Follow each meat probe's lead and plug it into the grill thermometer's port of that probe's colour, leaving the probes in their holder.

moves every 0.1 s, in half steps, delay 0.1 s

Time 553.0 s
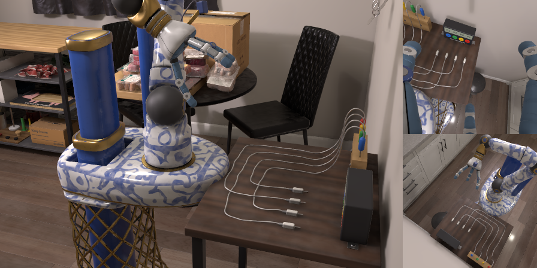C525 R507576489575563479459520411142t500418647i571541647m429541647e476540580

hold
B495500500
B484500500
B469500500
B455500500
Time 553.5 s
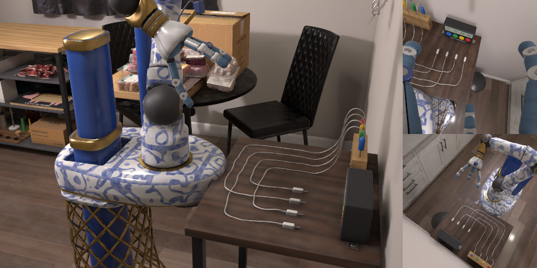C525 R499576491575563479459519411142t500418647i571541647m429541647e469540582

B446500500
B443500500
B445500500
B453500500
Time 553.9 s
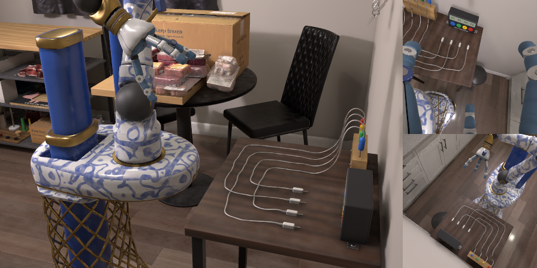C525 R478576498575563479459520411142t500418647i571541647m429541647e447540590

B466500500
B481500500
hold
hold
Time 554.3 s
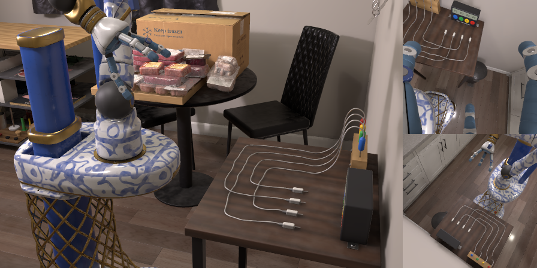C525 R468576501575562479459520411142t500418647i571541647m429541647e438540593

hold
hold
hold
hold
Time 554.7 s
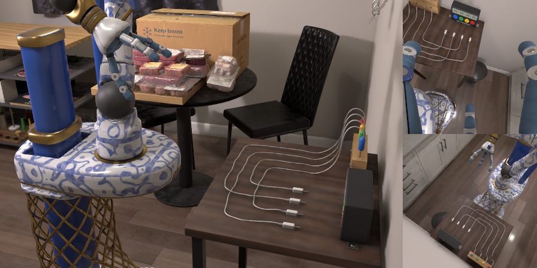C525 R469576501575563479459520411142t500418647i571541647m429541647e438540593

Rt500506500i494497500m506497500
Rt500513503i486492503m514492503
Rt500536507i468482506m532482506
Rt500546504i468482503m532482503
Rt500537500i469482499m531482499
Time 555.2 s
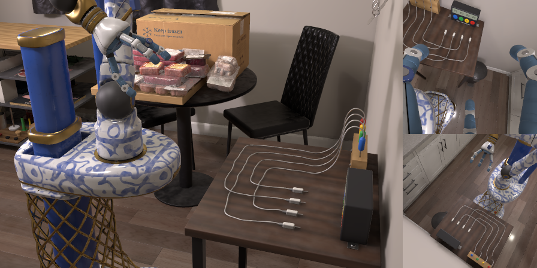C525 R469576501575563479459520411099t500443652i550529651m450529651e438540593

Rt500523496i475485495m525485495
Rt500514494i483490495m517490495
hold
Ri496498499m504498499
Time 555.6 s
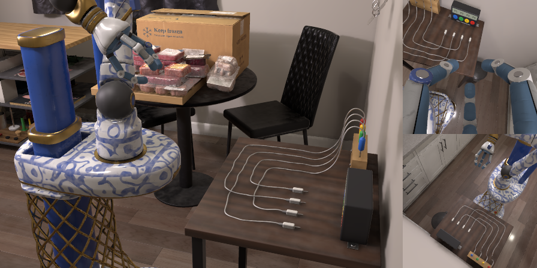C525 R469576501575563479459520411029t500478647i520511647m480511647e438540593

hold
hold
R500502498
R499512490502502502500
R497532475505506505500e492492483
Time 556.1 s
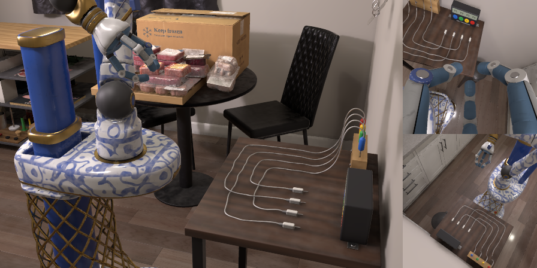C525 R469577500575563479459520411026t500479646i518511647m482511647e438540592

R492556461509512507500e483486470
R490586450512514516500e479482457
R487614452516512532500e474480443
R487630460517504548500e473480434
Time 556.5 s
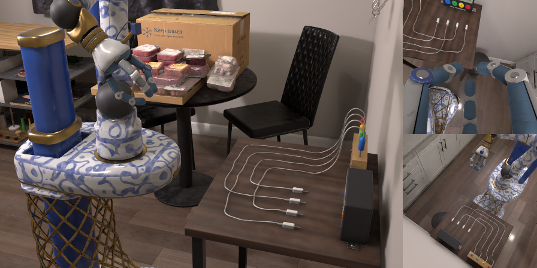C525 R466598490561577481448521418026t500479646i518511647m482511647e433536582

R486630466509496559500e478482431
R490626463496488566500e486484426
R508616447482482564500e500486417
R547598427468480547500e517490409
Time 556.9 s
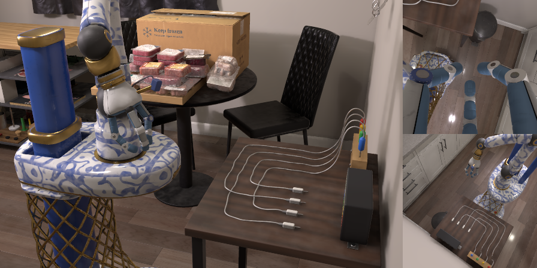C525 R464622482527595483450499414026t500479646i518511647m482511647e431532565

R592584420459482523500e535496409
R627572432457480505500
R652564457457476491500
R671556488460470481500
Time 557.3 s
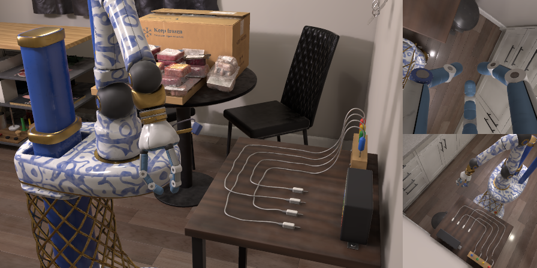C525 R488638466523589460464469412026t500479646i518511647m482511647e441533546

R679550523467464474500
R677546557475458469500
R665540584482458466500e585526482
R647534604492458465500e581528493
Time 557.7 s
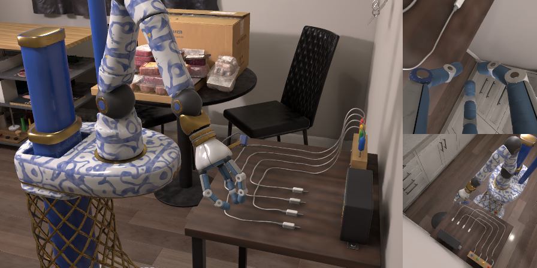C525 R525648475551573454481458411026t500479646i518511647m482511647e459537538

R624530615500460468500e574528503
R596526612503464472500e564526505
R571518599505470476500e551524508
R549512580506476483500e537518508
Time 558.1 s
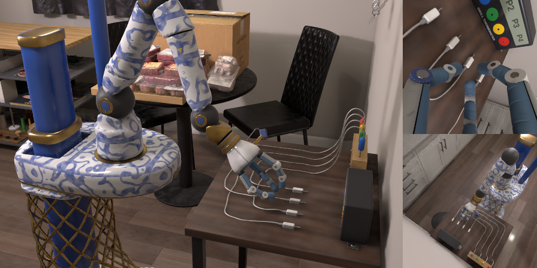C525 R547653498574561471495461408026t500479646i518511647m482511647e473543540

R530508556505484489500e526512505
R513504526505492495500e514506502
Re504502498
R500500500
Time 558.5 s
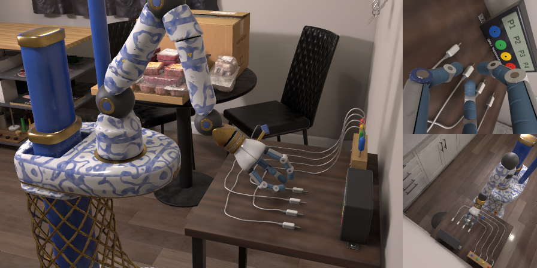C525 R551654506579558478500464407026t500479646i518511647m482511647e477544541

hold
hold
R507508493502500504500t500501500i497498499m503498499
R514516484503500508500t500509496i488493494m512493494
R519520476503500510500t500502500i497498499m503498499
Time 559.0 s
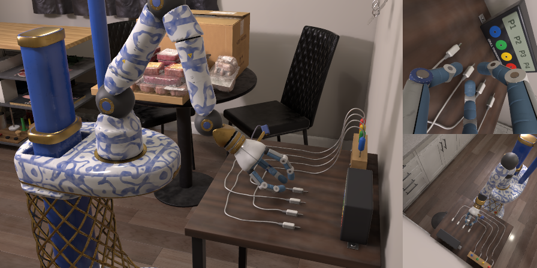C525 R552655505578559479501465406023t500480646i517510646m483510646e478545540

R519520474503502510500t500508497i489493495m511494495
R517520476t500497502i505503503m495503503
R514518482502500502500
R509520489
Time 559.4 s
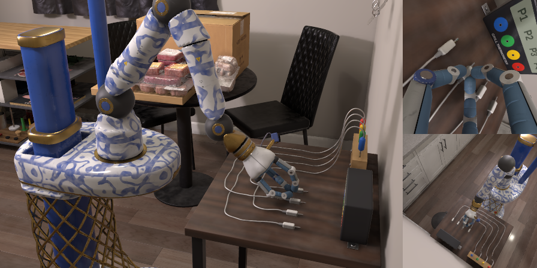C525 R556660499574564479503466406011t500485645i511506644m489507644e481549536

R505520495t500498501
hold
R498506500m498500501
Rt500498501i501500500m497500501
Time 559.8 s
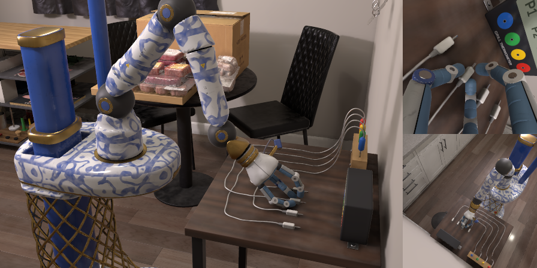C525 R557662499574564479503467406019t500483646i516509646m486510646e483550535

hold
Rt500507501i497498500m509493499
Rt500521493m516489491
hold
Rt500514494m511489491
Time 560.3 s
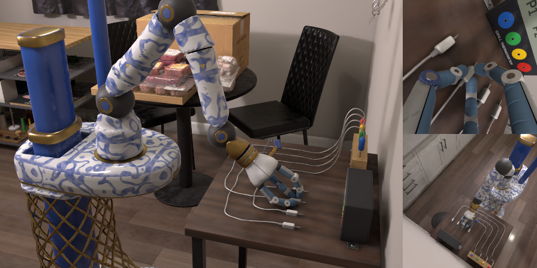C525 R557663498574564479503467406010t500491646i514508647m492512646e484551535

Rt500510495m509484491
Rt500509496
hold
hold
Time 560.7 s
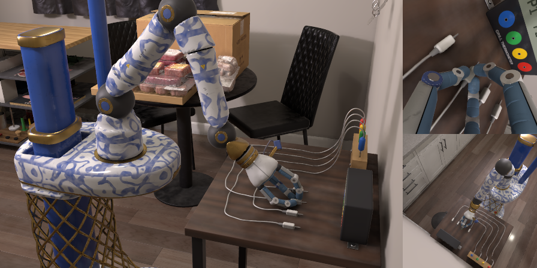C525 R557663498574564479503467406010t500491646i513507646m492512645e484551535

hold
hold
R502494500
R502488500
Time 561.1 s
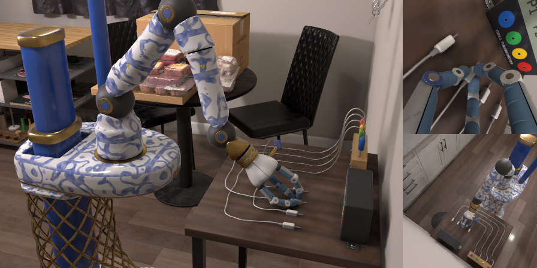C525 R557663498574564479503467406010t500490647i513507646m492511645e483550535

R500474498
R500460496
R506448483
R514446467
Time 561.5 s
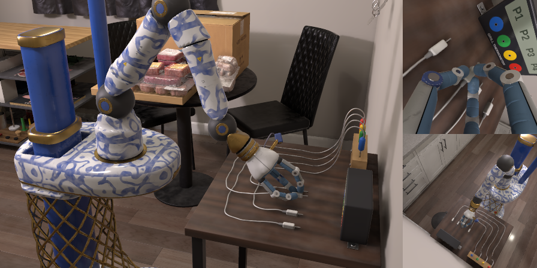C525 R557655497574564479503467406010t500490647i513507646m492511645e478546536

R519464444502502500500
R521488426504504498500
R520500418504504498500
R519504420e506528448
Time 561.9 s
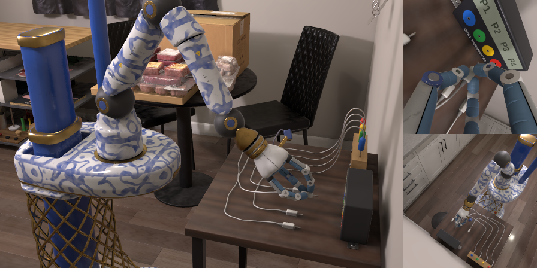C525 R562651481573565479500469405010t500490647i513507646m492511645e475548527

R522512432502502500500
R524522446
R522524468502502498500
R516522486
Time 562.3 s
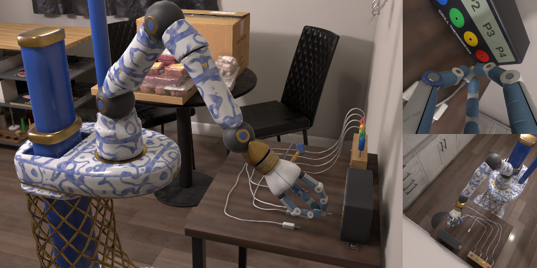C525 R566654471573565479499470405010t500490647i513507646m492511645e478555518

R508512497
hold
hold
hold
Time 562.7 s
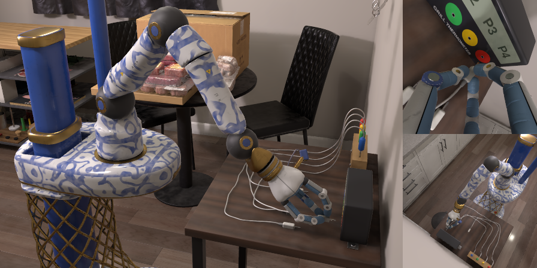C525 R567656471573565479499470405010t500490647i513507646m492511645e479556517

hold
R508500501502500504500
R514498498501500508500
R515498494
R511498495
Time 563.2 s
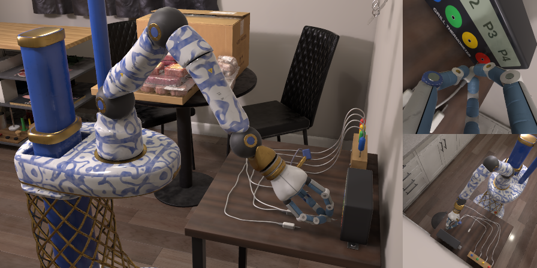C525 R569656470571567479500471404010t500490647i513507646m492511645e479557516

R510500497
R508500497
R508500497
R508498497
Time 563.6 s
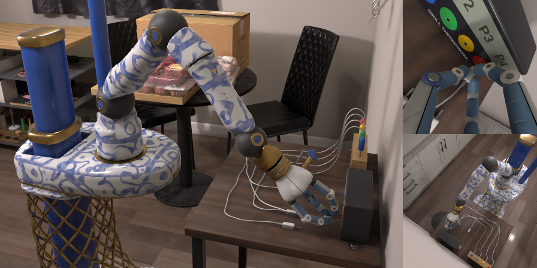C525 R572656469571567479500471404010t500490647i513507646m492511645e479558515

R508500497
R508500497
R510500497
R510500497
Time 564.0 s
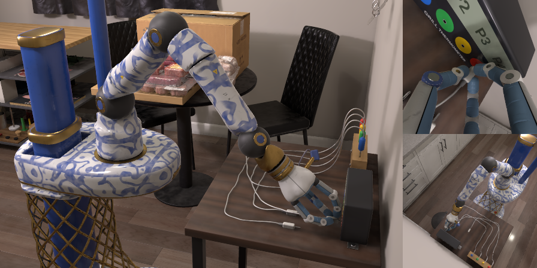C525 R573656469571567479500471404010t500490647i513507646m492511645e480559514

hold
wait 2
R502500498t500506497m505493496
R498500500t500501500m501500500
R498502502499498494500t500499500i501501500m499500500
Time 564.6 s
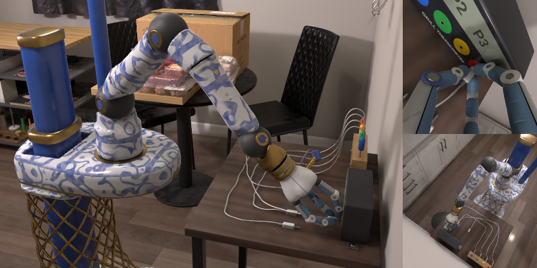C525 R573656469571567479500471404011t500489647i513507646m491511645e479559513

R498504500493498489500t500498500i502501500m498500500
R498506500488498482500i503502500m498500500
R496508500487500476500t500498500i503502500m497501500
R496508500483500472500t500491499i506503500m491502500
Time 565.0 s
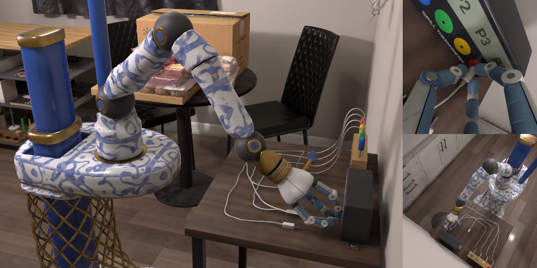C525 R573657469578559477498466406015t500487647i515509646m490512645e485560518

R494510499479498469500i504502500m490501501
R494512499481498470500i502501500m493499501
R496510500485500474500t500498500m498498501
R498506500490500485500
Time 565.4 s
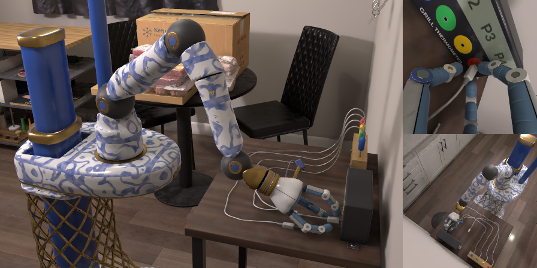C525 R572658468588538472491455411028t500479646i519511646m481512646e491566517

hold
hold
hold
Rt500505500i496498500m503498500
hold
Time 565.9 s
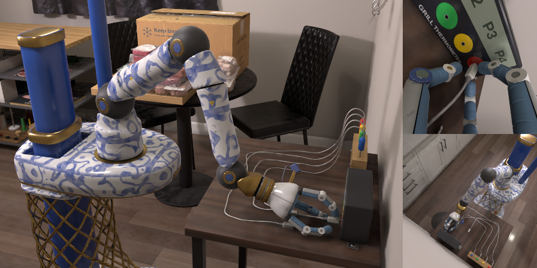C525 R572658468590533470489452413026t500479646i518510646m482511646e492567517

Rt500505500i496498500m503498500
Rt500505500i496498500m503498500
Rt500505500i496498500m503498500
Rt500505500i496497500m503498500
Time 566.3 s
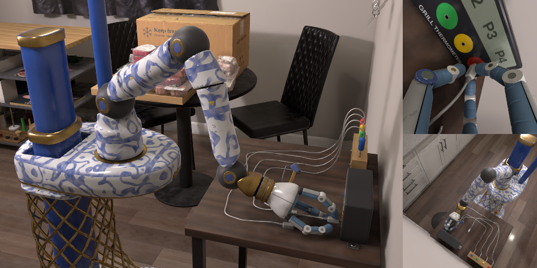C525 R572658468590533470489452413016t500486647i514508647m486509646e492567517

Rt500500499i501500500m504498500
Rt500499499i501500499m504498500
R500500500m504498500
Rm504497500
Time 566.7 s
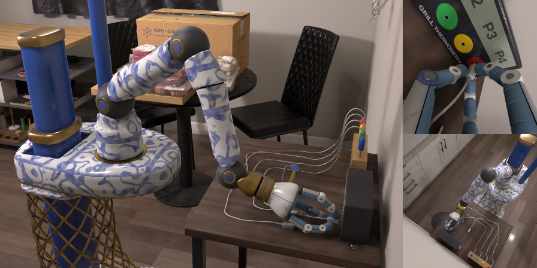C525 R572658468590533470489452413014t500486646i515508647m489507647e492567517

Rt500506498i491495496m507496496
Rt500515492i480488488m518489487
Rt500518490i476486485m522487483
Rt500520488i474485481m524486480
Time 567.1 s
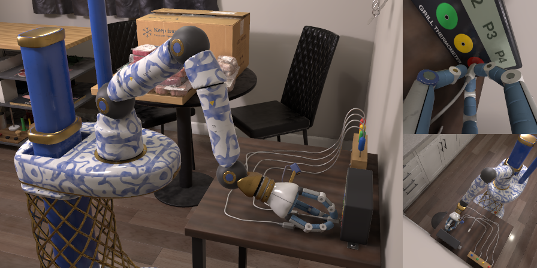C525 R572658468590533471489452413009t500488645i513507646m491505646e492567517

Rt500520488i473485480m525485479
Rt500523485i470483476m528484476
Rt500525483i467481472m531483472
Rt500526482i466480470m532482470
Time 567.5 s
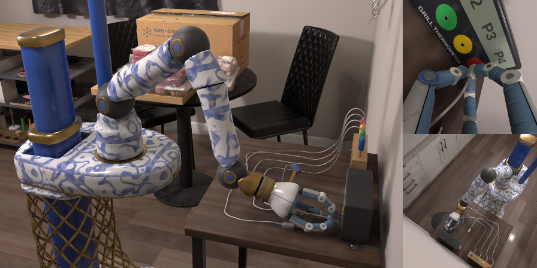C525 R572658468590533471489452413007t500489645i512508645m492505645e492567517

R498502500500500498500
R500502500498500496500
R502504498499500494500
R506504497499500494500
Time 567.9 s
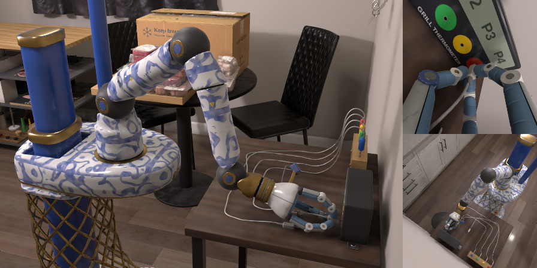C525 R573658468591530470487452413007t500490644i512508645m492504645e492569516

R513504495499500494500
R517504496499500494500t500525483m532483471
R519504494
R519504494
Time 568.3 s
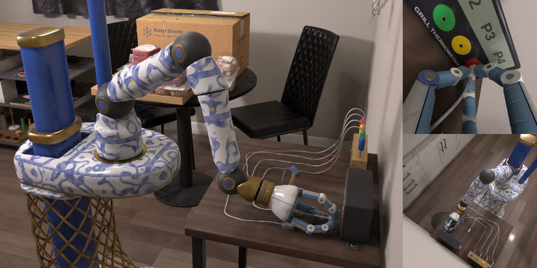C525 R574658468592526470485452414007t500490644i512508645m492504645e493571515

R519504494500500500500m532485472
Rm532483471
R515502496
R508502499
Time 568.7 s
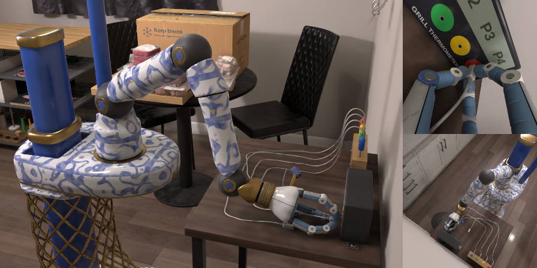C525 R574658468592525470485452414006t500489644i512507645m492503644e493572515

R504500500
R500500502
R498500502
R500500502
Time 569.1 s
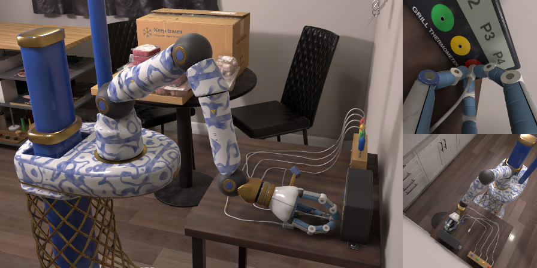C525 R574658468592525470485452414006t500489644i512508645m492503644e493571515

Rt500521487i472483478m527486478
Rt500520487i473483479m526487479
Rt500523485i470481475m529485475
Rt500512493i483489489m516492489
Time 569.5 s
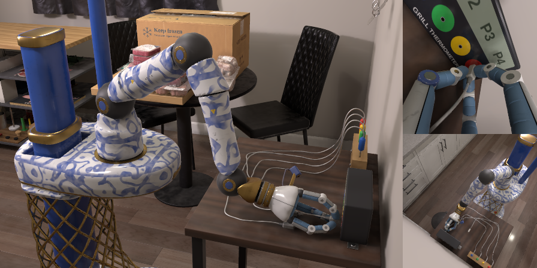C525 R574658468592525470485452414007t500489645i512508645m491503644e493571515

Rt500501500i499500500m501500500
Rt500499500i501500500m499500500
Rt500499500i501500500m499500500
R500498500t500498499i501500499m499500499
Rm499501499
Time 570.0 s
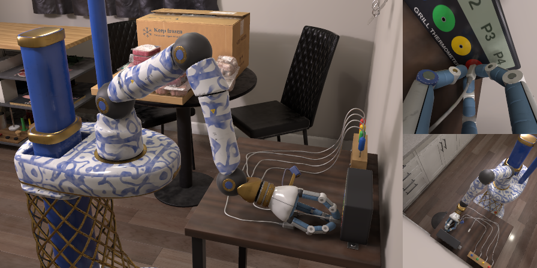C525 R574658468592526470485452414012t500487645i514509645m489504645e493571515

Ri501500499
Ri501500500
R498500500
R496498502i499499500
R487492505500500502500
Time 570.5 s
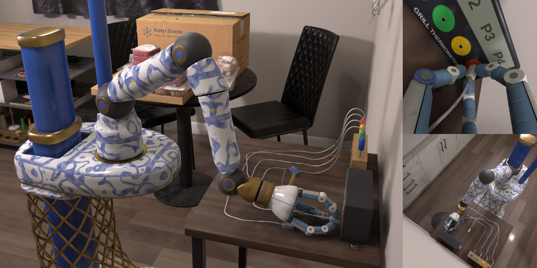C525 R573658468592526470485452414014t500486644i514509645m488505644e493571515

R477484507503500508500
R464472512506500517500m501499500
R456462517509500525500t500499501i500500501m499501501
R456468535511500527500t500498501i501501501m497503501
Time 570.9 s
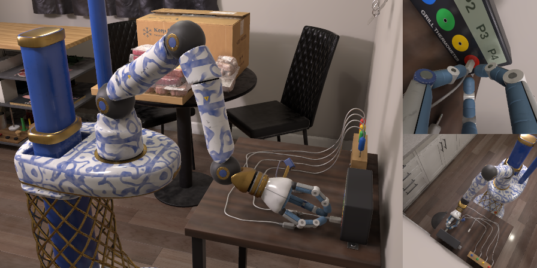C525 R566653471588537471491454412013t500485645i514509645m488505645e486560519

R461486560513500528500t500497501i502501501m496503501e464442552
R471504575513500524500t500497501i502501501m497503501
R477512574512500518500
R483514558509500513500
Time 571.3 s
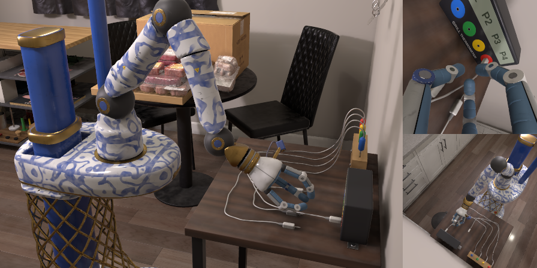C525 R559653485581553475497461408020t500482646i515510646m484509646e480550529

R489510541507500509500t500499501
R495506524503500506500
Ri501500500
R500500502
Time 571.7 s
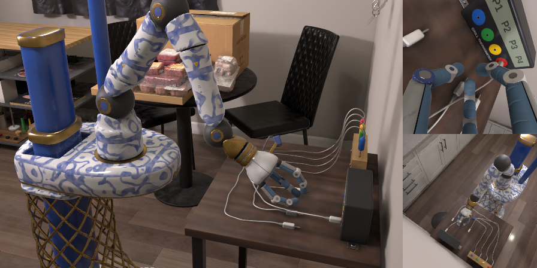C525 R557655491578557476499463407021t500481647i516510646m484509646e479549532

hold
hold
R500510496504500504500
R499520490505498509500
R494518479505498511500
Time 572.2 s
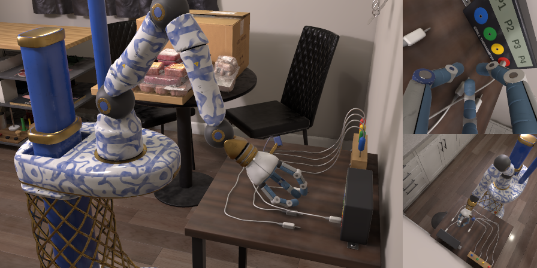C525 R557658489576561478501465406021t500481647i516510646m484509646e480549530

R489510473503498510500
R487508476
R486510484502500502500
R487510492
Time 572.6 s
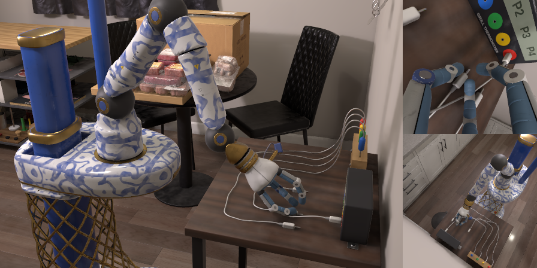C525 R555660485574564479503467406021t500481647i516510646m484509646e478550526

R488512499
R492514501
R496514502
R498510502
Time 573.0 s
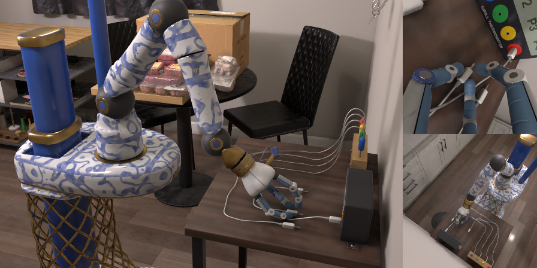C525 R553662485574564480503467406021t500482646i516510646m485510646e479551525

Rm498500501
Rt500498500
Rm497499501
Rt500508501i497498501m509493500
Rt500520494m515489492
Ri497498500
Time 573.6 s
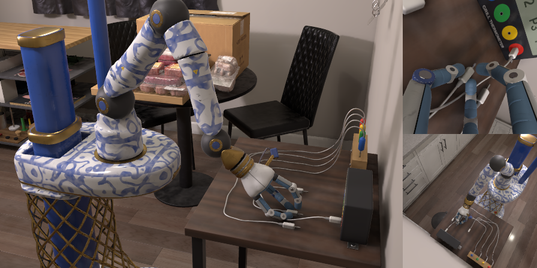C525 R553662486574564480503467406014t500486647i515509647m489509647e480552525

Rt500514494
Rt500510495m509486492
Rm508485492
hold
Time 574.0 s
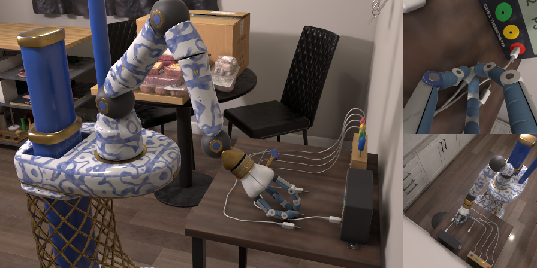C525 R553663485574564480503467406010t500491646i513508647m492512646e480552525

hold
hold
hold
R500494500
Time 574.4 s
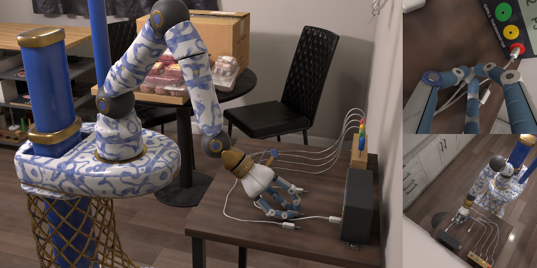C525 R553663485574564480503467406010t500491646i513508647m491512645e480552525

R500488500
R505478505
R517472512
R537474526502502500500
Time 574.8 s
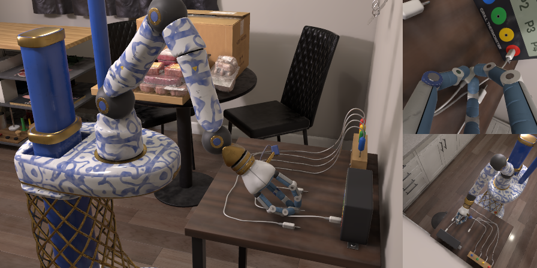C525 R554659487574564480503467406010t500491646i513508647m491512645e478550527

R554484538
R563488546502504498500
R561490543502504498500
R560492537502502500500
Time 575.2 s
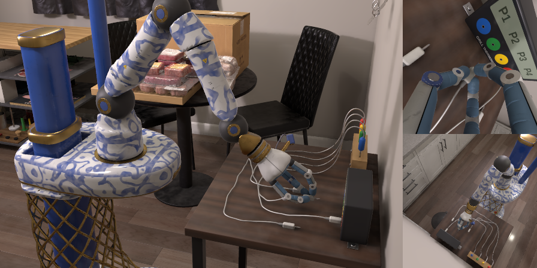C525 R567656495574564479500469405010t500491646i513508647m491512645e481550533

R559496531502502500500
R546500517
R532502504
hold
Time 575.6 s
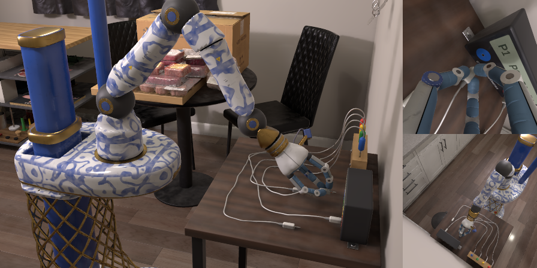C525 R577656499573565479499470405010t500491646i513508647m491512645e486552536

R504500498
hold
hold
R504500496502502500500
R510500497502502502500
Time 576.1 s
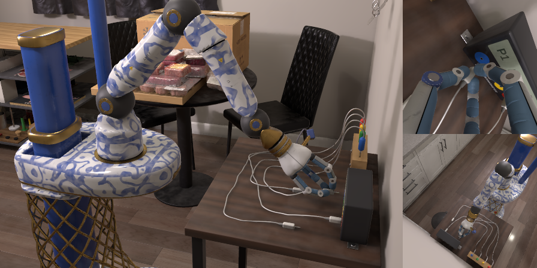C525 R577656499573565479499470405010t500491646i513508647m491512645e487553535

R512500497
R512500497
R510500497
R508500497
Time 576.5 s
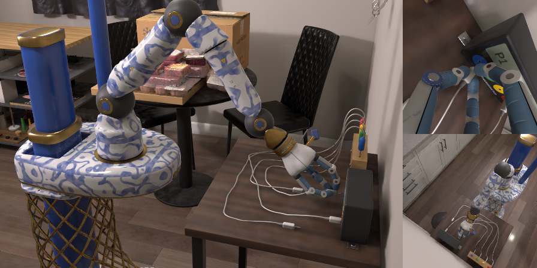C525 R580656498572566479499470404010t500491646i513508647m491512645e488554534

R508498497
R508498497
R508500497
R509500495
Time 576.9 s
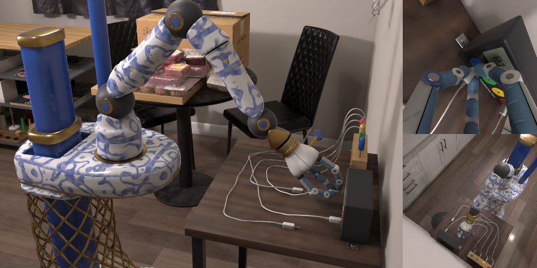C525 R581656498572566479499470404010t500491646i513508647m491511645e488555534

R511500495
R513502495
hold
R506500497
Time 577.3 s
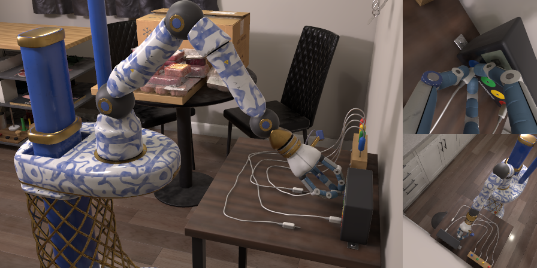C525 R583656497572566479499470404010t500490646i513508647m490510645e489555533

hold
hold
R502500498t500508496m508492495
R498500498t500503499m503497499
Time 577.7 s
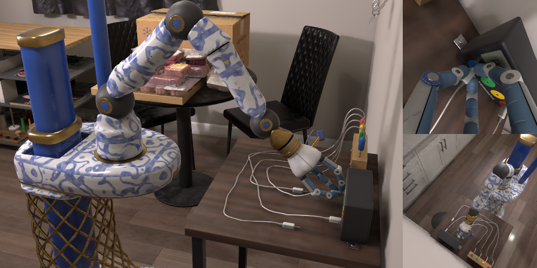C525 R582656497572566479499470404011t500490646i513508647m491511645e488555533

R498502498497500494500t500499500m499500500e508502515
R498502498493500489500i501501500m498500500e517504526
R498504500490498485500t500498500i502501500
R496508500486498478500t500498500i503502500m498500500
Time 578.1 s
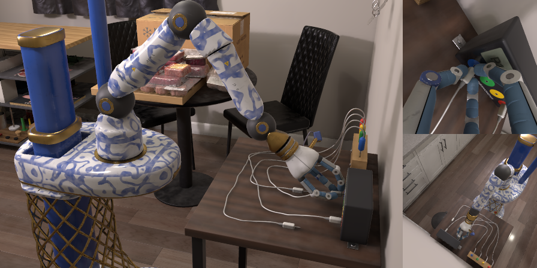C525 R582656497578558476497466406014t500487647i514508647m489512645e491556537

R494512501483498472500t500493499i506503500m494502500
R494512501481498470500t500490499i504502500m491502501
R494510501481498472500t500493500m493500501e538540517
R494510499485500476500m497499501
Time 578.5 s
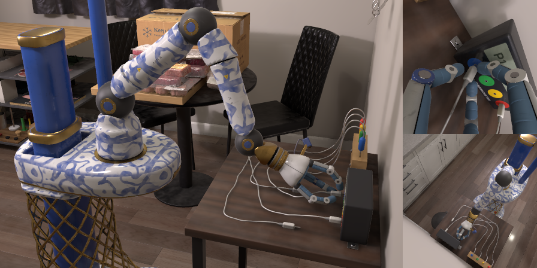C525 R581658497588539472491456411027t500479646i518511647m482513646e498563541

R496506502492500485500m500498501
hold
hold
hold
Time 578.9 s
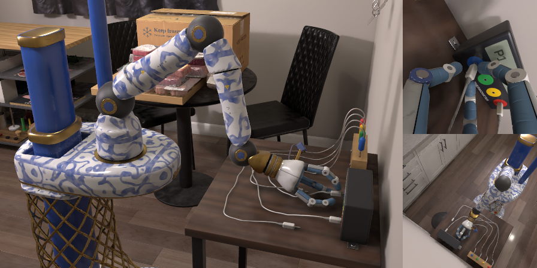C525 R581658497590532471488453412027t500478647i519511647m482511647e501566541

Rt500503500i498499500m503498500
Rt500505500i496497500m505497500
Rt500505500m505497500
Rt500505500i495497500m505497500
Rt500505500i495498500m505497500
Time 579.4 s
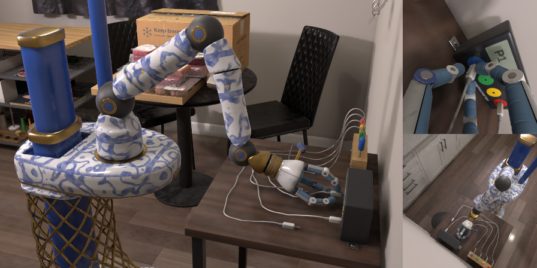C525 R581658497590533471488454412016t500484647i515508647m487508647e501566541

Rt500505500i495498500m505497500
Rt500505500i500500499m501499499
Rt500501499i497499498m503498498
Rt500512493i483490490m518490489
Rt500521486i470483479m530483478
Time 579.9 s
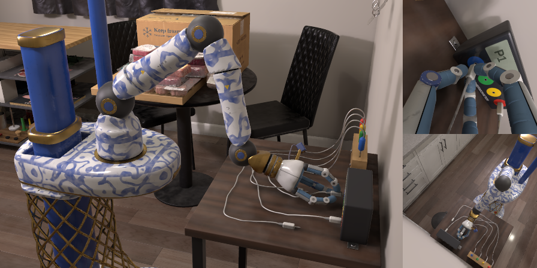C525 R581658497590532471488454412012t500488647i513508647m488507647e501566541

Rt500521487i472484479m528484478
Rt500521487i470484478m529483477
Rt500524484i468482474m531482473
Rt500526482i465481470m534480469
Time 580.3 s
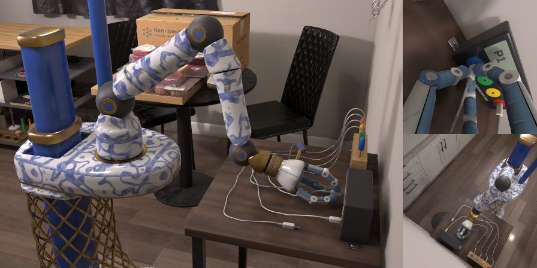C525 R581658497590532470488453412008t500489645i512506646m490506646e501566541

Rt500527481i464480468m535480467
R500504500498500498500
R502504498496500496500
R506504499497500494500
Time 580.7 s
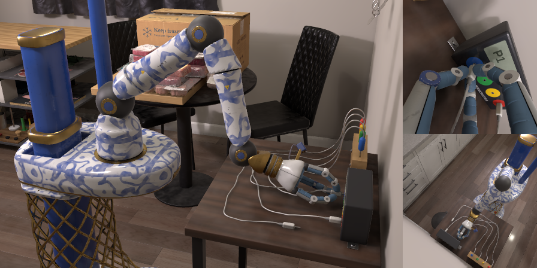C525 R581658497590530470487453413007t500490645i512506646m491506646e502567541

R510506497499500494500
R517506496498500496500
R521506494498500496500
R523504493
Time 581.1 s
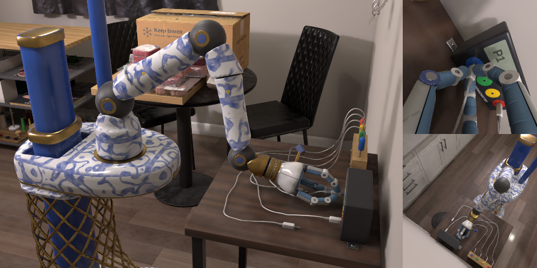C525 R582658497592526469485452414007t500490645i512506646m490506646e503570541

R525504493
R519506492
R519506494
R513504495
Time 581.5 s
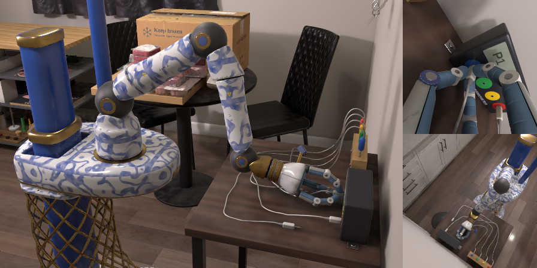C525 R583658496592525469484452414007t500490645i512506645m491504645e504570540

R506502499
R502502500
R498502500
hold
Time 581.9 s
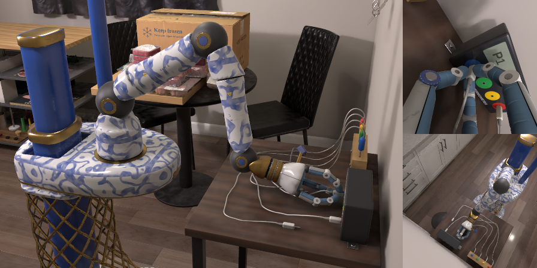C525 R583658496592525469484452414007t500490645i512506646m491504645e504570540

hold
Rt500521487i471484479m528485479
R500500500t500508496i489494494m510494494
Rt500499500i500500501m499500500
Rt500499500i501500500m499500500
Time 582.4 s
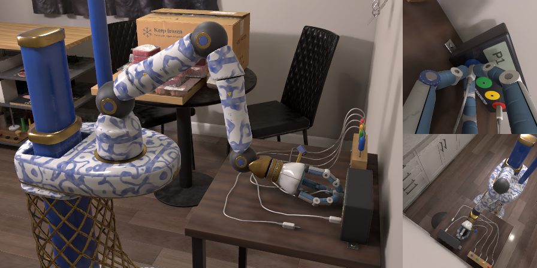C525 R583658496592525469484452414010t500488646i513507647m489505646e503570540

Rt500499499i501501499m499501499
Rt500499499i501501499m499501499
Rt500497499i502501499m498501499
Ri502501500m498501500
Ri502501500
Rt500499501i500500501m498502501
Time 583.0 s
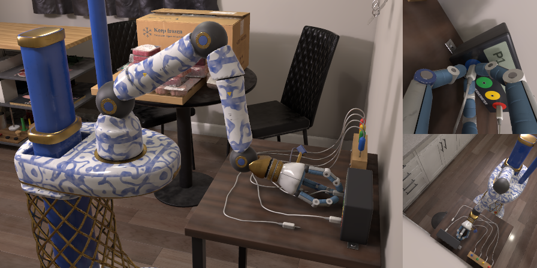C525 R583658496592525469485452414017t500484645i516509646m486507646e503569540

Rt500498502i500500501m497502501
R496498502
R492496503t500498501i500501500m498502501
R481488506501500506500
R471478511505500513500t500499500
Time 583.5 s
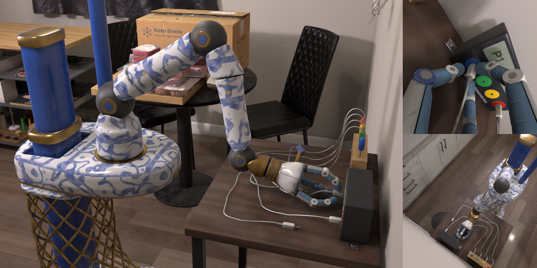C525 R580657497591528470486452413021t500482647i516509647m484509647e502567541

R458466515508500521500
R449462524511500529500
R439476541513500528500
R435496557513500524500e444448530
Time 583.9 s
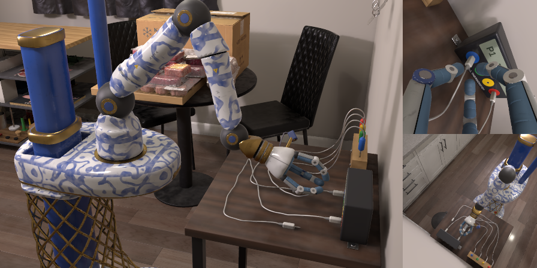C525 R568652505584546473494458410022t500481647i516510647m484509647e489552544

R442510562512498519500
R453514557510498515500
R465512540507500511500
R477510525505500509500
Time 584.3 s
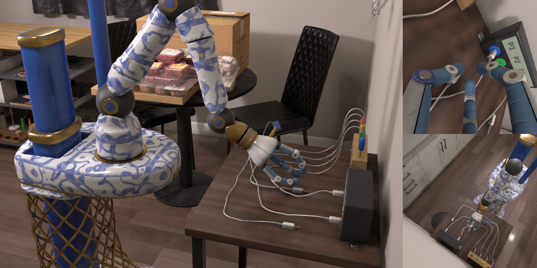C525 R559654514580555476498463407022t500481647i516510647m484509647e482547549

R488506513
hold
hold
R500498500
R500500498
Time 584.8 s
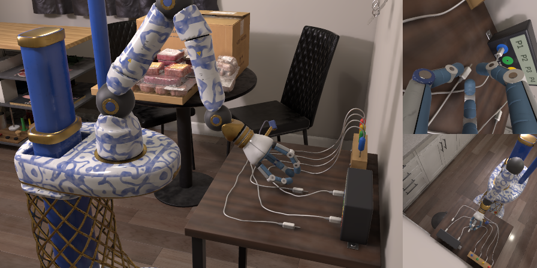C525 R557655516579557477499464407022t500481647i516510647m484509647e481546550

R507510491502500504500
R514520484503500508500
R514524480505498511500
R515522478505498511500
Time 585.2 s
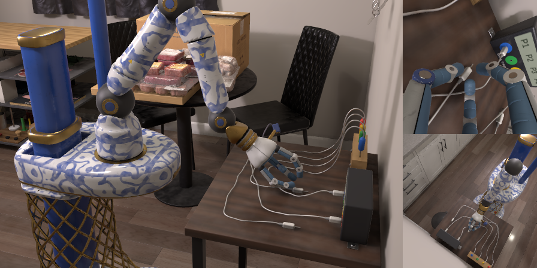C525 R560659513576562479502466406022t500481647i516510647m484509647e483548547

R510522485
R505522495
R500514498
hold
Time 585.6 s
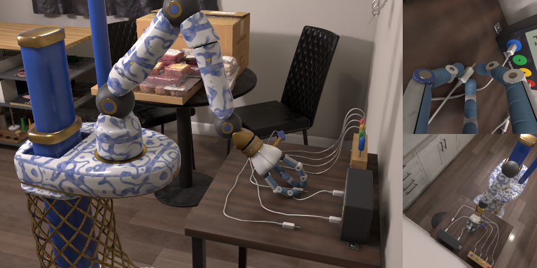C525 R561662512574564480503467406020t500482646i516510647m486510646e486550545

R500506498m497499500
Rt500498501
Rt500508500i497498500m509493499
Rt500520494m515489492
Rm513490492
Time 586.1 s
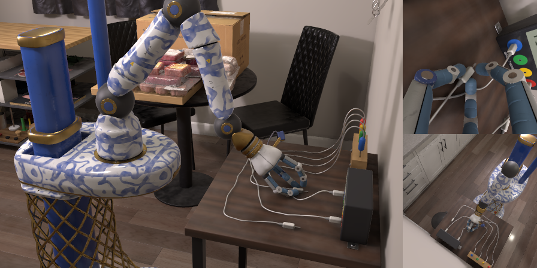C525 R561663511574564480503467406012t500488646i514509647m490509646e486550544

Rt500512495m510489492
Rt500509496m509485492
hold
hold
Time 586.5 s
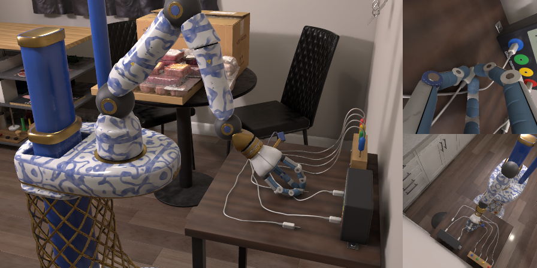C525 R561663511574564480503467406010t500491646i513508647m491512645e486551545

hold
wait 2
R500496500
R500488500
R502470500
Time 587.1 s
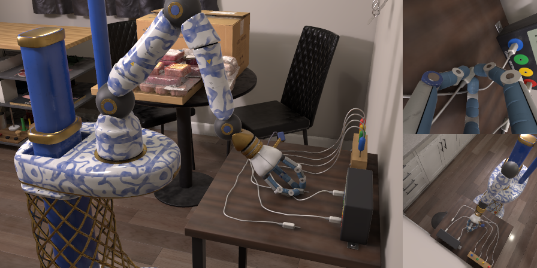C525 R561662511574564480503467406010t500491646i513508646m491511645e486550545

R504454496
R513446477502502500500
R521450456
R528470435504504500500
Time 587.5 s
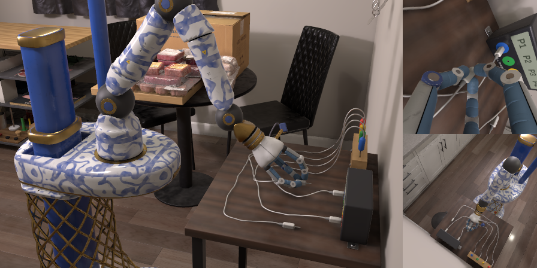C525 R563653508574564480502468405010t500490646i513508646m491511645e478545543

R533494423
R535512426504502498500
R533522437504502498500e527534455
R527524461e529530475
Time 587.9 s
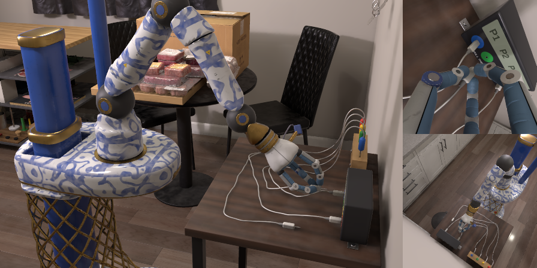C525 R571653491573565480500470404010t500490646i513508646m491511645e482550531

R520522484500502500500e525522489
R511514495
hold
hold
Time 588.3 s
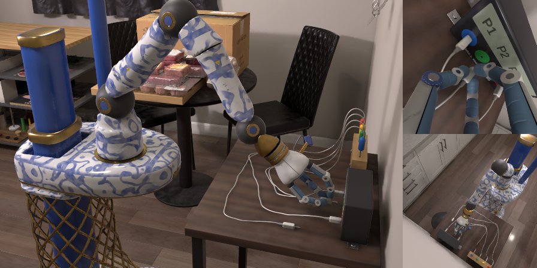C525 R574656489573565479499470404010t500490646i513508646m491511645e485554530

hold
hold
R508496501502500502500
R516494500501500506500
R517494496
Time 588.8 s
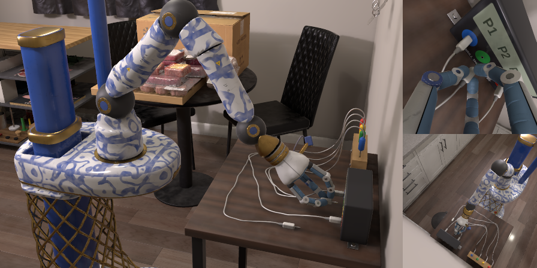C525 R575656489572566480500471404010t500490646i513508646m491511645e485554529

R513498495
R508500497
R508500497
R508500497
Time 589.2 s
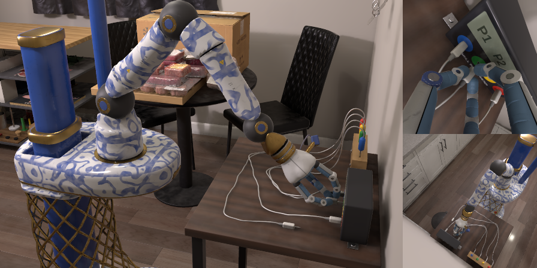C525 R577655489571567480500471404010t500490646i513508646m491511645e485555528

R508500497
R508500497
R508500497
R511498495
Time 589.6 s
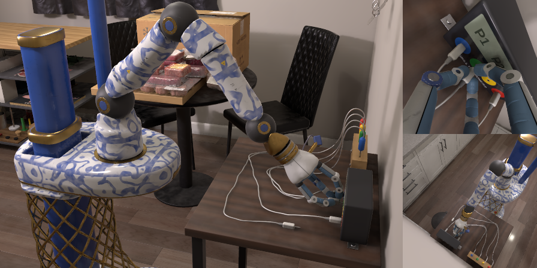C525 R579656488571567480500471404010t500490646i513508646m490511645e486555527

R511498495
hold
hold
hold
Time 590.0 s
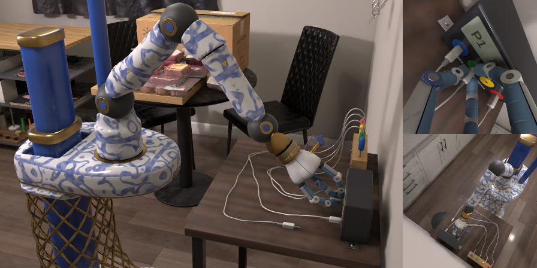C525 R580655488571567480500471404010t500490647i513508646m490510645e486556526

R502500498t500505498m505493497
R498500500t500501500m501500500
R498502500497498494500t500499500i501501500m499500500
R498504500493498489500t500499500i502501500m498500500
R496506500490500483500t500498499i503502500m498500499
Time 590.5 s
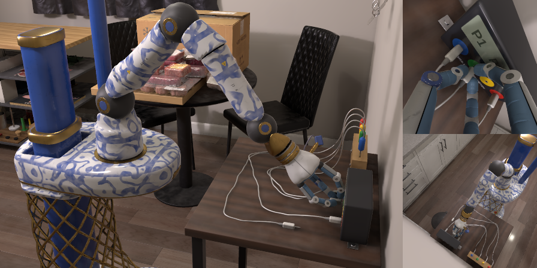C525 R579655488573565479500470405013t500488647i514508646m489511646e487556529

R494508499487500476500t500498499i503502500m498501499
R496512502481498472500t500490499i506503500m492502500e540528533
R496512502479498469500t500491500i503502500m492501501e546538523
R494512501481500472500t500492500i502501500m495500501e541540511
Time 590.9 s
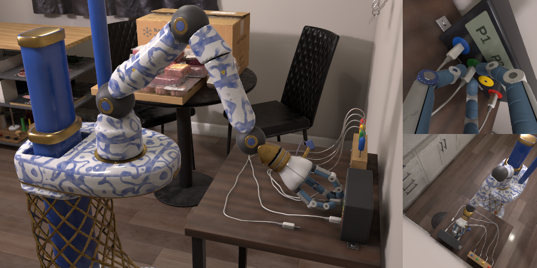C525 R579657488585545473494459409026t500480646i519511646m483512646e495561535

R494512499485500474500m499498501e534538502
R496508502492500485500t500497500
R498504502497500494500
hold
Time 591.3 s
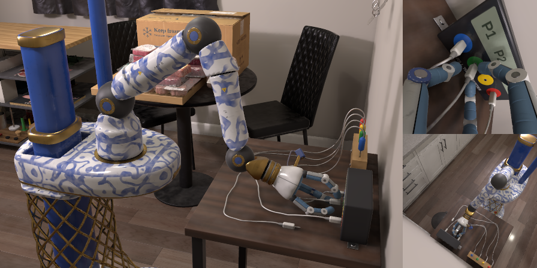C525 R578658487590533470488453412028t500477646i519511646m481511646e499566535

Rt500500501
hold
Rt500501501
Rt500505500i496498500m504498500
Rt500506499
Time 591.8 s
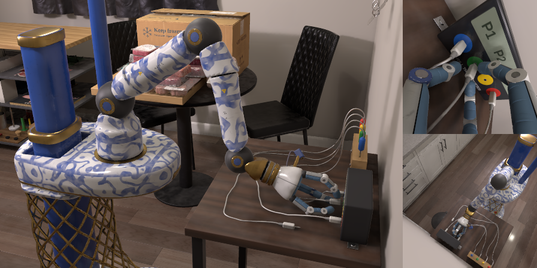C525 R578658487590533470488453412026t500478647i518511646m482510647e499566535

Rt500506499i496498500m504497500
Rt500505500i496497500m504497500
Rt500504500i496497500m504497500
Rt500504500i496497500m505498500
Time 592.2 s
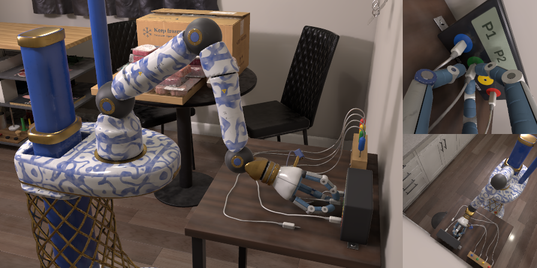C525 R578658487590533470488453412014t500485647i514508647m487507647e499566535

Rt500505500i499500500m505498500
Rt500505497i493496496m507496496
R502500500t500517491i477487486m522487485
Rt500523486i470483478m529483477
Rm528484479
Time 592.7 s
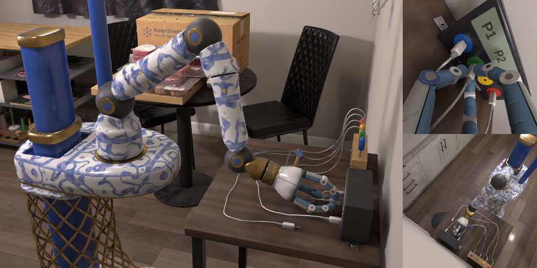C525 R578658487590532470488453412009t500488646i512507646m490505646e499566535

Rt500523486i471483477m529484477
Rt500525484i468481474m532482473
Rt500528481i465480469m534481469
R500502500500500500500t500529480i464479467m535480467
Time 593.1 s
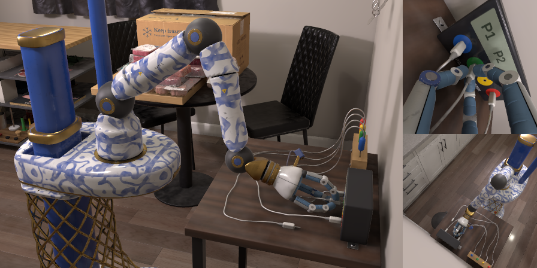C525 R578658488590532470488453413007t500489646i512507646m491505646e500566535

R502504498498500496500
R504504498497500494500t500528480
R508504497499500494500
R515504496499500494500
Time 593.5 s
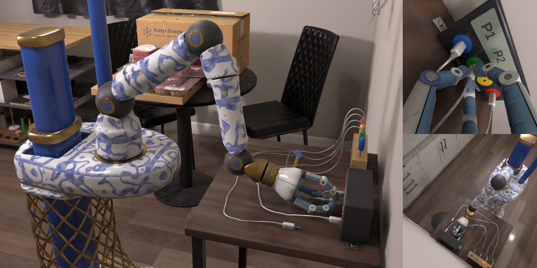C525 R578658487591529470486452413007t500490645i511507646m491505646e501568534

R519506494498500496500
R521504494498500496500
R519504494
R519504494
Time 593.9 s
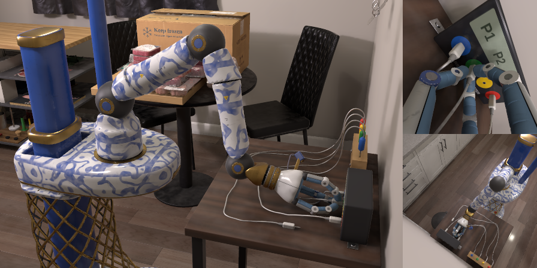C525 R580658487592525470485452414007t500490645i511507646m491504646e502571534

R521504494
R517504494
R510502497
R504502498
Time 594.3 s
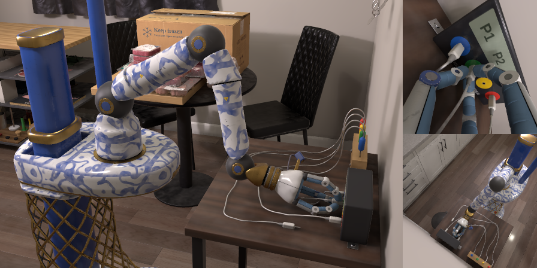C525 R580658487592525470485452414006t500490645i511507646m491504645e502571534

R500500500
R500500502
hold
R500500500
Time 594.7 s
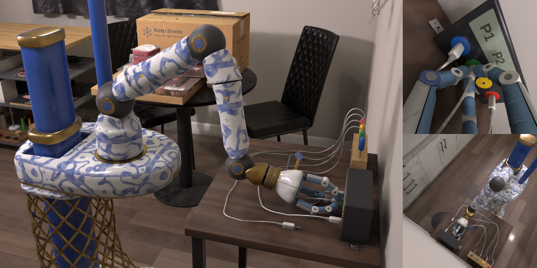C525 R580658487592525470485452414007t500490645i511507646m491504645e502570534

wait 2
Rt500525483i467480472m532483472
Rt500513492i480488487m518491487
Rt500497499i498498498m500502498
Rt500492501i505502501m493506501
R500500502t500492501i506503500m493506501
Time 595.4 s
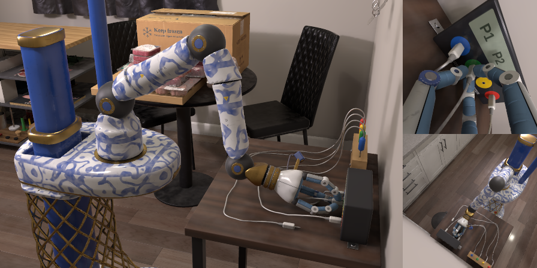C525 R580658487592525470485452414012t500486645i513508646m488506645e502570534

Rt500492502i505503501m493506502
Ri503501500m497502500
Ri501500500m500500501
R498500500i499499500m501499500
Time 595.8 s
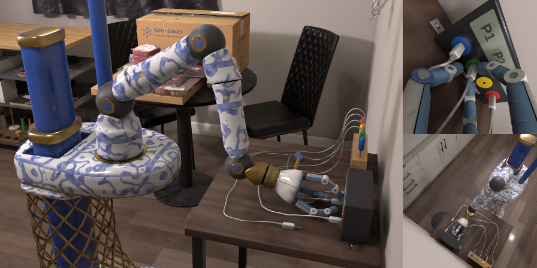C525 R580658487592525470485452414025t500479647i517510646m483510647e502570534

R496498502
R487492505502500504500
R475482507503500508500t500501500
R461470510506498517500
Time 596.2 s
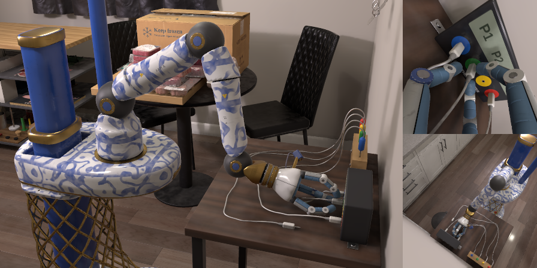C525 R576656488591530470487453413024t500479647i516509646m483510647e499566534

R449460508509498527500t500502500
R434468492509496529500
R424486465509490523500
R420504442510486517500e453480452
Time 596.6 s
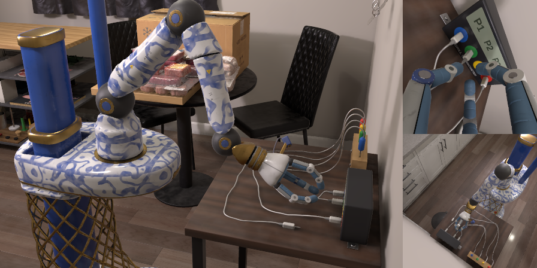C525 R563651487586546476498456410023t500480647i516509646m483510647e486553533

R417512432508484515500
R423514439507484513500
R430512444507486511500
R443512453507490511500
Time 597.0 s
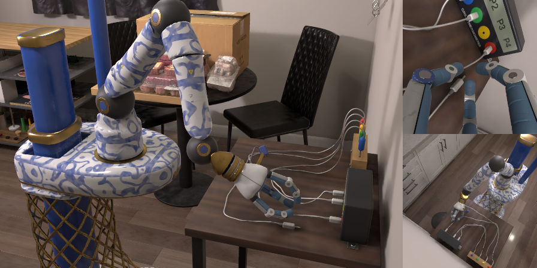C525 R547654474583554487511461408022t500481647i516509646m483510647e479553522

R462508467505494507500
R480504484502496504500
hold
hold
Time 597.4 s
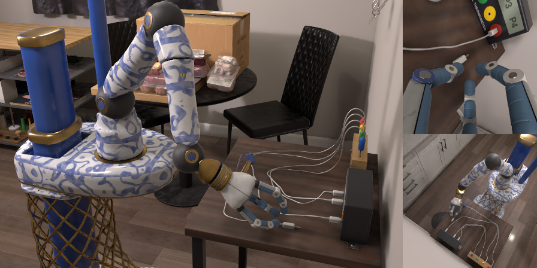C525 R542655469581557491516464408022t500481647i516509646m483510647e477553519

R500500500
hold
R502504500502504502500
R508512503501514506500
R517516508503522510500
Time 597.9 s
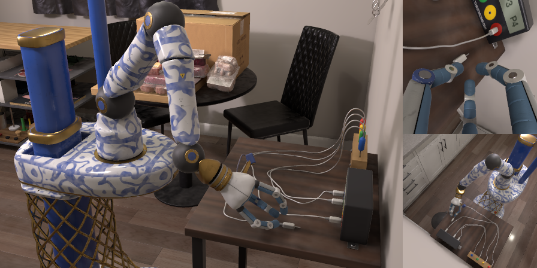C525 R542656469580559490514464408022t500481647i516509646m483510647e478553520

R529510513503524512500
R531508514501518508500
R527512511500510504500
R517518508
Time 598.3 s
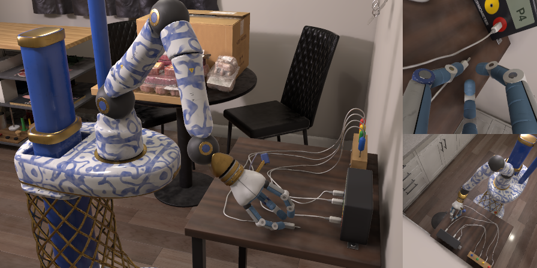C525 R548659472574564479502467406022t500481647i516509646m483510647e481553525

R508520503
R502516500
hold
hold
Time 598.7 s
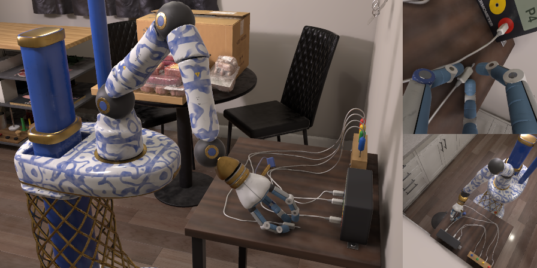C525 R549662472574564479502466406021t500482647i516509646m485510646e483555524

Rt500499500
hold
Rt500520494i497498500m514490494
Rt500521493m515490493
hold
Rt500511495m510488493
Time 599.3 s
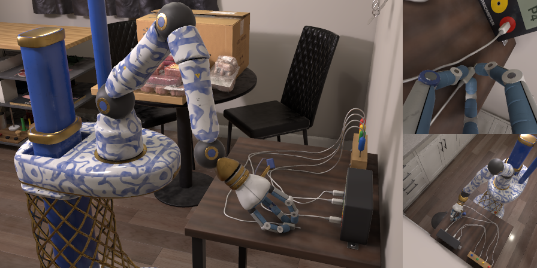C525 R549663472574564479502466406011t500492645i514508647m490512646e483555524

Rt500509496m509485493
hold
hold
hold
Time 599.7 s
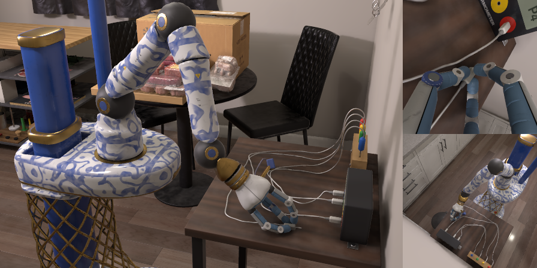C525 R549663472574564479502466406010t500491646i513507646m489511646e483555524

hold
hold
R500494500
R500486500
R500472500
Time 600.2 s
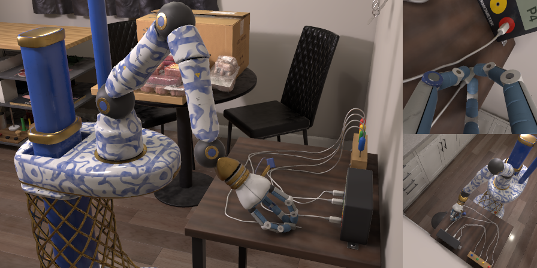C525 R549661472574564479502466406010t500491646i513507646m489511646e482554525

R504458500
R521448507502500500500e479474524
R541448515
R561468527504502500500
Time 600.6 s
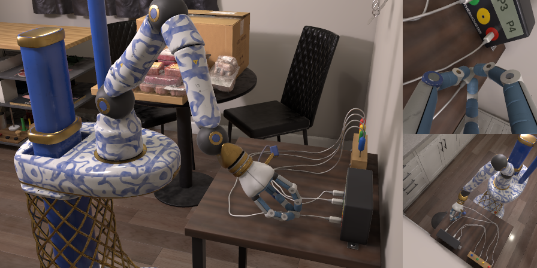C525 R553651474574564479502467406010t500491646i513507646m489511646e478549529

R572492535504504498500
R573512533504504498500
R564520524
R543524509502502500500
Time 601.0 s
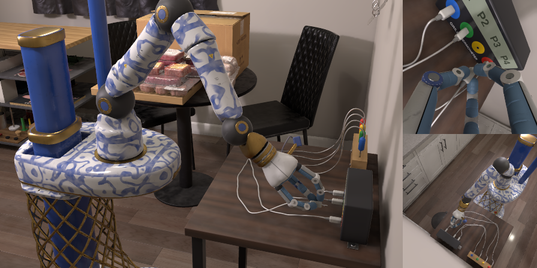C525 R568652480573565479500470405010t500491646i513507646m489511646e484552531

R524522501
R510512499
hold
R500500500
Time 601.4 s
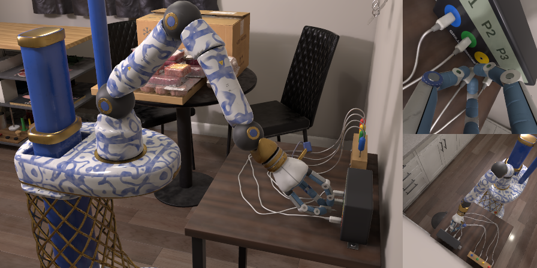C525 R571655480573565479499470404010t500491646i513507646m489511646e487555530

hold
hold
R504500498498502498500
R510500497
R512500497
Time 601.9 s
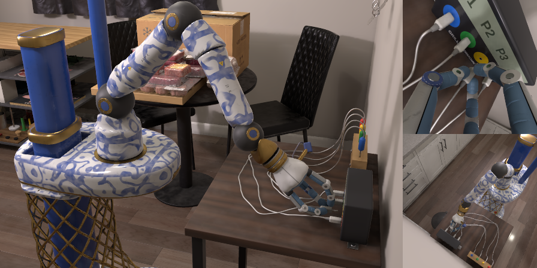C525 R572656480574564478498470405010t500491646i513507646m489511646e488556531

R510500497
R510498497
R510498497
R508500497
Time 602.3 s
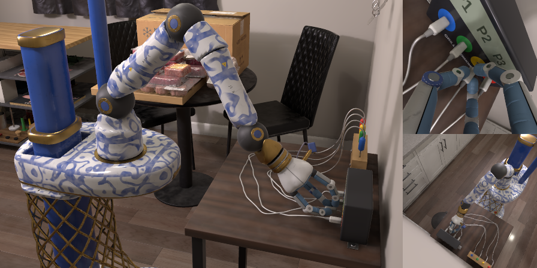C525 R575655479574564478498470405010t500491646i513507646m489511646e489557530

R506500497
R508500497
R511500495
R513500495
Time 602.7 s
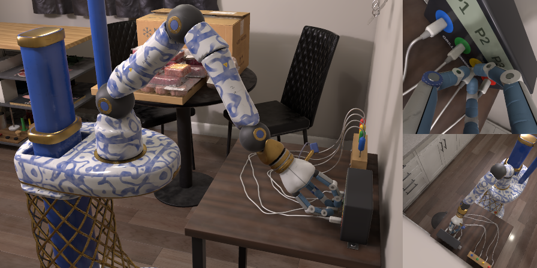C525 R576656478573564478498470405010t500491646i513507646m489511646e489557530

R513500495
R508500497
hold
hold
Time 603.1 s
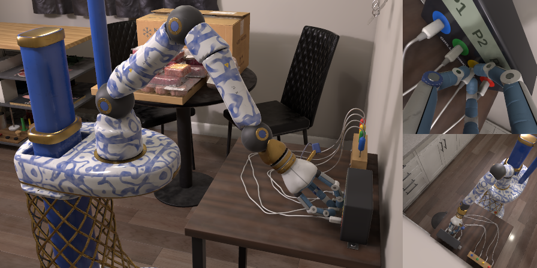C525 R576656478573564478498470405010t500491646i513507646m489510646e489558529

R502500498t500505498m505493497
R498500498t500499500m501500500
R498500500499500494500i501501500m499500500
R498502500493498489500t500499500i502501500m499501500
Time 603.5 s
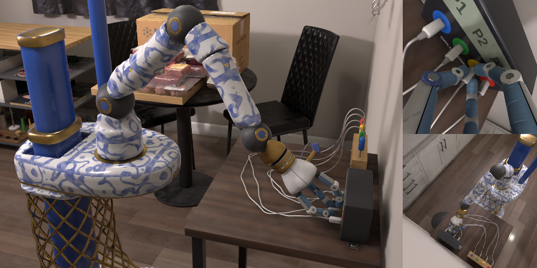C525 R576655478575563478498469405013t500489647i513507646m488511647e489558530

R496506500490498485500t500499499i503502500m498501499e525514525
R496508500486498480500t500498499i503502500m497501499
R496510500483498474500t500490500i505503500m492502500
R494512499481498472500t500489500i503502500m490501501
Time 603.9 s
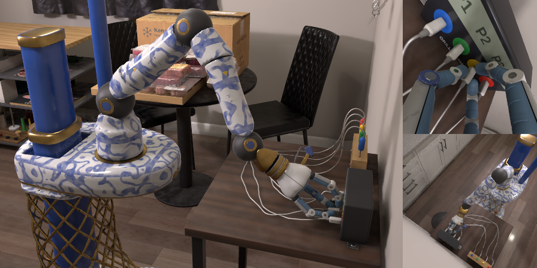C525 R576656478583550474495461408019t500486646i517510646m486513645e495562534

R494514499483500472500t500493500m490500501
R494512499485500476500t500497500m493499501
Rt500498501m496499501
R498502500497500494500m498499501
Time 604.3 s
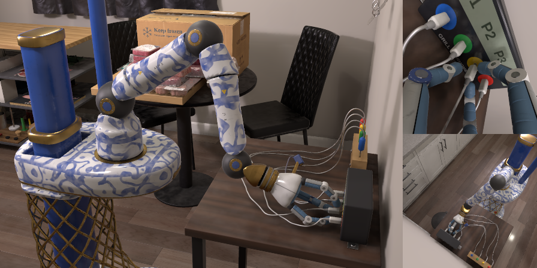C525 R575658478589534470489453412030t500478646i519511646m478511646e500568534

Rt500499501m499499501
Rm501499501
Rt500503500i498499500m502500500
Rt500506500i496498500m506499500
Rm507498499
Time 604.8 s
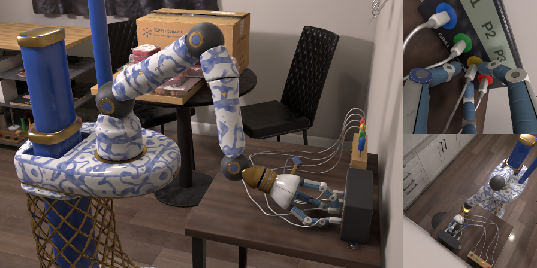C525 R575658478590532470488453413028t500479647i518510646m479511647e501569533

Rt500506499i496498500
Rt500506500i496498500m505497500
Rt500505500i496498500m505498500
Rt500505500i496497500m505498500
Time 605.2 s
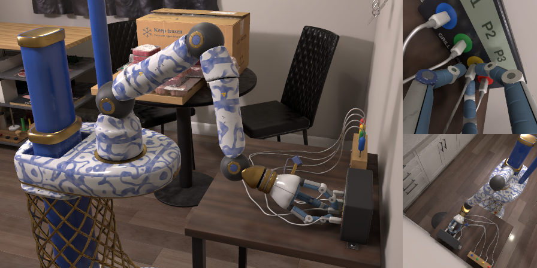C525 R575658478590532470488453413014t500487647i513508647m486508647e501569533

Rt500500499i500499500m505497500
Rt500502499i498499499m502499499
Rt500514493i484490490m516491490
Rt500525486i471483479m527484479
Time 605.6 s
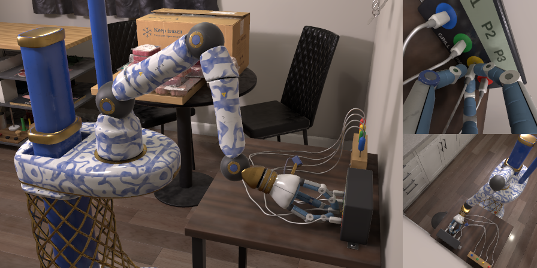C525 R575658478590532470488453413010t500488647i512507647m489506647e501569533

Rm527484479
Rm526485480
Rt500524484i470482476m529483476
Rt500527481i467480471m531481472
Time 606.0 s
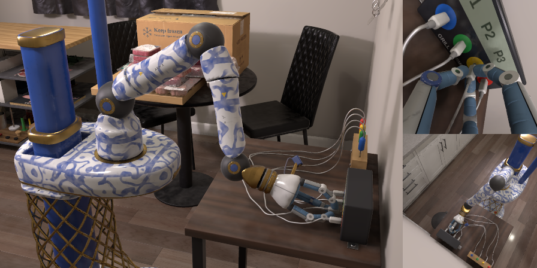C525 R575658478590532470488453413008t500490646i512507646m490506646e501569533

Rt500529479i464479467m534480468
hold
R500502500500500498500
R502504498498500496500
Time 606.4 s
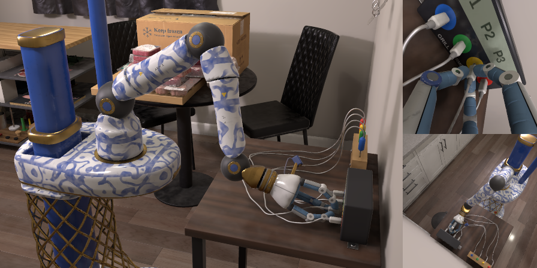C525 R575658478590531470487453413007t500491646i512507646m490506646e501569533

R506504497497500494500
R510504497499500494500
R517506496499500494500
R521504494498500496500
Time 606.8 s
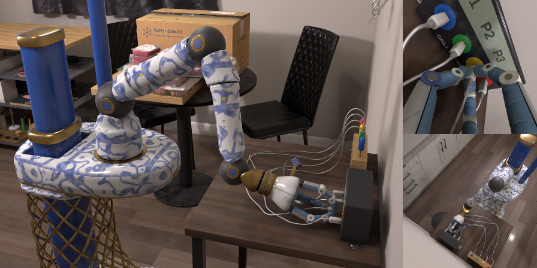C525 R576658478592526470485452414007t500491645i511507646m490505645e502572532

R523504493
R525504491
R523506491500500500500
hold
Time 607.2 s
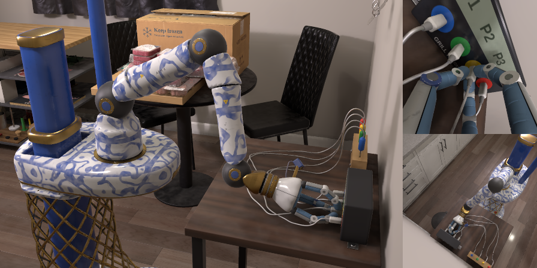C525 R577658477592525470485452414006t500491645i511508645m490504645e503573532

R511504495
R504502496
R500502498e503500506
R498500500
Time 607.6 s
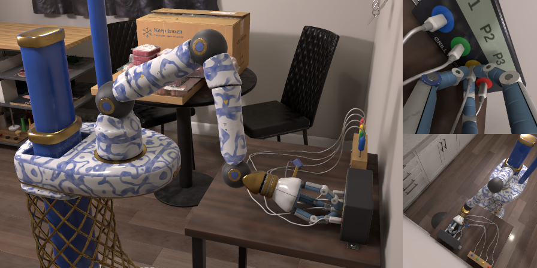C525 R577658477592525470485452414006t500491645i511508646m490504645e503573532

R498500500
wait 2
Rt500525483i468480473m530484474
R498500500t500509493i483489488m515493489
R496500502t500490500i503501499m495504499
R492498503t500484501i511505501m488509501
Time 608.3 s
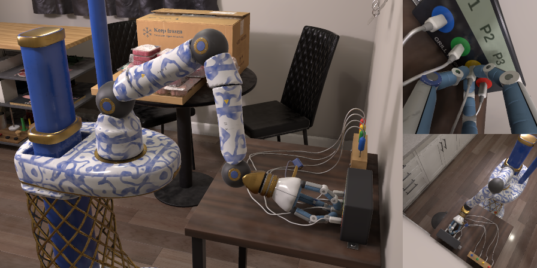C525 R577658477592525470485452414010t500488645i512508646m489505645e503573533

R481490508501500506500t500483502i512506501m486510502
R471476509505500511500t500490501i510505501m487509502
R460464513508500519500t500497500i504502500m491506501
R452454517509500527500t500501500
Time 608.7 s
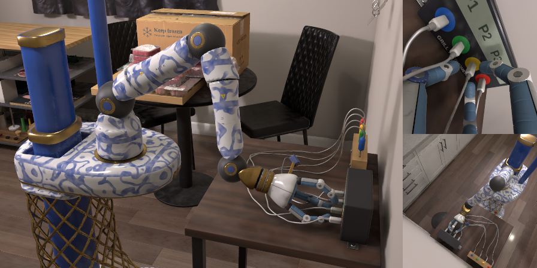C525 R572655479590531470487453413038t500473646i523513646m476514646e498564535

R445446526507500527500i499500500m498501500
R442442535505500523500m503498500
R441440541506500519500m504497500
R443440544506500517500m504497500
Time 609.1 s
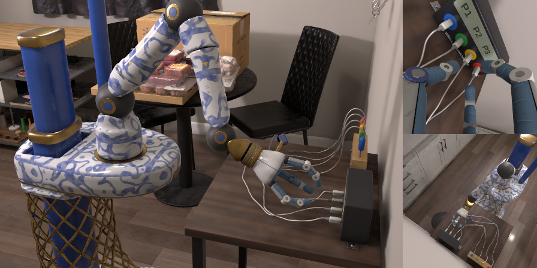C525 R560645486583548472495456410039t500474646i523513646m474515647e480546542

R449448538505498513500
R458456533503498510500
R469468525503500508500
R480478516503500506500
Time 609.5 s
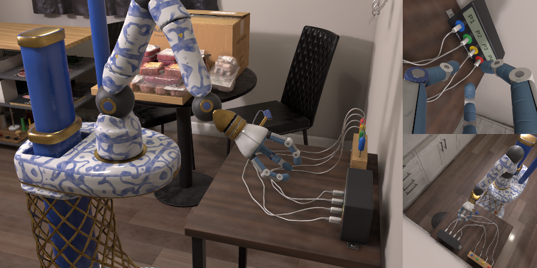C525 R549635493579555474499458409036t500474646i522513646m477513647e463537546

R491490507
hold
hold
hold
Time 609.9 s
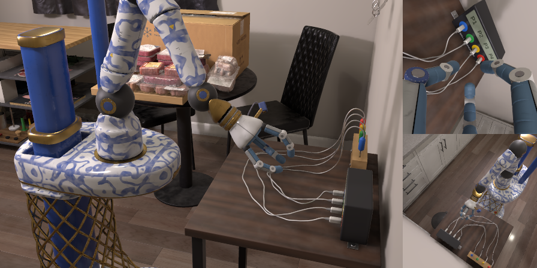C525 R547633495578557475500460409036t500474646i522513646m477513647e460536547

hold
hold
hold
hold
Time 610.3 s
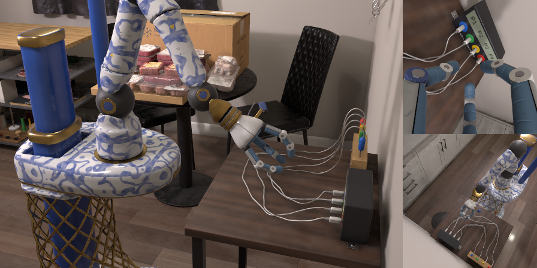C525 R547633495578557475500460409036t500474646i522513646m477513647e460536547

hold
hold
hold
hold
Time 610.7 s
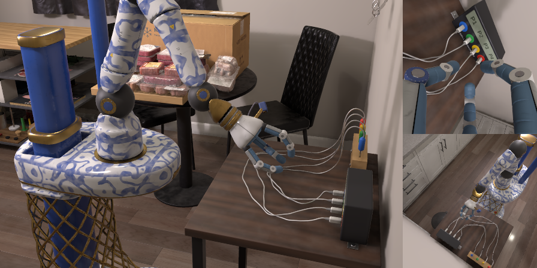C525 R547633495578557475500460409036t500474646i522513646m477513647e460536547

done
